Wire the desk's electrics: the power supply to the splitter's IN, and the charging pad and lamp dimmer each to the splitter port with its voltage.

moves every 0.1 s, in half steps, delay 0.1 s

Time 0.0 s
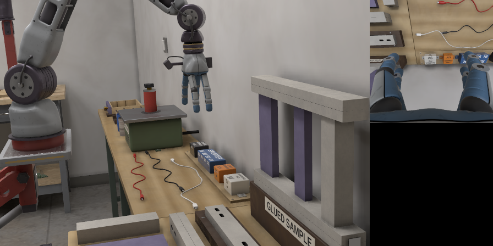C512 R504560605500600500478500598126t518426647i518574647m482574647r482426647e427444618

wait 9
R500502502
R494508506500504500500t500504500i500496500m500496500r500504500
R489518513500508500500t500507500i500493500m500493500r500507500
R483530519500516500500t500510500i500491500m500491500r500509500
R481540525500522500500t500510500i500490500m500490500r500510500
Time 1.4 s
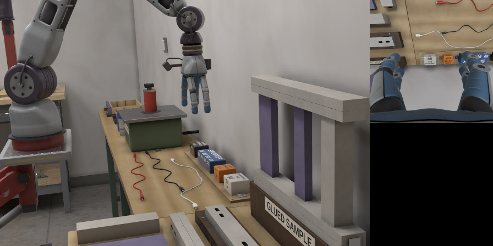C512 R502561607500600500481500598123t518430647i518569647m482569647r482431647e427444618

R481544525500526500500t500508500i500490500m500490500r500510500
R483544523500530500500t500506500i500489500m500489500r500511500
R483544519500532502500t500505500i500489500m500489500r500511500
R485544517500530502500t500506500i500489500m500489500r500511500
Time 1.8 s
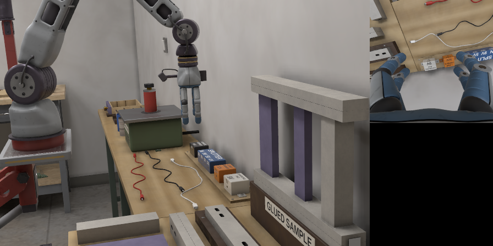C512 R499571612500600500500500600099t518442647i518557647m482557647r482443647e429445620

R487544517500530500500t500507500i500489498m500489498r500511498
R487544519502530500500t500508500i500489493m500489493r500511493
R487544519502530500500t500508500i500489489m500489489r500511489
R487546517500532500500t500508496i500490486m500490486r500510486
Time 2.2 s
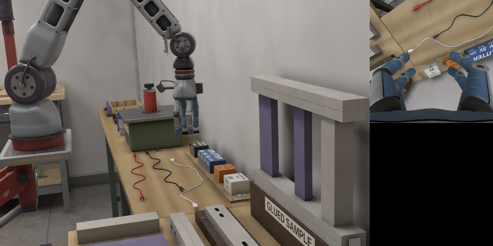C512 R495581616499600500525500597072t518452647i518540643m482540643r482460643e434448621

R487546515500532500500t500509493i500491490m500491490r500509490
R487546515500530500500t500509490i500491495m500491495r500509495
R487546515500530500500t500509488i500490499m500490499r500510499
R489544515500532500500t500509491i500495500m500495500r500505500
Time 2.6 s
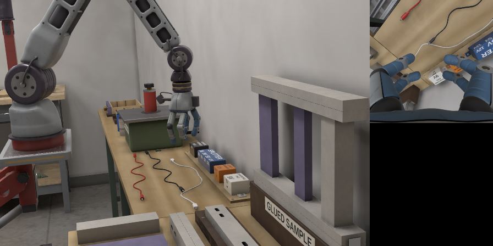C512 R492591620499600500547500588048t518464638i518528631m482528631r482472631e439452623

R489546515502532500500t500508495i500495500m500495500r500505500
R489546515502530500500t500507498i500496500m500496500r500504500
R489546515500530500500t500506499
R489544515500532502500t500505500
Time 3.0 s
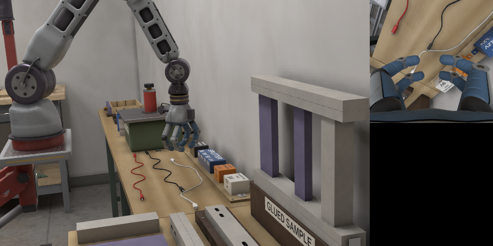C512 R490600622499600501564500577033t518473631i518522631m482522631r482478631e444455623

R489544513500532500500t500502499i500499499m500499499r500501499
R489546513500532500500t500504499i500493497m500493497r500507497
R491546513502530500500t500501500i500499500m500499500r500501500
R491546513502530500500t500501500i500499500m500499500r500501500
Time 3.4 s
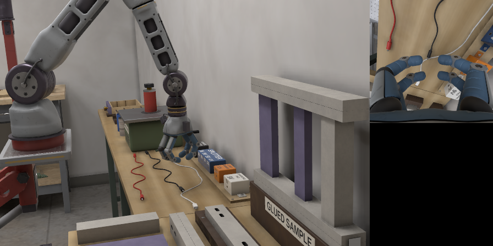C512 R488609625499600501580500559025t518478630i518519630m482519630r482481630e450461625

R489548513500530500500t500501500i500503501m500503501r500497501
R491548513500528500500
R493540510500520500500t500501501
R494526506500512500500
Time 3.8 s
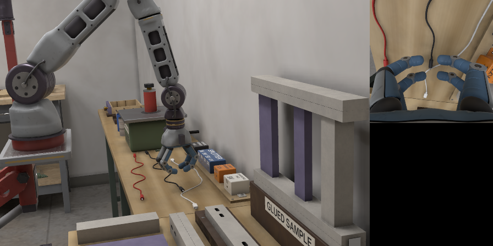C512 R486620628499600502591500540023t518480630i518519630m482519630r482481630e457467627

R496514502
hold
R500500500
hold
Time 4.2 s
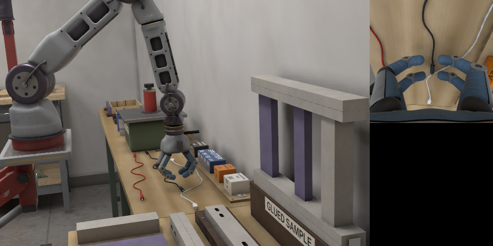C512 R485623629499600502593500535023t518480631i518519630m482519630r482481630e459470627

R502502500
R504512496500504500500
R508524492500506500500
R506536492500508500500
R504542496500508500500
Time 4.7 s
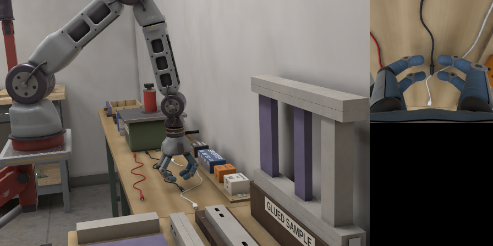C512 R486626628499600502594500533023t518480631i518519630m482519630r482481630e461472627

R502536498
R502526500
R500512500
hold
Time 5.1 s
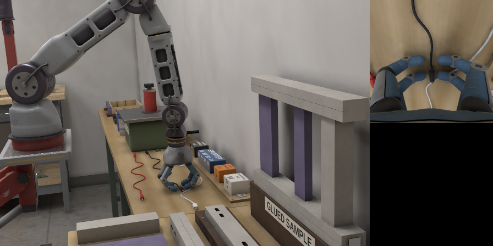C512 R486633627499600502595500530023t518480631i518519630m482519630r482481630e466479626

R500502500
hold
Rt500503500i500499501m500499501r500501501
Rt500506500i500495501m500496501r500504501
Ri500495500
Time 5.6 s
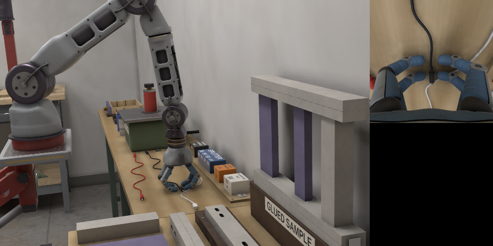C512 R486634627499600502595500530021t518482631i518519631m482519630r482481630e466479626

Ri500494499m500495500r500505500
Rt500503500i500494500m500495500r500505500
Ri500495500m500495500r500505500
Rt500503500i500495500m500496501r500504501
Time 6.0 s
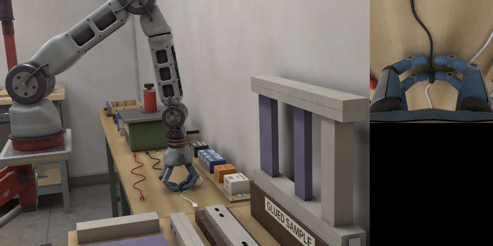C512 R486634627499600502595500530008t518487631i518511631m482513630r482487630e466479626

Rt500503500i500495500m500501501r500499501
Rt500504500i500495500m500501500r500499500
Rt500504500i500495500
Rt500504499i500494499
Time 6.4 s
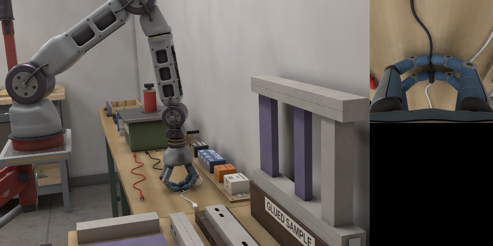C512 R486634627499600502595500530001t518491631i518507631m482513630r482487630e466479626

Rt500505499
Rt500503497i500494496m500495498r500505498
Rt500511492i500483488m500484491r500516491
Rt500517486i500474478m500475482r500525482
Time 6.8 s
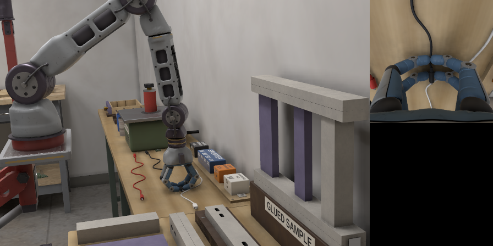C512 R486634627499600502595500530000t518491631i518506631m482512630r482488630e466479626

Rt500519485i500473476m500474480r500526480
Ri500473477
hold
Rr500525482
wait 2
R502482492
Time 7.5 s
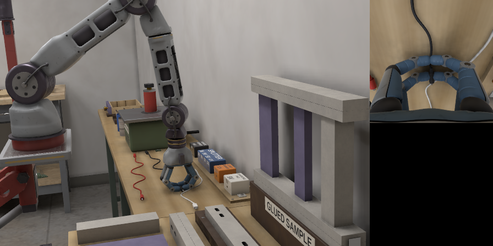C512 R486634627499600502595500530000t518493630i518505630m482510629r482490629e466479626

R503466480500498500500
R507460449500488500500
R509468419500478500500
R512476401500476500500
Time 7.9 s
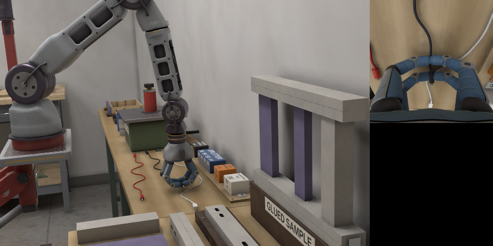C512 R487628622499600502594500534000t518493630i518505630m482510629r482490629e463475622

R512488401500480500500
R509494421500486500500
R505498446500492500500
R504500472
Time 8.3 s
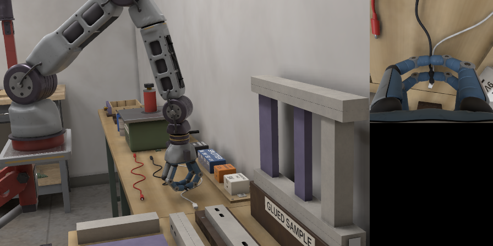C512 R489625603499600503588500547000t518493630i518505630m482510629r482490629e460473608

hold
R500500500498500500500
hold
hold
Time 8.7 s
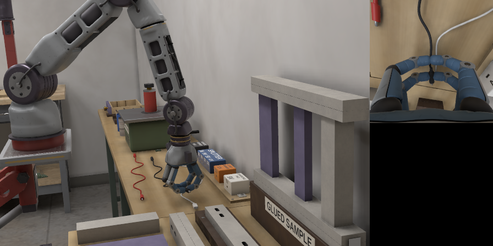C512 R490625599499600502587500548000t518493630i518505630m482510629r482490629e459473606

R502494506500486500500
R505488512500470500500
R505486522500454500500
R504488532498440498500
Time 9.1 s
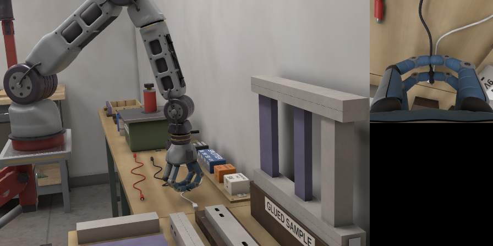C512 R490624600499600502582500557000t518493630i518505630m482510629r482490629e459472607

R504492538498432498500
R504496538500430500500
R506500540500430500500
R507502544500430498500
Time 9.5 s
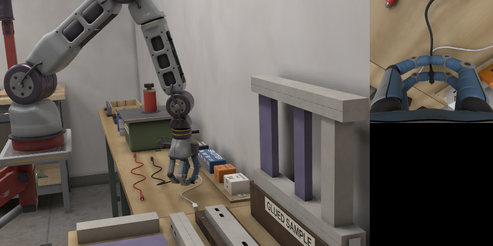C512 R491622609499600501540500591000t518493630i518505630m482510629r482490629e459471614

R507506550500430498500
R511510555500434498500
R522518569500448498500
R533526578500464500500
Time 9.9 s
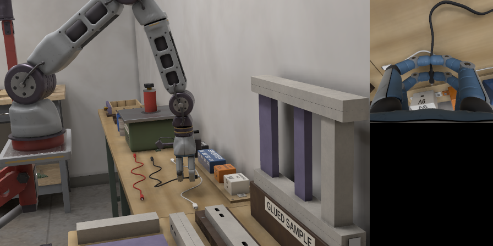C512 R493623618500600500497500600000t518493630i518505630m482510629r482490629e460472620

R536528566500480500500
R531524542
R517514519
R506504506
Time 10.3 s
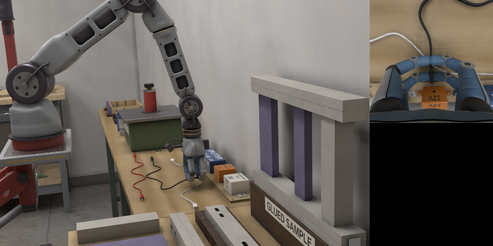C512 R500628631500600500479500598000t518493630i518505630m482510629r482490629e465478630

hold
hold
R502500500
R504500502
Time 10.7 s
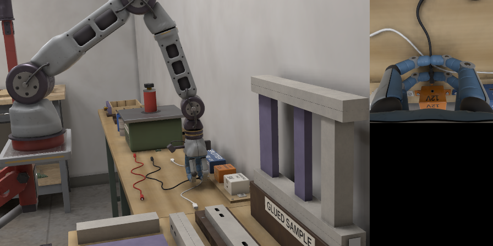C512 R501629632500600500479500598000t518493630i518505630m482510629r482490629e465479630

R508500502
R510500501
R512500501
R510500503
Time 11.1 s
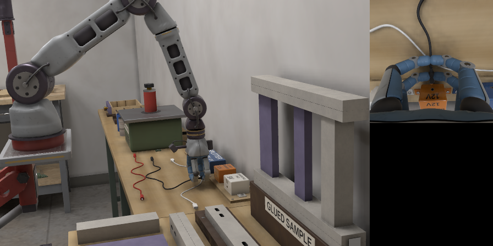C512 R503629632500600500480500598000t518493630i518505630m482510629r482490629e466479630

R510500503
R510500503
R512500503
R510500503
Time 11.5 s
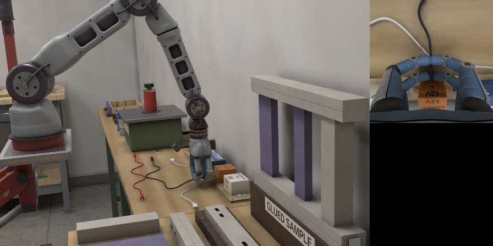C512 R505629633500600500480500598000t518493630i518505630m482510629r482490629e466480631

R510500501
R512500501
R512500503
R512498503m500475482
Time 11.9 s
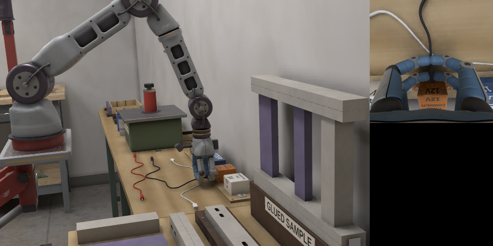C512 R507629633500600500480500598000t518493630i518505630m482510629r482490629e467481631

R514496503
R516496503
R520494505
R522494505
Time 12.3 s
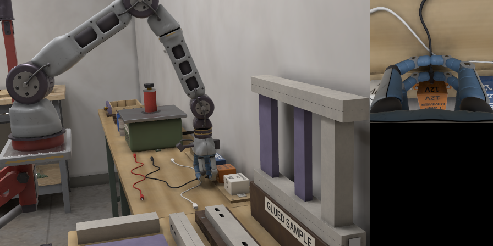C512 R508629634499600500480500598000t518493630i518505630m482510629r482490629e467481631

R522494505
R518494503m500475481
hold
hold
R510496501t500515489i500477481m500478484r500523484
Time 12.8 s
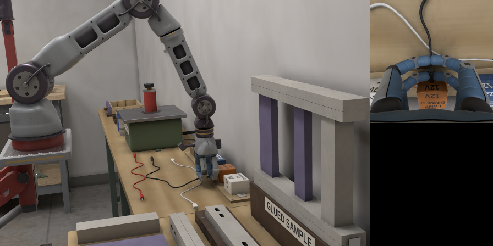C512 R509629634499600500480500598000t518493630i518505630m482510629r482489629e467482631

R504498502t500503495i500492492m500491493r500509493
R504498502t500488500i500512499m500508500r500492500
R504496502t500483503i500520501m500514502r500486502
R504494500t500482504i500522502m500516502r500485502
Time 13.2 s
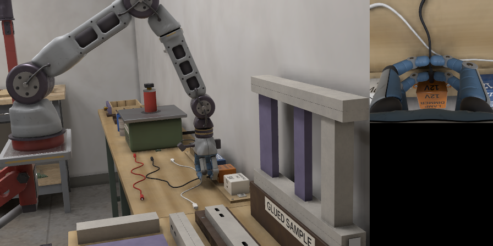C512 R510628634500600500480500598014t518483630i518513629m482516629r482483629e467481632

R500492498t500491502i500513502m500510502r500491502
R493482488500502500500t500498499i500504500m500504500
R485470477500510500500r500501500
R480468461500532502500m500499500r500501500
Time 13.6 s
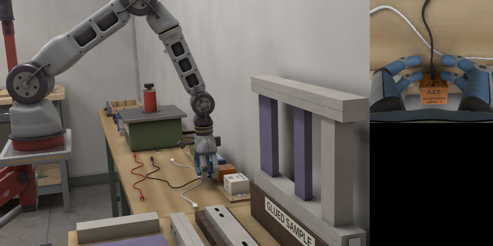C512 R508625632500600500482500598035t518474631i518525630m482525630r482475631e465478630

R479472449500554502500
R481480443500564502500
R483486443500566502500
R485492443500566502500
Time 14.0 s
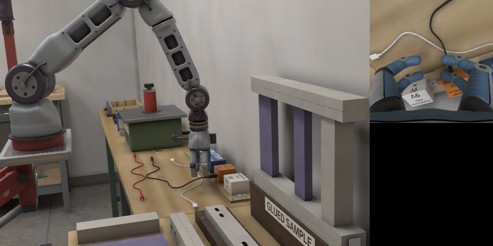C512 R504620622499600500520500598034t518475631i518525630m482525631r482475631e462474624

R483494443500566500500
R485498443500566500500
R485500445500566502500
R487502445500566502500
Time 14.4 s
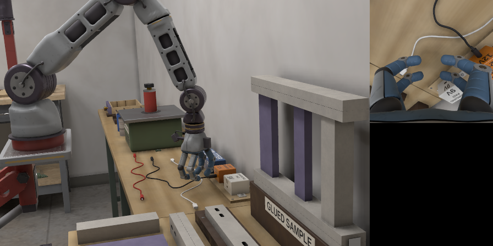C512 R501619610499600501564500577034t518475631i518525630m482524631r482475631e460472616

R487504445502566502500
R487508443502566500500
R487512445500562500500
R489518457500542500500
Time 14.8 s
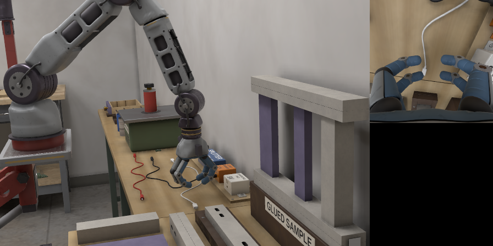C512 R498621596499600503595500532034t518475631i518525630m482524631r482475631e459473605

R492522470500522500500
R495516484
hold
hold
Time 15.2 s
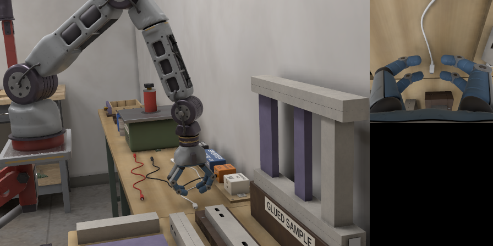C512 R496624592500600503597500522034t518475631i518525630m482524631r482475631e460475602

hold
R502514498500504500500t500503500i500497500m500497500r500504500
R504530494500508500500t500505500i500495500m500495500r500505500
R506538494500508502500m500495500r500505500
R504538496500506500500t500503500i500495500m500495500r500505500
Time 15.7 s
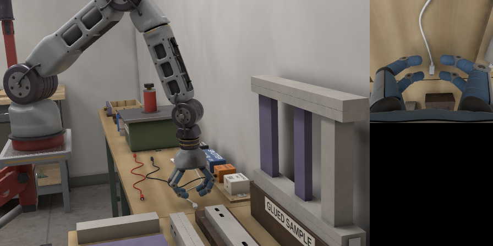C512 R497628592499600503598500519028t518478631i518522630m482521631r482479631e462479600

R500530498t500503500i500495500m500495500r500505500
R500518498i500495500m500495500r500505500
R500508500t500503500i500495500m500495500r500505500
R500504500t500504500i500495500m500495500r500505500
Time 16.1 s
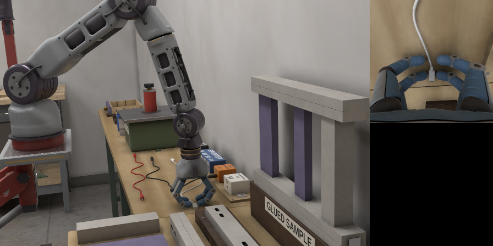C512 R497633591500600503599500517020t518481631i518517630m482516631r482484631e464483600

Rt500504500i500495500m500495500r500505500
Rt500504500i500495501m500500499r500500499
Rt500504500i500495501m500501500r500500499
Rt500504500i500495500
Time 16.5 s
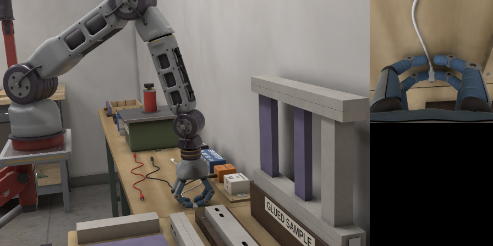C512 R497633591500600503599500517009t518486631i518511631m482513631r482487631e464483600

Rt500505499i500494499
Rt500504499i500494499
Rt500504500i500495500
Rt500504500i500494500
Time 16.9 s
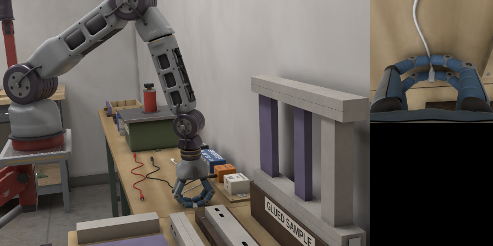C512 R497634591500600503599500517000t518490631i518506631m482514631r482487630e465483599

Rt500501499i500498499m500499500
Rt500510493i500485489m500485492r500514493
Rt500518485i500474477m500474481r500525482
Rt500523480i500468468m500469473r500531474
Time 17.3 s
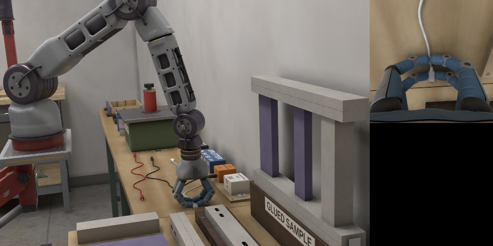C512 R497634591500600503599500517000t518491632i518505632m482512630r482488630e465483599

Rm500469474
R500496502500498500500
R500484502500490502500i500469469
R502474504500478502500
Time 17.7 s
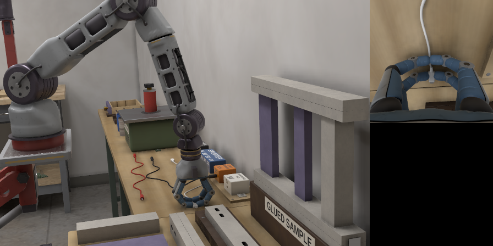C512 R497633591500600503598500518000t518491631i518504631m482512630r482488630e464483600

R502472508500458500500
R503474514500442500500
R505480516502434500500
R507488518502432502500
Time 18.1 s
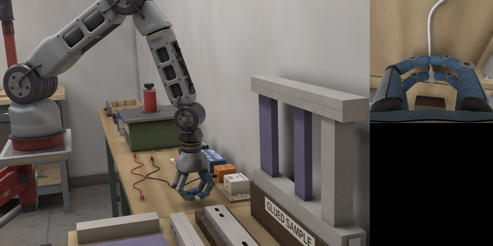C512 R498628593498600502589500545000t518491631i518504631m482512630r482488630e462479602

R507492518500432502500
R509494517500432500500
R511496517502432500500
R513500519502434502500i500469470
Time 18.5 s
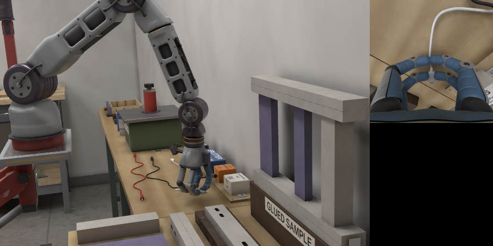C512 R499626597496600502556500583000t518491631i518504631m482512630r482488630e462478605

R513502519500434502500
R517504521500432500500
R523506521500432500500
R529508522500438502500
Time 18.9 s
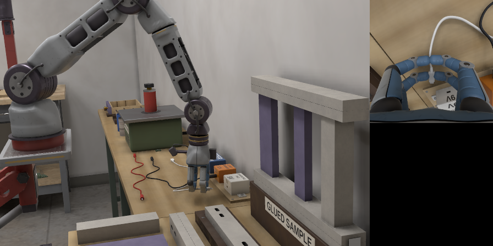C512 R503626601495600500503500600000t518492631i518504631m482512630r482488630e465480610

R533508520500458500500
R533508514500480500500t501522482
R520504507
hold
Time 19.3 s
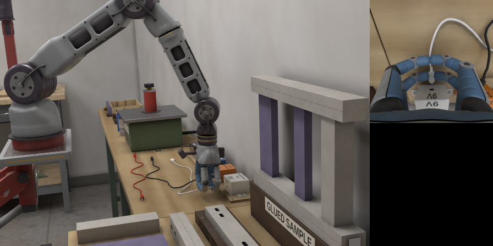C512 R509628604494600499477500597000t518491631i518504631m482512630r482488630e467483612

Rt500522481i500469469
hold
R500500500
R506502500
R510502499
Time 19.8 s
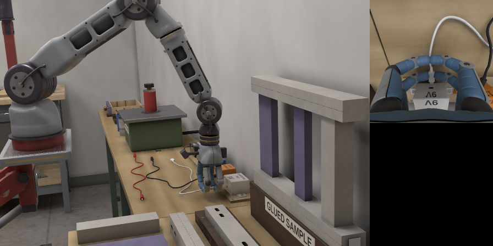C512 R510628605494600499477500597000t518492631i518504631m482512630r482488630e467483612

R510500499
R512498501
R512500501
R510500503
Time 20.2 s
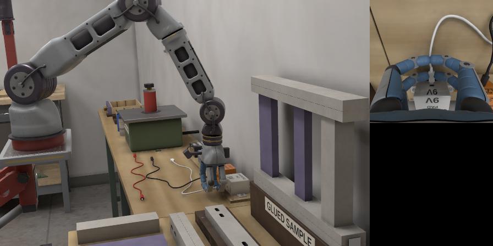C512 R512628605494600499477500597000t518492631i518504631m482512630r482488630e468484613

R510500503
R510500503
R512500501
R514498501
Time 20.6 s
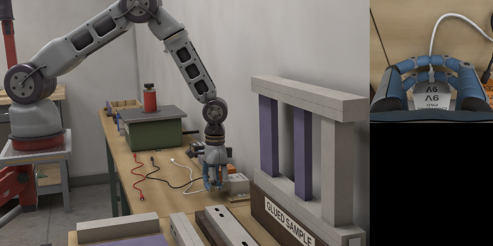C512 R514628605494600499477500597000t518492631i518504631m482512630r482488630e469485613

R516496503
R518496503
R518496505
R518496503
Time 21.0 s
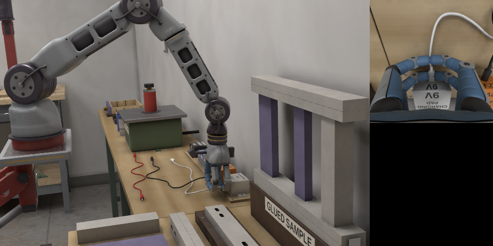C512 R516628606494600499477500597000t518492631i518504631m482512630r482488630e469486613

R518496503
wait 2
R510498501t500521482i500470471m500470475r500531475
R504500500t500513489i500480482m500479484r500521485
R504498500t500496497i500503495m500498496r500502496
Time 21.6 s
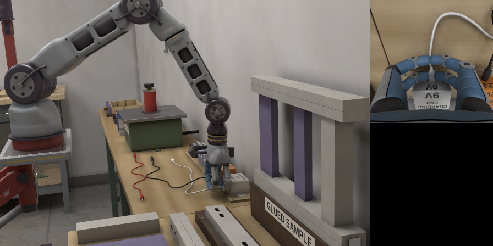C512 R516628606494600499477500597000t518492631i518504631m482512630r482488630e469486613

Rt501485501i500519500m500512501r500489501
R504496502t501483502i500522501m500514501r500486501
R500494504m500514502r500486502
R487486513500494500500t500496500i500508500m500506500r500494500
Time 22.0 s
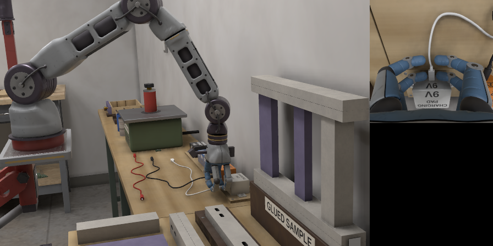C512 R516628606494600499477500597023t519479631i518518630m482520630r482480630e469486613

R476480529500486500500i500501500m500501500r500499500
R461476556500472500500
R451480581500462500500
R443482594500456500500
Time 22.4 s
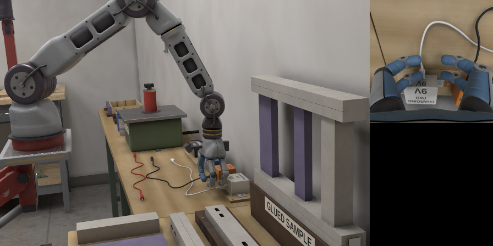C512 R511624612495600498467500594034t519475631i518525630m482525630r482475630e466480618

R444488598500456500500
R444492600502458500500
R446494601502458500500
R446494601502458500500
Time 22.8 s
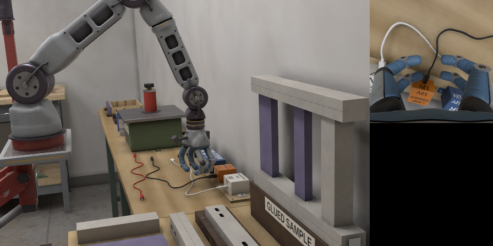C512 R499621633496600497439500579034t519475631i518525631m482525630r482475630e461473632

R446496601502458500500
R446498599502460500500
R448498601500460500500
R446498601500460500500
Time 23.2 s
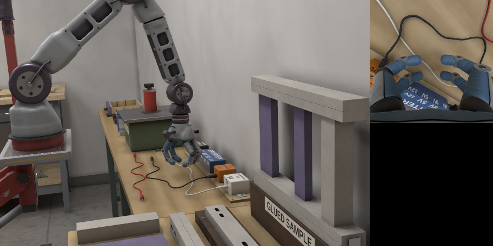C512 R486620657498600496415500553034t519475631i518525631m482525630r482475630e454469652

R446500601502460500500
R446502601502458502500
R448502601502458502500
R448504601502460500500
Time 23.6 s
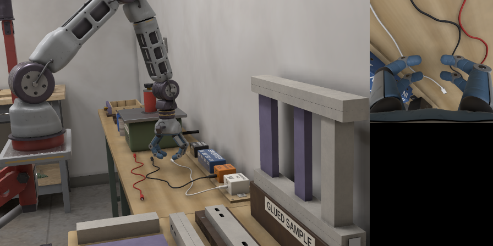C512 R476620676499600496404500529034t519475631i518525631m482525630r482475630e448469664

R448506601502460500500
R448510601502460502500
R450512597502462502500
R461514576502474500500
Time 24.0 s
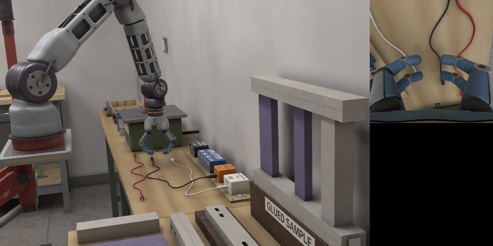C512 R465621698499600496400499499034t519475631i518525631m482525630r482475630e440470679

R475514548502488500500
R489510523502496500500
hold
hold
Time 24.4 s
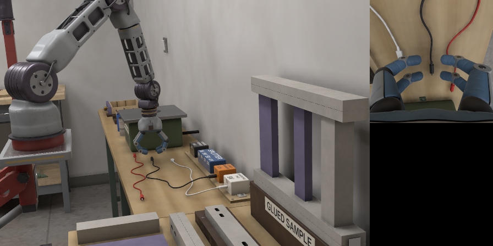C512 R459624710500600497401500486034t519475631i518525631m482525630r482475630e435473687

hold
R500514502500498500500t500504499i500497500m500497500r500503500
R500530506t500506499i500495500m500495500r500505500
R500538506t500505500i500495500m500495500
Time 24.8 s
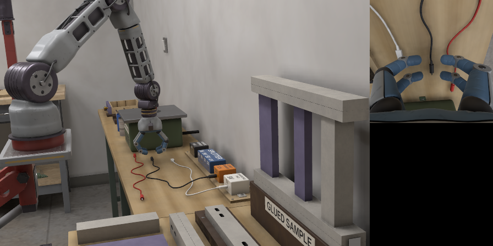C512 R459626710500600497401500485030t519477631i518523631m482524630r482476630e437476688

R500536504i500495500m500495500r500505500
R500530502500498500500t500502500i500495500m500495500r500505500
R500520502t500502500i500495500m500495500r500505500
R500510500t500503500i500495500m500495500r500505500
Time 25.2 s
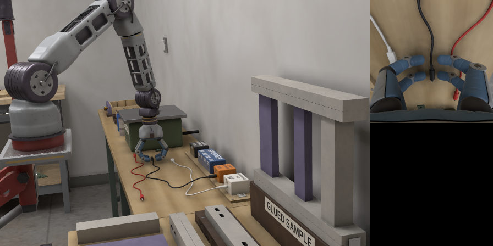C512 R459632711500600497401500484021t519481631i518518631m482518630r482481630e438480691

Rt500503500i500495500m500495500r500505500
Rt500504500i500495500m500495500r500505500
Rt500504500i500495500m500495500r500505500
Rt500504500i500495500m500501500r500499500
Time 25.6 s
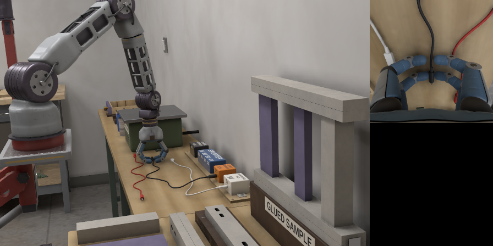C512 R459634711500600497401500484010t519486631i518511631m482512631r482487631e439481691

Rt500504500i500495500m500501500r500499500
Rt500504500i500495500
Rt500504500i500495500
Rt500505500i500494500
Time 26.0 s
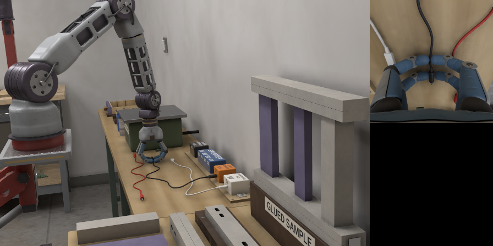C512 R459633711500600497401500484001t519490631i518507631m482513631r482487631e439481691

Rt500505499i500494499
Rt500504497i500493496m500494498r500506498
Rt500512491i500482487m500483490r500517490
Rt500518485i500474477m500474482r500526482
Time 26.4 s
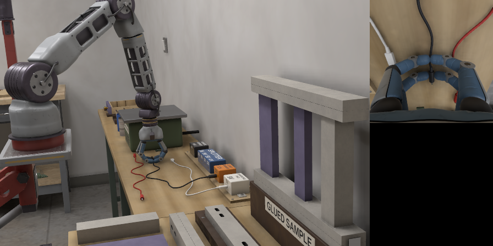C512 R459633711500600497401500484000t519491632i518505632m482512631r482487631e439481691

Rt500520484i500471474m500473479r500527479
Ri500472475
R500496498500502500500m500474480
R504482492500506500500
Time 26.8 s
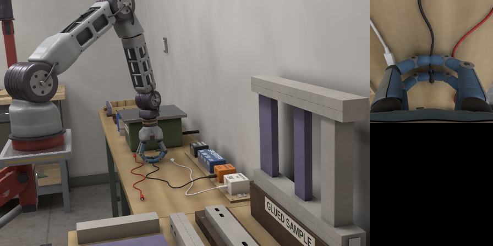C512 R459634711500600497401500484000t519492630i518504631m482510629r482489629e439481691

R509466481500516500500
R518460463500534500500
R529464444500550500500
R534472434502558500500
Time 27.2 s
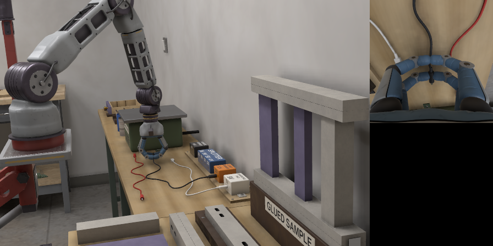C512 R461628707500600497400500497000t519493630i518504631m482510629r482489629e439476686

R538480432502560500500
R538488430500558500500
R540492429500558500500
R540496427500558500500
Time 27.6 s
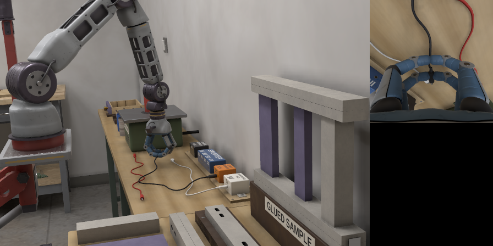C512 R470623690499600499410500545000t519493630i518504631m482510629r482489629e446471672

R542498427500556500500
R544500429500556498500
R546502429500556498500
R548506429500556500500
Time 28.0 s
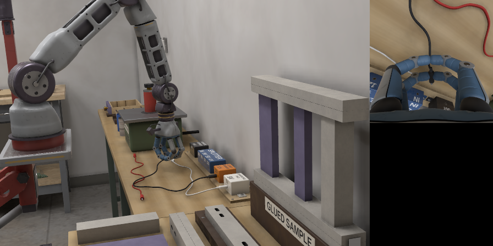C512 R478622677499600500433500574000t519493630i518504631m482510629r482489629e451471663

R550512431498556500500
R554516435498556498500
R557520443500550498500
R552522463500530498500
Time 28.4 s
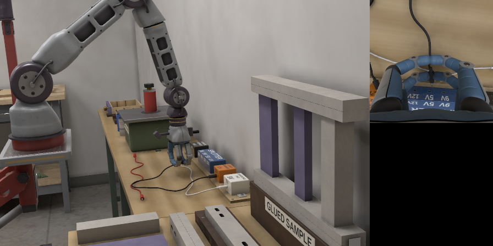C512 R488625662499600499469500595000t519493630i518504631m482510629r482489629e458474652

R539520482500512500500
R522510495
R508504498
hold
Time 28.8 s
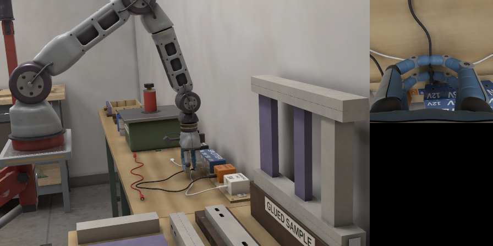C512 R497629657499600500484500599000t519493630i518504631m482510629r482489629e463479648

hold
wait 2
R504500504
R508500506500502500500
R510500503
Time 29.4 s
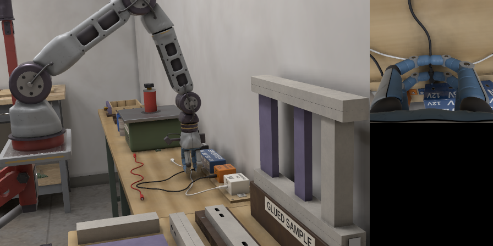C512 R497629657499600500483500599000t519493630i518504631m482510629r482489629e463479648

R508500504500502500500
R508500504
R510500503
R510500501
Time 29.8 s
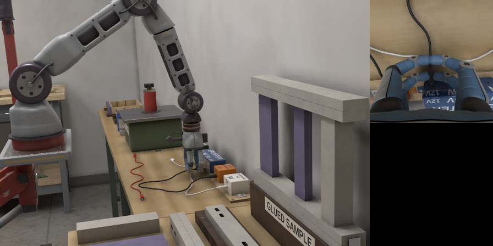C512 R500629658499600500485500599000t519493630i518504631m482510629r482489629e463480648

R510500501
R510500501
R510500501
R512498503
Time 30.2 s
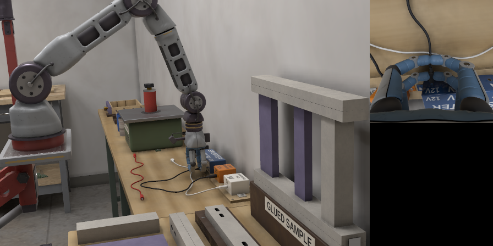C512 R501629658499600500485500599000t519493630i518504631m482510629r482489629e464480648

R516496503
R518496503
R518494505
R522494505
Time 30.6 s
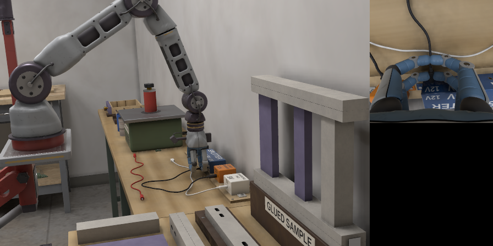C512 R502629659499600500484500599000t519493630i518504631m482510629r482489629e464481649

R524494505
hold
hold
R510496501
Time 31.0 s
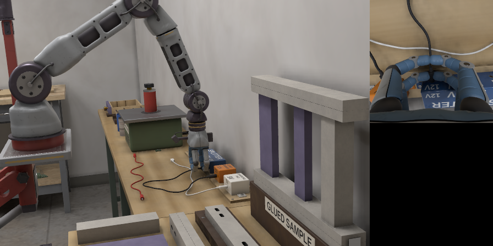C512 R504629659499600500484500599000t519493630i518504631m482510629r482489629e464481649

R506498502t500514488i500478481m500479484r500522484
R504496502t500500497i500496493m500494494r500506494
Rt500487500i500516499m500511500r500490500
R506494502t500483502i500521500m500515501r500486501
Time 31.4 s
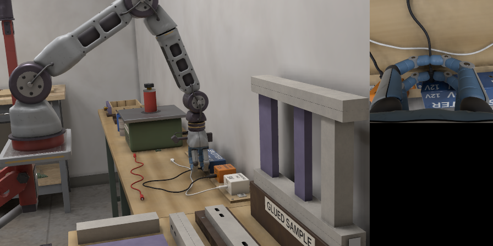C512 R503628659499600500484500599000t519492630i518504630m482510629r482489629e464481648

R502492502t500482503i500522502m500516502r500485502
R490488507500490500500t500492501i500511501m500508501r500492501
R481484515500478500500t500499500i500503501r500498501
R474484532500462500500t500502498
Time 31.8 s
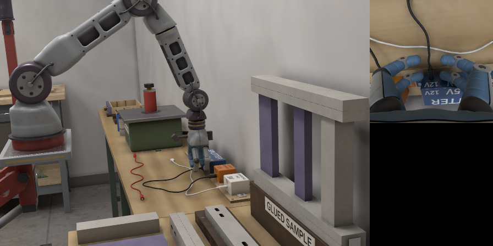C512 R503627659500600500482500598037t519473632i518525630m482525630r482475630e463479649

R469484546500446500500t500502499m500499500
R465488556498438502500
R465492558498436502500
R468494560500436502500
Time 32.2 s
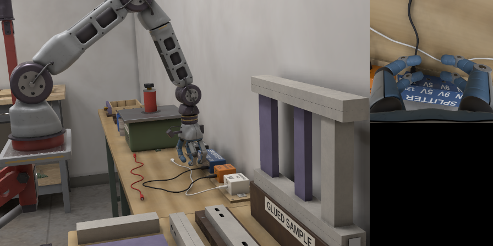C512 R497623668499600499448500586034t519475631i518525631m482525630r482475631e459476655

R468494560500438500500
R470496562500438500500
R468498562500438502500
R468500562500438502500
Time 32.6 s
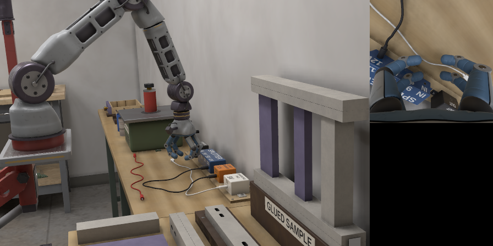C512 R489622683499600498412500547034t519475631i518525631m482525630r482475631e452475666

R468500562500438500500
R470502562500438500500
R472504560498442500500
R477508547498456500500
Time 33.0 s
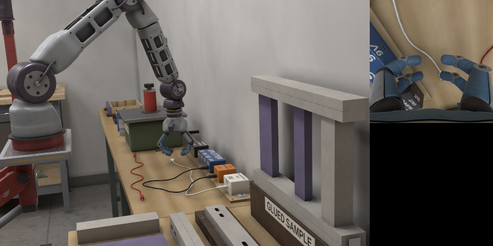C512 R483622695500600498400500508034t519475631i518525631m482525630r482475631e449475673

R484508533500474500500
R493506516
R498502506502498500500
R500500500
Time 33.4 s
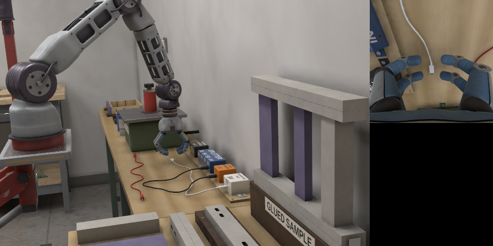C512 R480624702500600497401500486034t519475631i518525631m482525630r482475631e446477678

hold
R500502500t500501500i500498500m500499501r500502500
R500514504t500504500i500495500m500496501r500505500
R498528508t500504500i500495500m500495500r500505500
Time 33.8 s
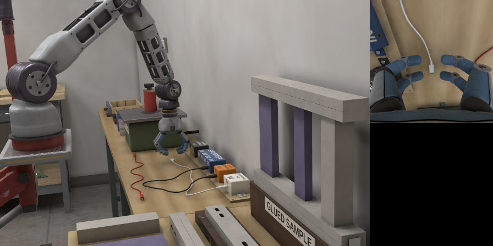C512 R480624702500600498401500486033t519475631i518525631m482524630r482476631e446477678

R498538508498498500500t500504500i500495500m500495500r500505500
R500538508t500503500i500495500m500495500r500505500
R500530504i500495500m500495500r500505500
R500520502t500503500i500495500m500495500r500505500
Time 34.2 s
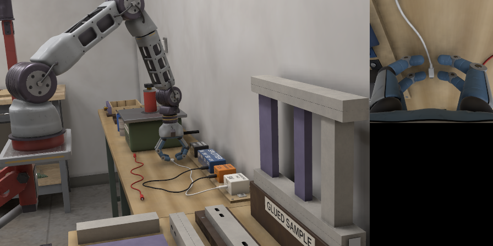C512 R480631704500600497401500485022t519480631i518519631m482519631r482482631e449483682

R500510500t500503500i500495500m500495500r500505500
Rt500504500i500495500m500495500r500505500
Rt500504500i500495500m500495500r500505500
Rt500504500i500495500m500500499r500500499
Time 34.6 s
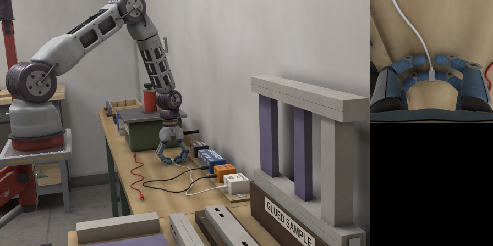C512 R480633704500600497401500485013t519484631i518513631m482514631r482487631e449484682

Rt500504500i500495500
Rt500504500i500495500
Rt500504500i500495500
Rt500505500i500495500
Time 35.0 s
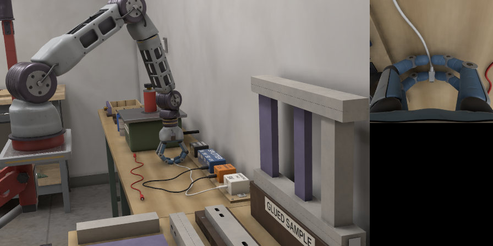C512 R480634704500600497401500485002t519489631i518507631m482514630r482487630e450485683

Ri500494499
Rt500505499
Rt500505496i500491494m500493497r500507497
Rt500514489i500479483m500480488r500520488
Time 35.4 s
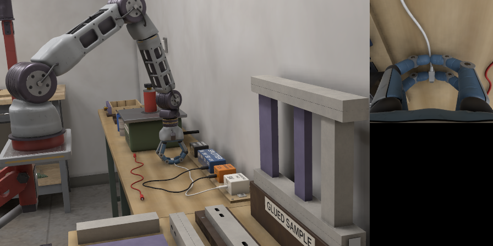C512 R480633704500600497401500485000t519491632i518505632m482514630r482486630e449484682

Rt500521481i500469470m500471477r500529477
Rt500523480i500467467m500470475r500531474
Rr500531475
R500496498502502500500i500468469
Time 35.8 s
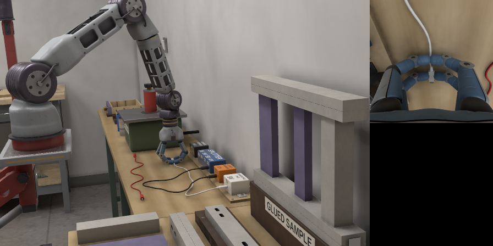C512 R480634704500600497401500485000t519492631i518504631m482512629r482488630e449485683

R502482494500508500500
R501470488500520500500
R503468478500540500500
R504474466498556500500
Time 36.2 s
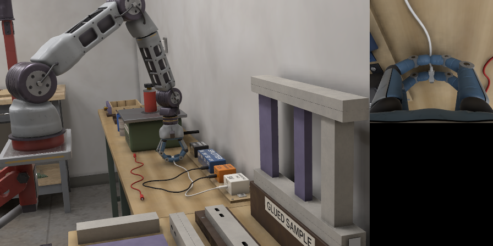C512 R480630703500600497400500492000t519492631i518504631m482512629r482488630e449482681

R508480461498562500500
R508486459498562500500
R510490459498562502500
R510494459498562502500
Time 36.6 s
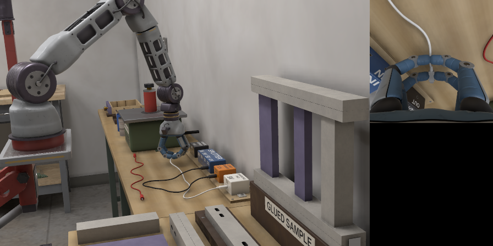C512 R481626695499600496406500535000t519492631i518504631m482512629r482488630e449477675

R512498459498562500500
R514500459498562500500
R518502459500562500500
R520504461500562500500
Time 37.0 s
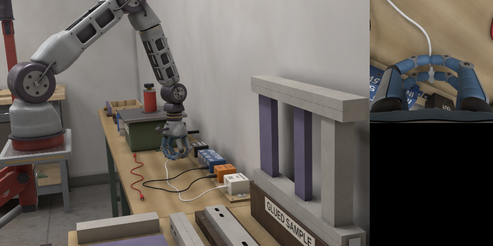C512 R483625686497600496432500573000t519492631i518504631m482512629r482488630e452476669

R526508462500562502500
R532512468500554502500
R535512478498534500500
R531510490498514500500
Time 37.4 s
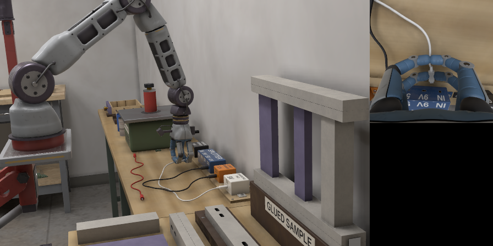C512 R489627678494600498473500596000t519492631i518504631m482512629r482488630e458479662

R520506499500504500500
R506502500
hold
hold
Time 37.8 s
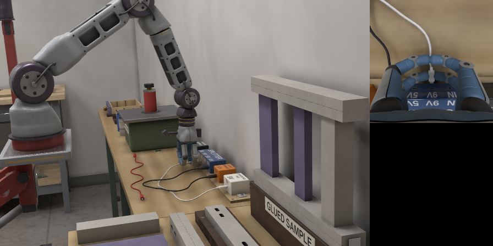C512 R493628677494600498477500597000t519492631i518504631m482512629r482488630e459480662

hold
R502500502
R506500502
R508500504
R510500503
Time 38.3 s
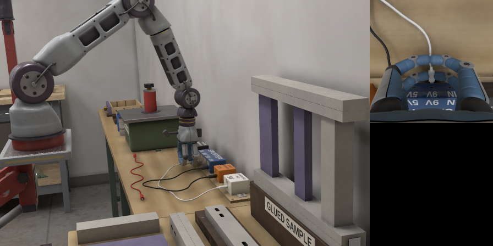C512 R494628677494600498477500597000t519492631i518504631m482512629r482488630e459481662

R512500503
R512500501
R510500501
R510500503
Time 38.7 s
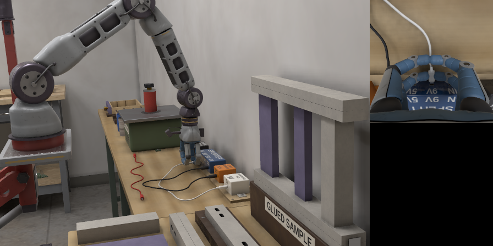C512 R496628678494600498477500597000t519492631i518504631m482512629r482488630e460481662

R510500503
R510498503
R512496503
R516496503r500531474
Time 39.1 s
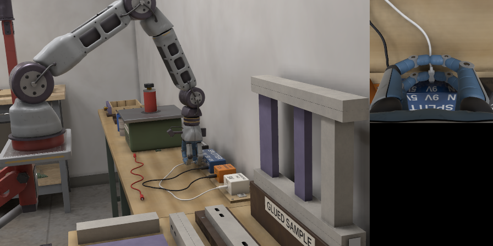C512 R497628678494600498477500597000t519492631i518504631m482512629r482488630e460482662

R520496505
R520496505
R520496505
hold
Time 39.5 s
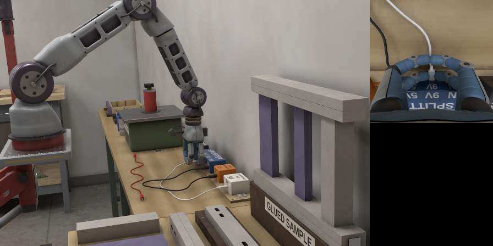C512 R499628678493600498477501597000t519492631i518504631m482512630r482488630e461483662

hold
hold
R506498504
R502498502t499515487i500477479m500476482r500523482
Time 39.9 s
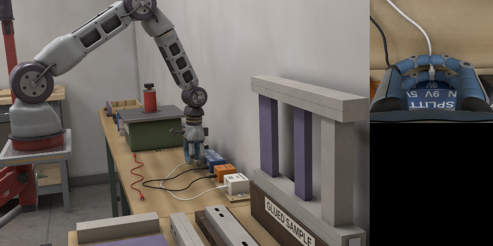C512 R499628679494600498477501597000t519492631i518504631m482512630r482488630e461483662

Rt499499496i500498493m500494494r500506494
Rt499486499i500518499m500510500r500489500
R504496502t499483501i500522500m500513501r500486501
R500492502t500485502m500514502r500485501
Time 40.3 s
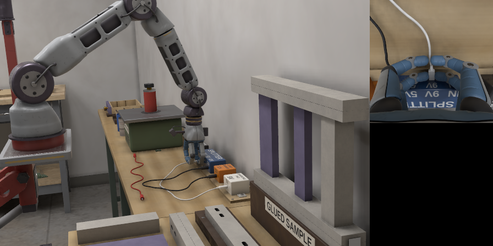C512 R500628679494600498477500597011t518484629i518511629m482516629r482484629e461483662

R486486505500494500500t500494501i500509501m500507501r500493501
R471482514500484500500t500499500m500502500r500498500
R452478531500468500500t500501500r500501500
R437482544500454500500m500499500
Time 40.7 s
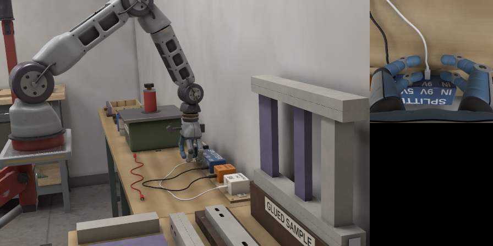C512 R496624681495600498469500595035t518474631i518525630m482526630r482474630e458480662

R429486552502448498500
R429490554502446500500
R429492556500446500500
R427494556500448500500
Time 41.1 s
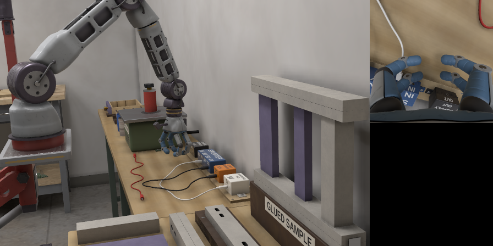C512 R481621692496600497435500576034t518475631i518525630m482525630r482475630e450474671

R427496558502448500500
R429498558502448500500
R429500558500450500500
R427500558500450500500
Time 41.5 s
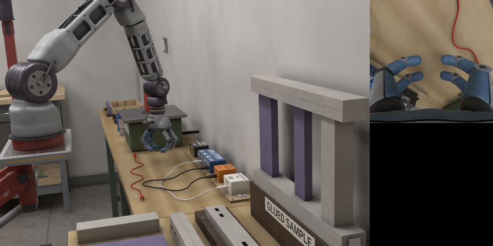C512 R464621706499600496409500542034t518475631i518525630m482525630r482475630e437471683

R427502558502448500500
R429504558502448500500
R431506558502448502500
R433508556502452502500
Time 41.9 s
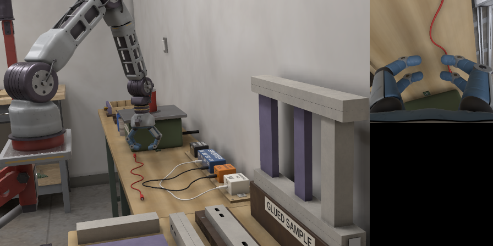C512 R450621717500600496400501509034t518475631i518525630m482525630r482475630e429471690

R446512543502466500500
R466514528500482500500
R485510513500492502500
hold
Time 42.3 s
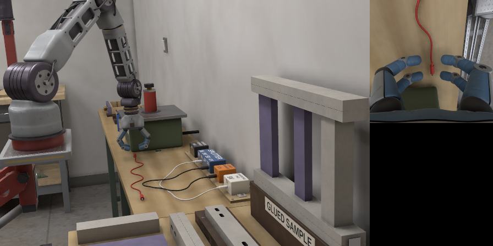C512 R441624725500600497401500487034t518475631i518525630m482525630r482475630e422473697

R500500500
hold
R500502500t500501500i500498500m500499500r500501500
R500514504t500505500i500495500m500495500r500505500
R500528508
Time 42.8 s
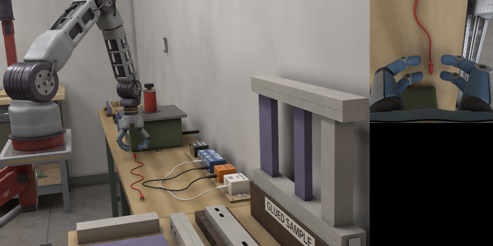C512 R440624725500600497401499486034t518475631i518525630m482525630r482475630e422474697

R500538508i500495500m500495500r500505500
R500538506500498498500t500502500i500495500m500495500r500505500
R500530504t500502500i500495500m500495500r500505500
R500518502t500503500i500495500m500495500r500505500
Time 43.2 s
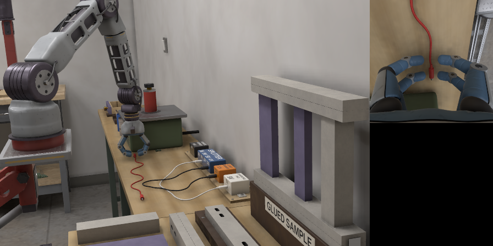C512 R440631727500600497401500485023t518480631i518519630m482519630r482481630e423479701

R502508500t500504500i500495500m500495500r500505500
R500502500t500504500i500495500m500495500r500505500
R500500500t500504500i500495500m500495500r500505500
Rt500504500i500495500m500498500r500502500
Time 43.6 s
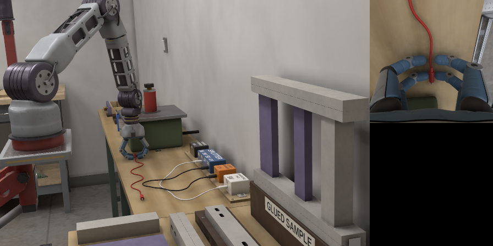C512 R440633727501600497401500485013t518484631i518513630m482513630r482487630e424482703

Rt500504500i500495500m500501500r500499500
Rt500504500i500495500
Rt500504500i500495500
Rt500505500i500495500
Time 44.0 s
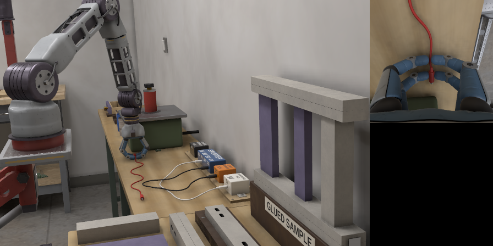C512 R440633727501600497401500485002t518489631i518507631m482513631r482487631e424481703

Ri500494500
Rt500506499
Rt500508494i500488492m500489494r500511494
Rt500515488i500478482m500478486r500522486
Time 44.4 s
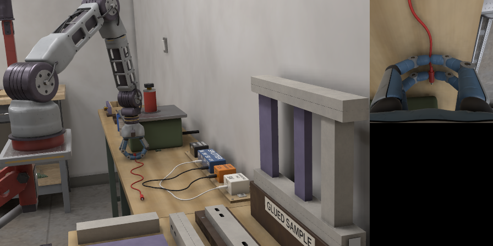C512 R440633727501600497401500485000t518491633i518506633m482513631r482486631e424481703

Rt500521482i500471473m500472479r500528479
hold
Rt501519484i500472475
hold
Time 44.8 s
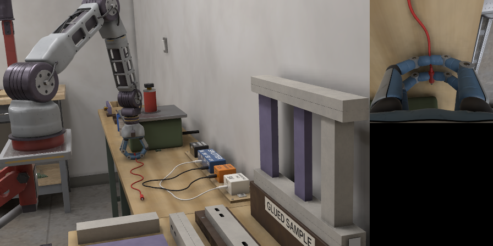C512 R440633727501600497401500485000t518493631i518504631m482510629r482490629e424482703

R502496498
R511480487500504500500
R523466477500514500500
R534464472502538500500t500519485
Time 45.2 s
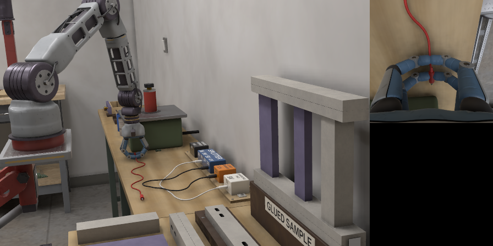C512 R441632726501600497401500486000t519493631i518504631m482510629r482490629e424480701

R542470471502560500500
R544478473500568500500
R545484477500570500500
R547490479502570500500
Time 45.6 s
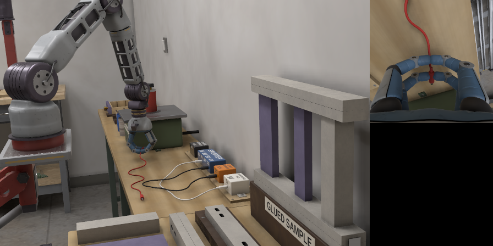C512 R450625720500600498403500524000t519493631i518504631m482510629r482490629e429475694

R547492481502570500500i500472475
R549496483500570500500
R551500485500570500500
R555504487500568498500
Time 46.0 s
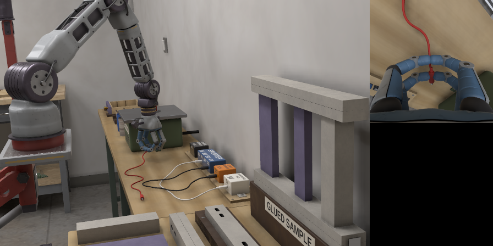C512 R460623716499600499428500569000t519493631i518504631m482510629r482490629e435474689

R559508488500566498500
R572514494500562498500
R578518497500550498500
R566520500500526500500
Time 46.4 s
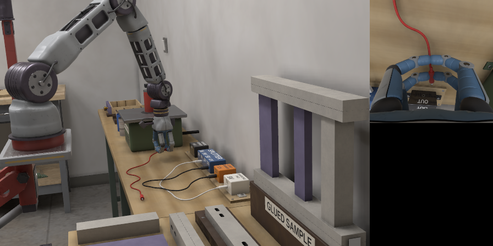C512 R473625714500600499469501595000t519493631i518504631m482510629r482490629e442478685

R546518503502508500500
R524510503
R508502502500500498500
hold
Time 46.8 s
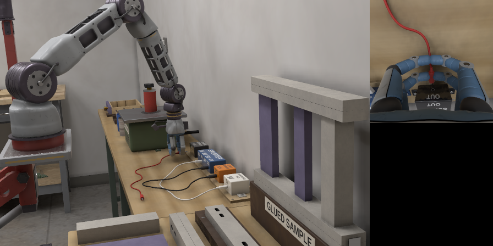C512 R483629714499600500481500598000t519493631i518504631m482510629r482490629e448484684

hold
hold
hold
R504500502500502500500
R508500504500504500500
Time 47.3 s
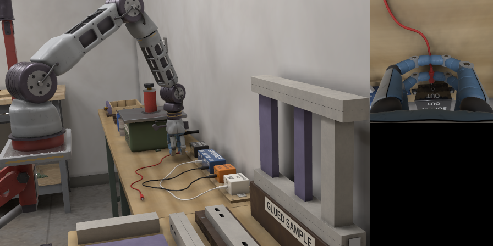C512 R484629714500600500481500598000t519493631i518504631m482510629r482490629e447484684

R510502505500506500500
R510500503
R510500503
R510500503
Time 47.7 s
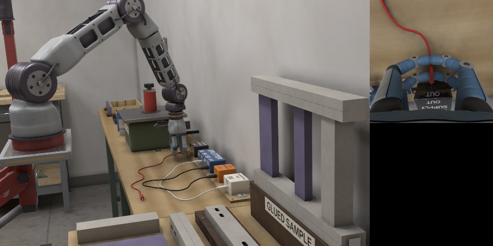C512 R486629715500600500484500599000t519493631i518504631m482510629r482490629e448485684

R510502501
R510500501
R510500501
R510500503
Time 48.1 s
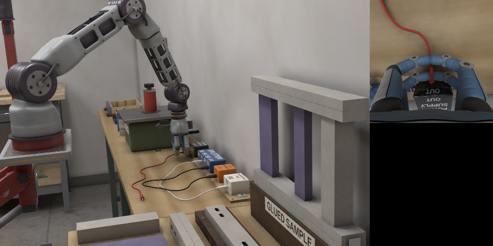C512 R488629715500600500484500599000t519493631i518504631m482510629r482490629e449486684

R512498503
R514496503
R514496503
R516494503
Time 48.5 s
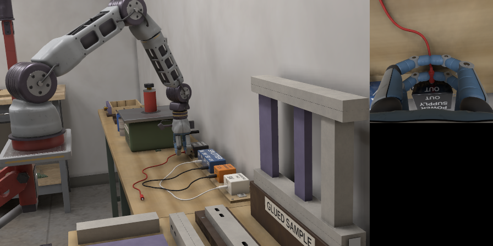C512 R489629716500600499484501599000t519493631i518504631m482510629r482490629e450487684

R518494503
R516494503
R516494503
hold
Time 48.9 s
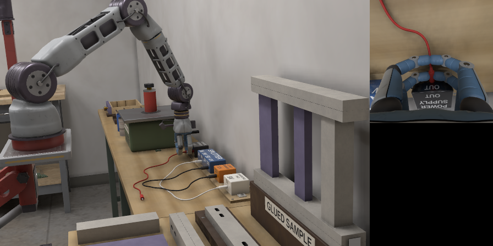C512 R490629716500600499484501599000t519493631i518504631m482510629r482490629e450487684

hold
R514494505
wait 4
R508496502
R504498502t500512490i500481483m500481487r500519487
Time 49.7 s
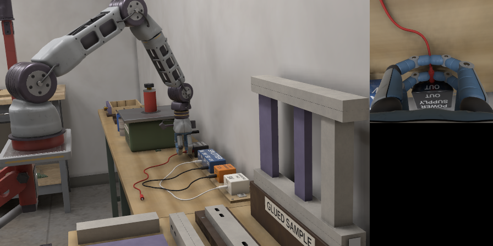C512 R490629716500600499484501599000t519493631i518504631m482510629r482490629e450487684

R502498500t500496498i500502495m500499497r500501497
R504496500t500482499i500520499m500515501r500485501
R504496500t500480500i500524500m500518501r500482501
R500492498500502500500t500483501i500521502m500517501r500483502
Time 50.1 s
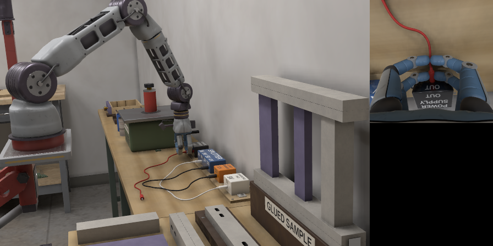C512 R491628716500600499484501599006t519487630i518509628m482514629r482487629e450487684

R491486489500506500500t500494501i500509501m500507501r500492501
R484478471500514500500r500498500
R475476443500528502500t500501500m500499500
R469478422500540502500r500501500
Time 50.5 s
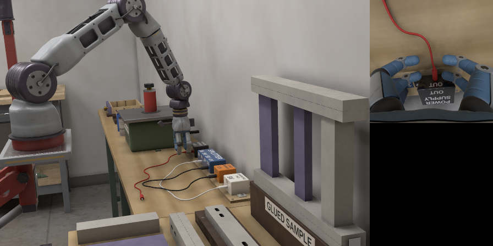C512 R489626713500600500489500599041t519471631i518528631m482528631r482472631e449483682

R467482410500546500500
R466486406500546500500
R466490404500544502500
R468494402500544502500
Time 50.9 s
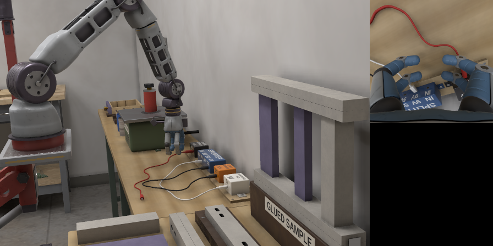C512 R481621692500600500525500597040t519472631i518528631m482528630r482472631e448472670

R468494402498544502500
R468496404498544502500
R468498404500544500500
R470498402500544500500
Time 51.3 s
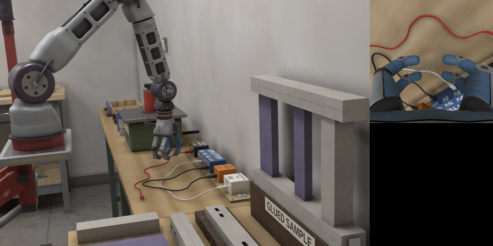C512 R475620674499600500551500586040t519472631i518528631m482528630r482473631e449468661

R468498400498544500500
R468500402498542500500
R470502402498542500500
R470504400498544500500
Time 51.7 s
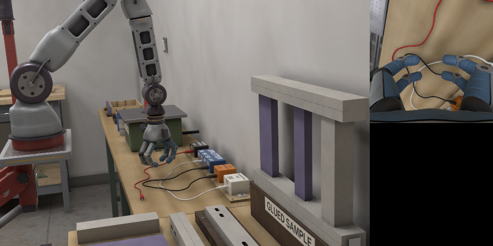C512 R467620650499600500579500562040t519472631i518528631m482528630r482473631e451464644

R468504402498544500500
R468506402500544500500
R470510402500544500500
R470512406500540500500
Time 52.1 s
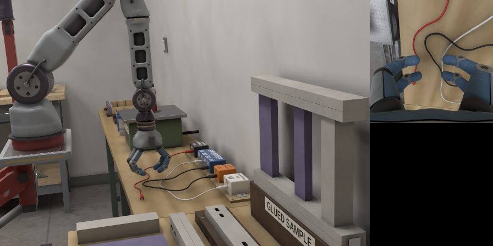C512 R461620632499600500593501537040t519472631i518528631m482528630r482473631e453464631

R476516427500528500500
R485516453500514500500
R493510478
R498504494
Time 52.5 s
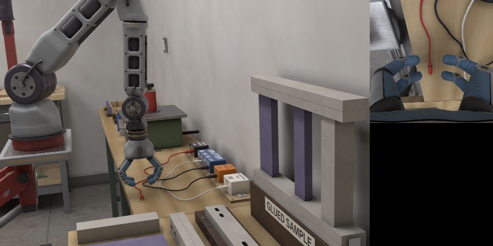C512 R456624616499600501599500516040t519472631i518528631m482528630r482473631e455466616

hold
hold
R500504498t500502500i500498500m500498500r500502500
R500510496500498500500t500505500i500495500m500495500r500505500
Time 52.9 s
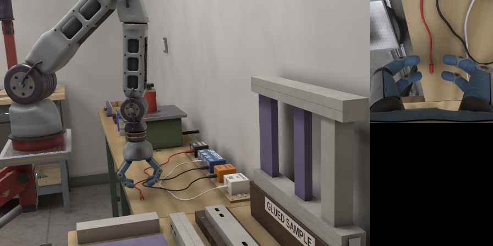C512 R456624615500600500599500516040t519472631i518528631m482528630r482473631e456467615

R500518496i500495500
R500524496500498502500i500495500m500495500r500505500
R500530498t500502500i500495500m500495500r500505500
R500532498t500502500i500495500m500495500r500505500
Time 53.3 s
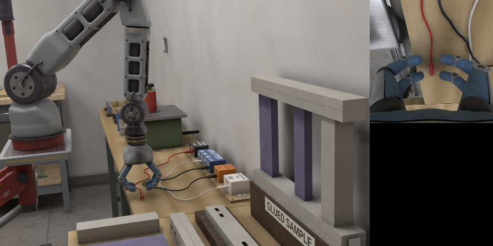C512 R456628615499600500599501517030t519477631i518523631m482523630r482477630e459470614

R500528498t500503500i500495500m500495500r500505500
R500518500t500504500i500495500m500495500r500505500
R500508500t500504500i500495500m500495500r500505500
R500502500t500504500i500495500m500495500r500505500
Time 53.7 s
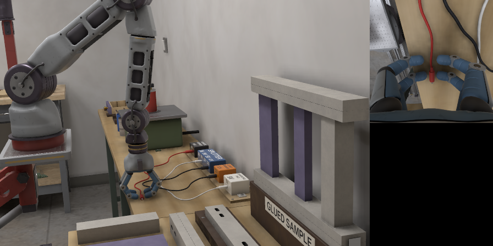C512 R456633614498600500598501517021t519480631i518517631m482517630r482483631e463476613

Rt500504500i500495500m500495500r500505500
Rt500504500i500495500m500495500r500505500
Rt500504500i500495500m500501500r500500499
Rt500504500i500495500m500501500r500499500
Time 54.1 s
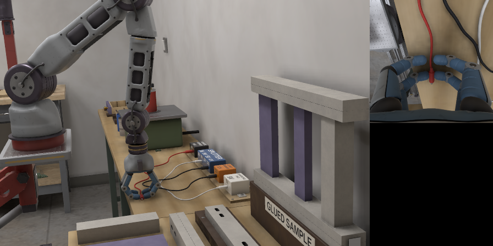C512 R456633614499600500598501517010t519485631i518511631m482512631r482488631e463476613

R500502500t500505500i500495500
Rt500505500i500495500
Rt500505500i500495500
Ri500494500
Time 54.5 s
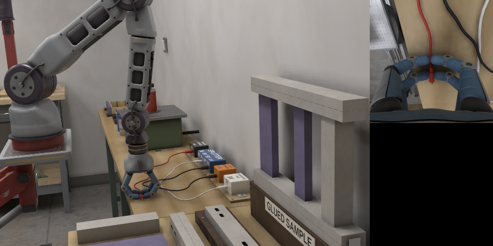C512 R456633614499600500598501517000t519490631i518506631m482513631r482487631e463476613

Rt500503497i500494496m500495497r500505497
Rt500511492i500483488m500483490r500517490
Rt500518486i500475478m500475482r500525482
Rt500520485i500473476m500474481r500527480
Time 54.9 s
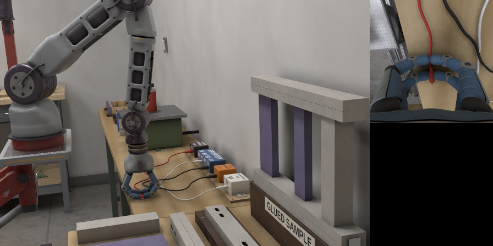C512 R456633614499600501598501517000t519491631i518505631m482511629r482489630e463476613

hold
Ri500473477
Rm500474481
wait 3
R502482508500494500500
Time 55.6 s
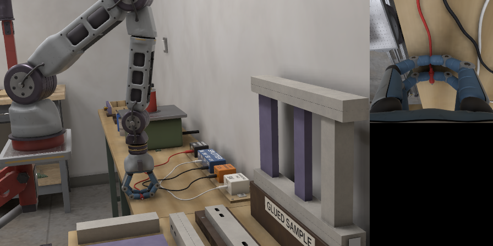C512 R456634614499600500598501517000t519493630i518504630m482510629r482490629e463477613

R507464520500486500500
R514458541500470502500
R522462561500456506500
R525468575500448506500
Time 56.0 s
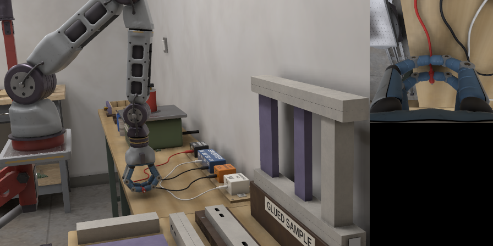C512 R458628619498600500596502528000t519493630i518504630m482510629r482490629e459471619

R527476579500446506500
R529484580498446506500
R529488582496448504500
R529492584492448502500
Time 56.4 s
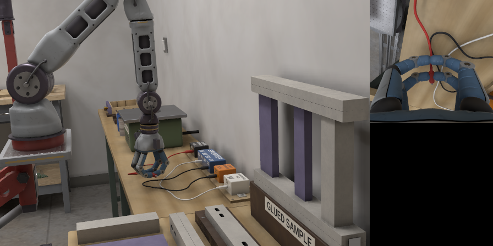C512 R464622637493600497574507567000t519493630i518504630m482510629r482490629e454466639

R529496584488446501500
R531500584488446501500
R533502584492448502500
R533504584494450502500
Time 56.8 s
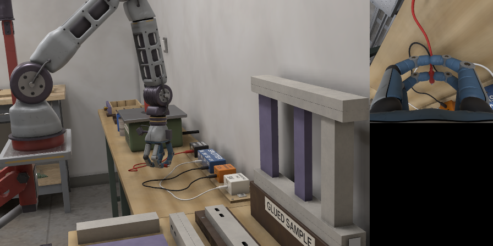C512 R470621653495599488547513588000t519493630i518504630m482510629r482490629e452467653

R535506584494450500500
R537510584494450500500
R539512582494450498500
R543518582494452498500
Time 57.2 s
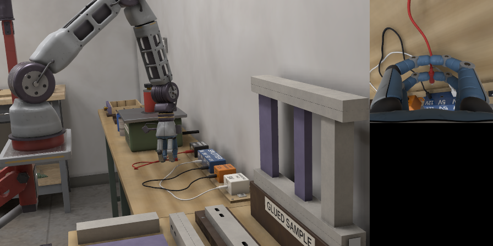C512 R478622671499598482511518598000t519493630i518504630m482510629r482490629e450472666

R547522575496456498500
R541526556498472498500
R532522532
R519514515
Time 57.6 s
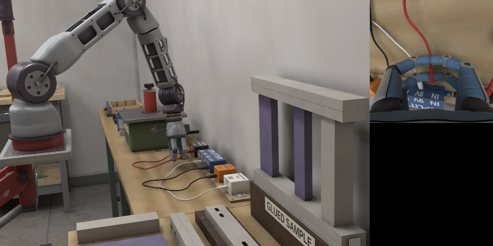C512 R487627686506598479482522596000t519493630i518504630m482510629r482490629e451480676

hold
hold
hold
hold
hold
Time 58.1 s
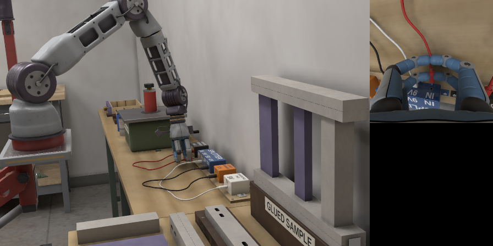C512 R489629687507598479481521596000t519493630i518504630m482510629r482490629e452482677

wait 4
R502500500
R506500500
R510502499
R512502499498498500500
R512502499
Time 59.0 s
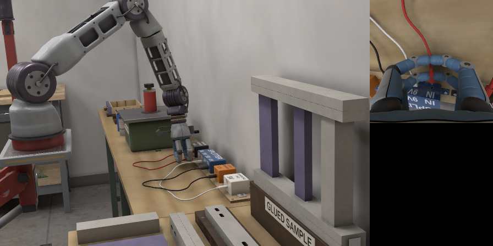C512 R491629687507598479481522596000t519493630i518504630m482510629r482490629e452483677

R510500499
R510500501
R510500503
R512500503
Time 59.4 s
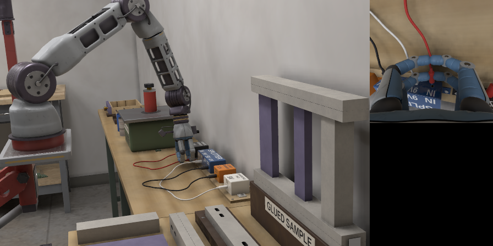C512 R493629687507597479481522596000t519493630i518504630m482510629r482490629e453484677

R512498501
R510498501
R512498503
R514498505
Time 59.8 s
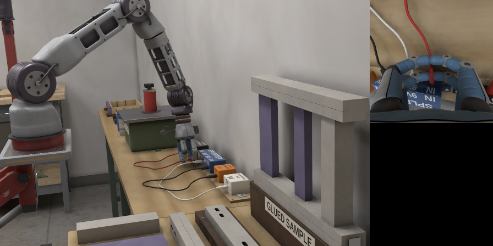C512 R495629688507597478480522595000t519493630i518504630m482510629r482490629e454485677

R516496505
R520494505
R522494507
R524494507502500500500
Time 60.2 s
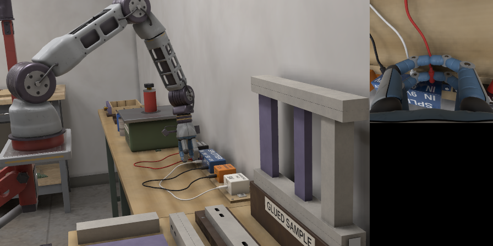C512 R496629688506597478480523595000t519493630i518504630m482511629r482490629e454485677

hold
hold
R508498504t500517486i500474478m500474481r500525481
R502500502t500507496i500486491m500485493r500514493
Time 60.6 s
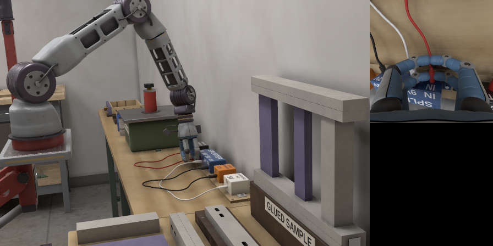C512 R497629688506597478480523595000t519493630i518504630m482511629r482490629e454485676

R502498500t500487504i500513505m500509505r500491505
Rt500471508i500532508m500526509r500474509
R504498500t500469508i500537508m500529508r500470508
R500494500t500481504i500525504r500478505
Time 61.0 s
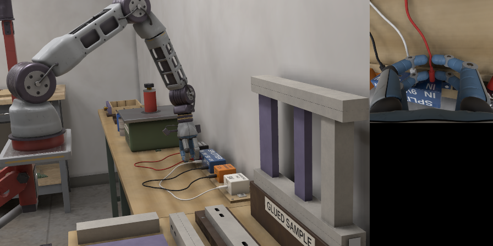C512 R497628688507598479480522596019t519480635i518515635m482519634r482482634e454485676

R494482496t500494501i500509501m500509501r500482503
R490466495r500484502
R477442491504502502500m500499500r500487502
R463426490508500504500r500499500
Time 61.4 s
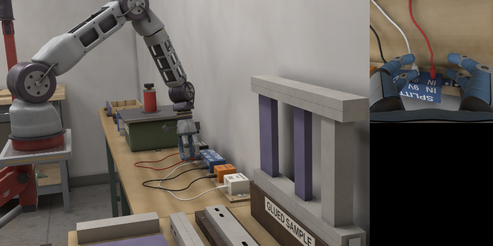C512 R496624688507598479480522596061t519461639i518539639m482539639r482460639e452481675

R453422487514500505500r500505500
R447428485520500507500
R441432484522500507500r500504500
R437438484520500507500
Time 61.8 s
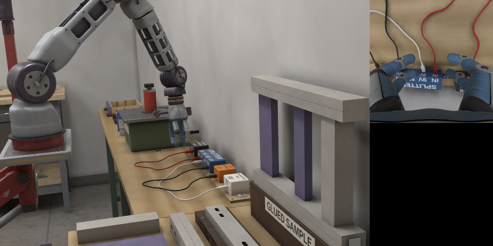C512 R487608686504599489480512597061t519462639i518538639m482538639r482460639e443465667

R449456487512500505500
R465472490506500504500
R484488497
R494496498
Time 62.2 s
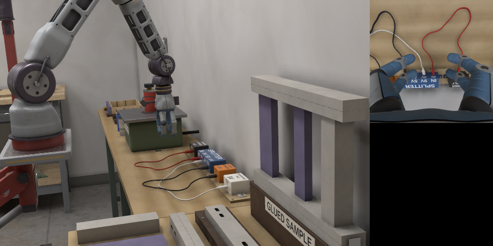C512 R476598683501600499480501598061t519462639i518538639m482538639r482461639e434455659

R500500500500500502500
hold
hold
hold
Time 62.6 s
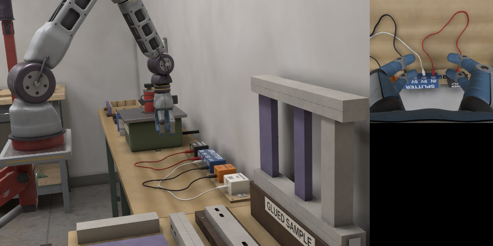C512 R475598683500600500480500598061t519462639i518538639m482538639r482462639e433454659

hold
hold
hold
hold
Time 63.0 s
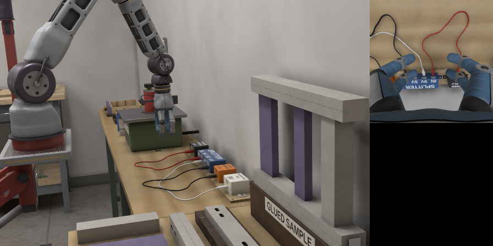C512 R475598683500600500480500598061t519462639i518538639m482538639r482462639e433454659

hold
hold
hold
hold
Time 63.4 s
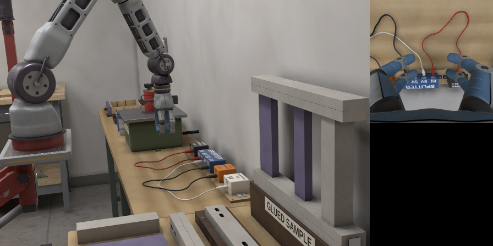C512 R475598683500600500480500598061t519462639i518538639m482538639r482462639e433454659

done
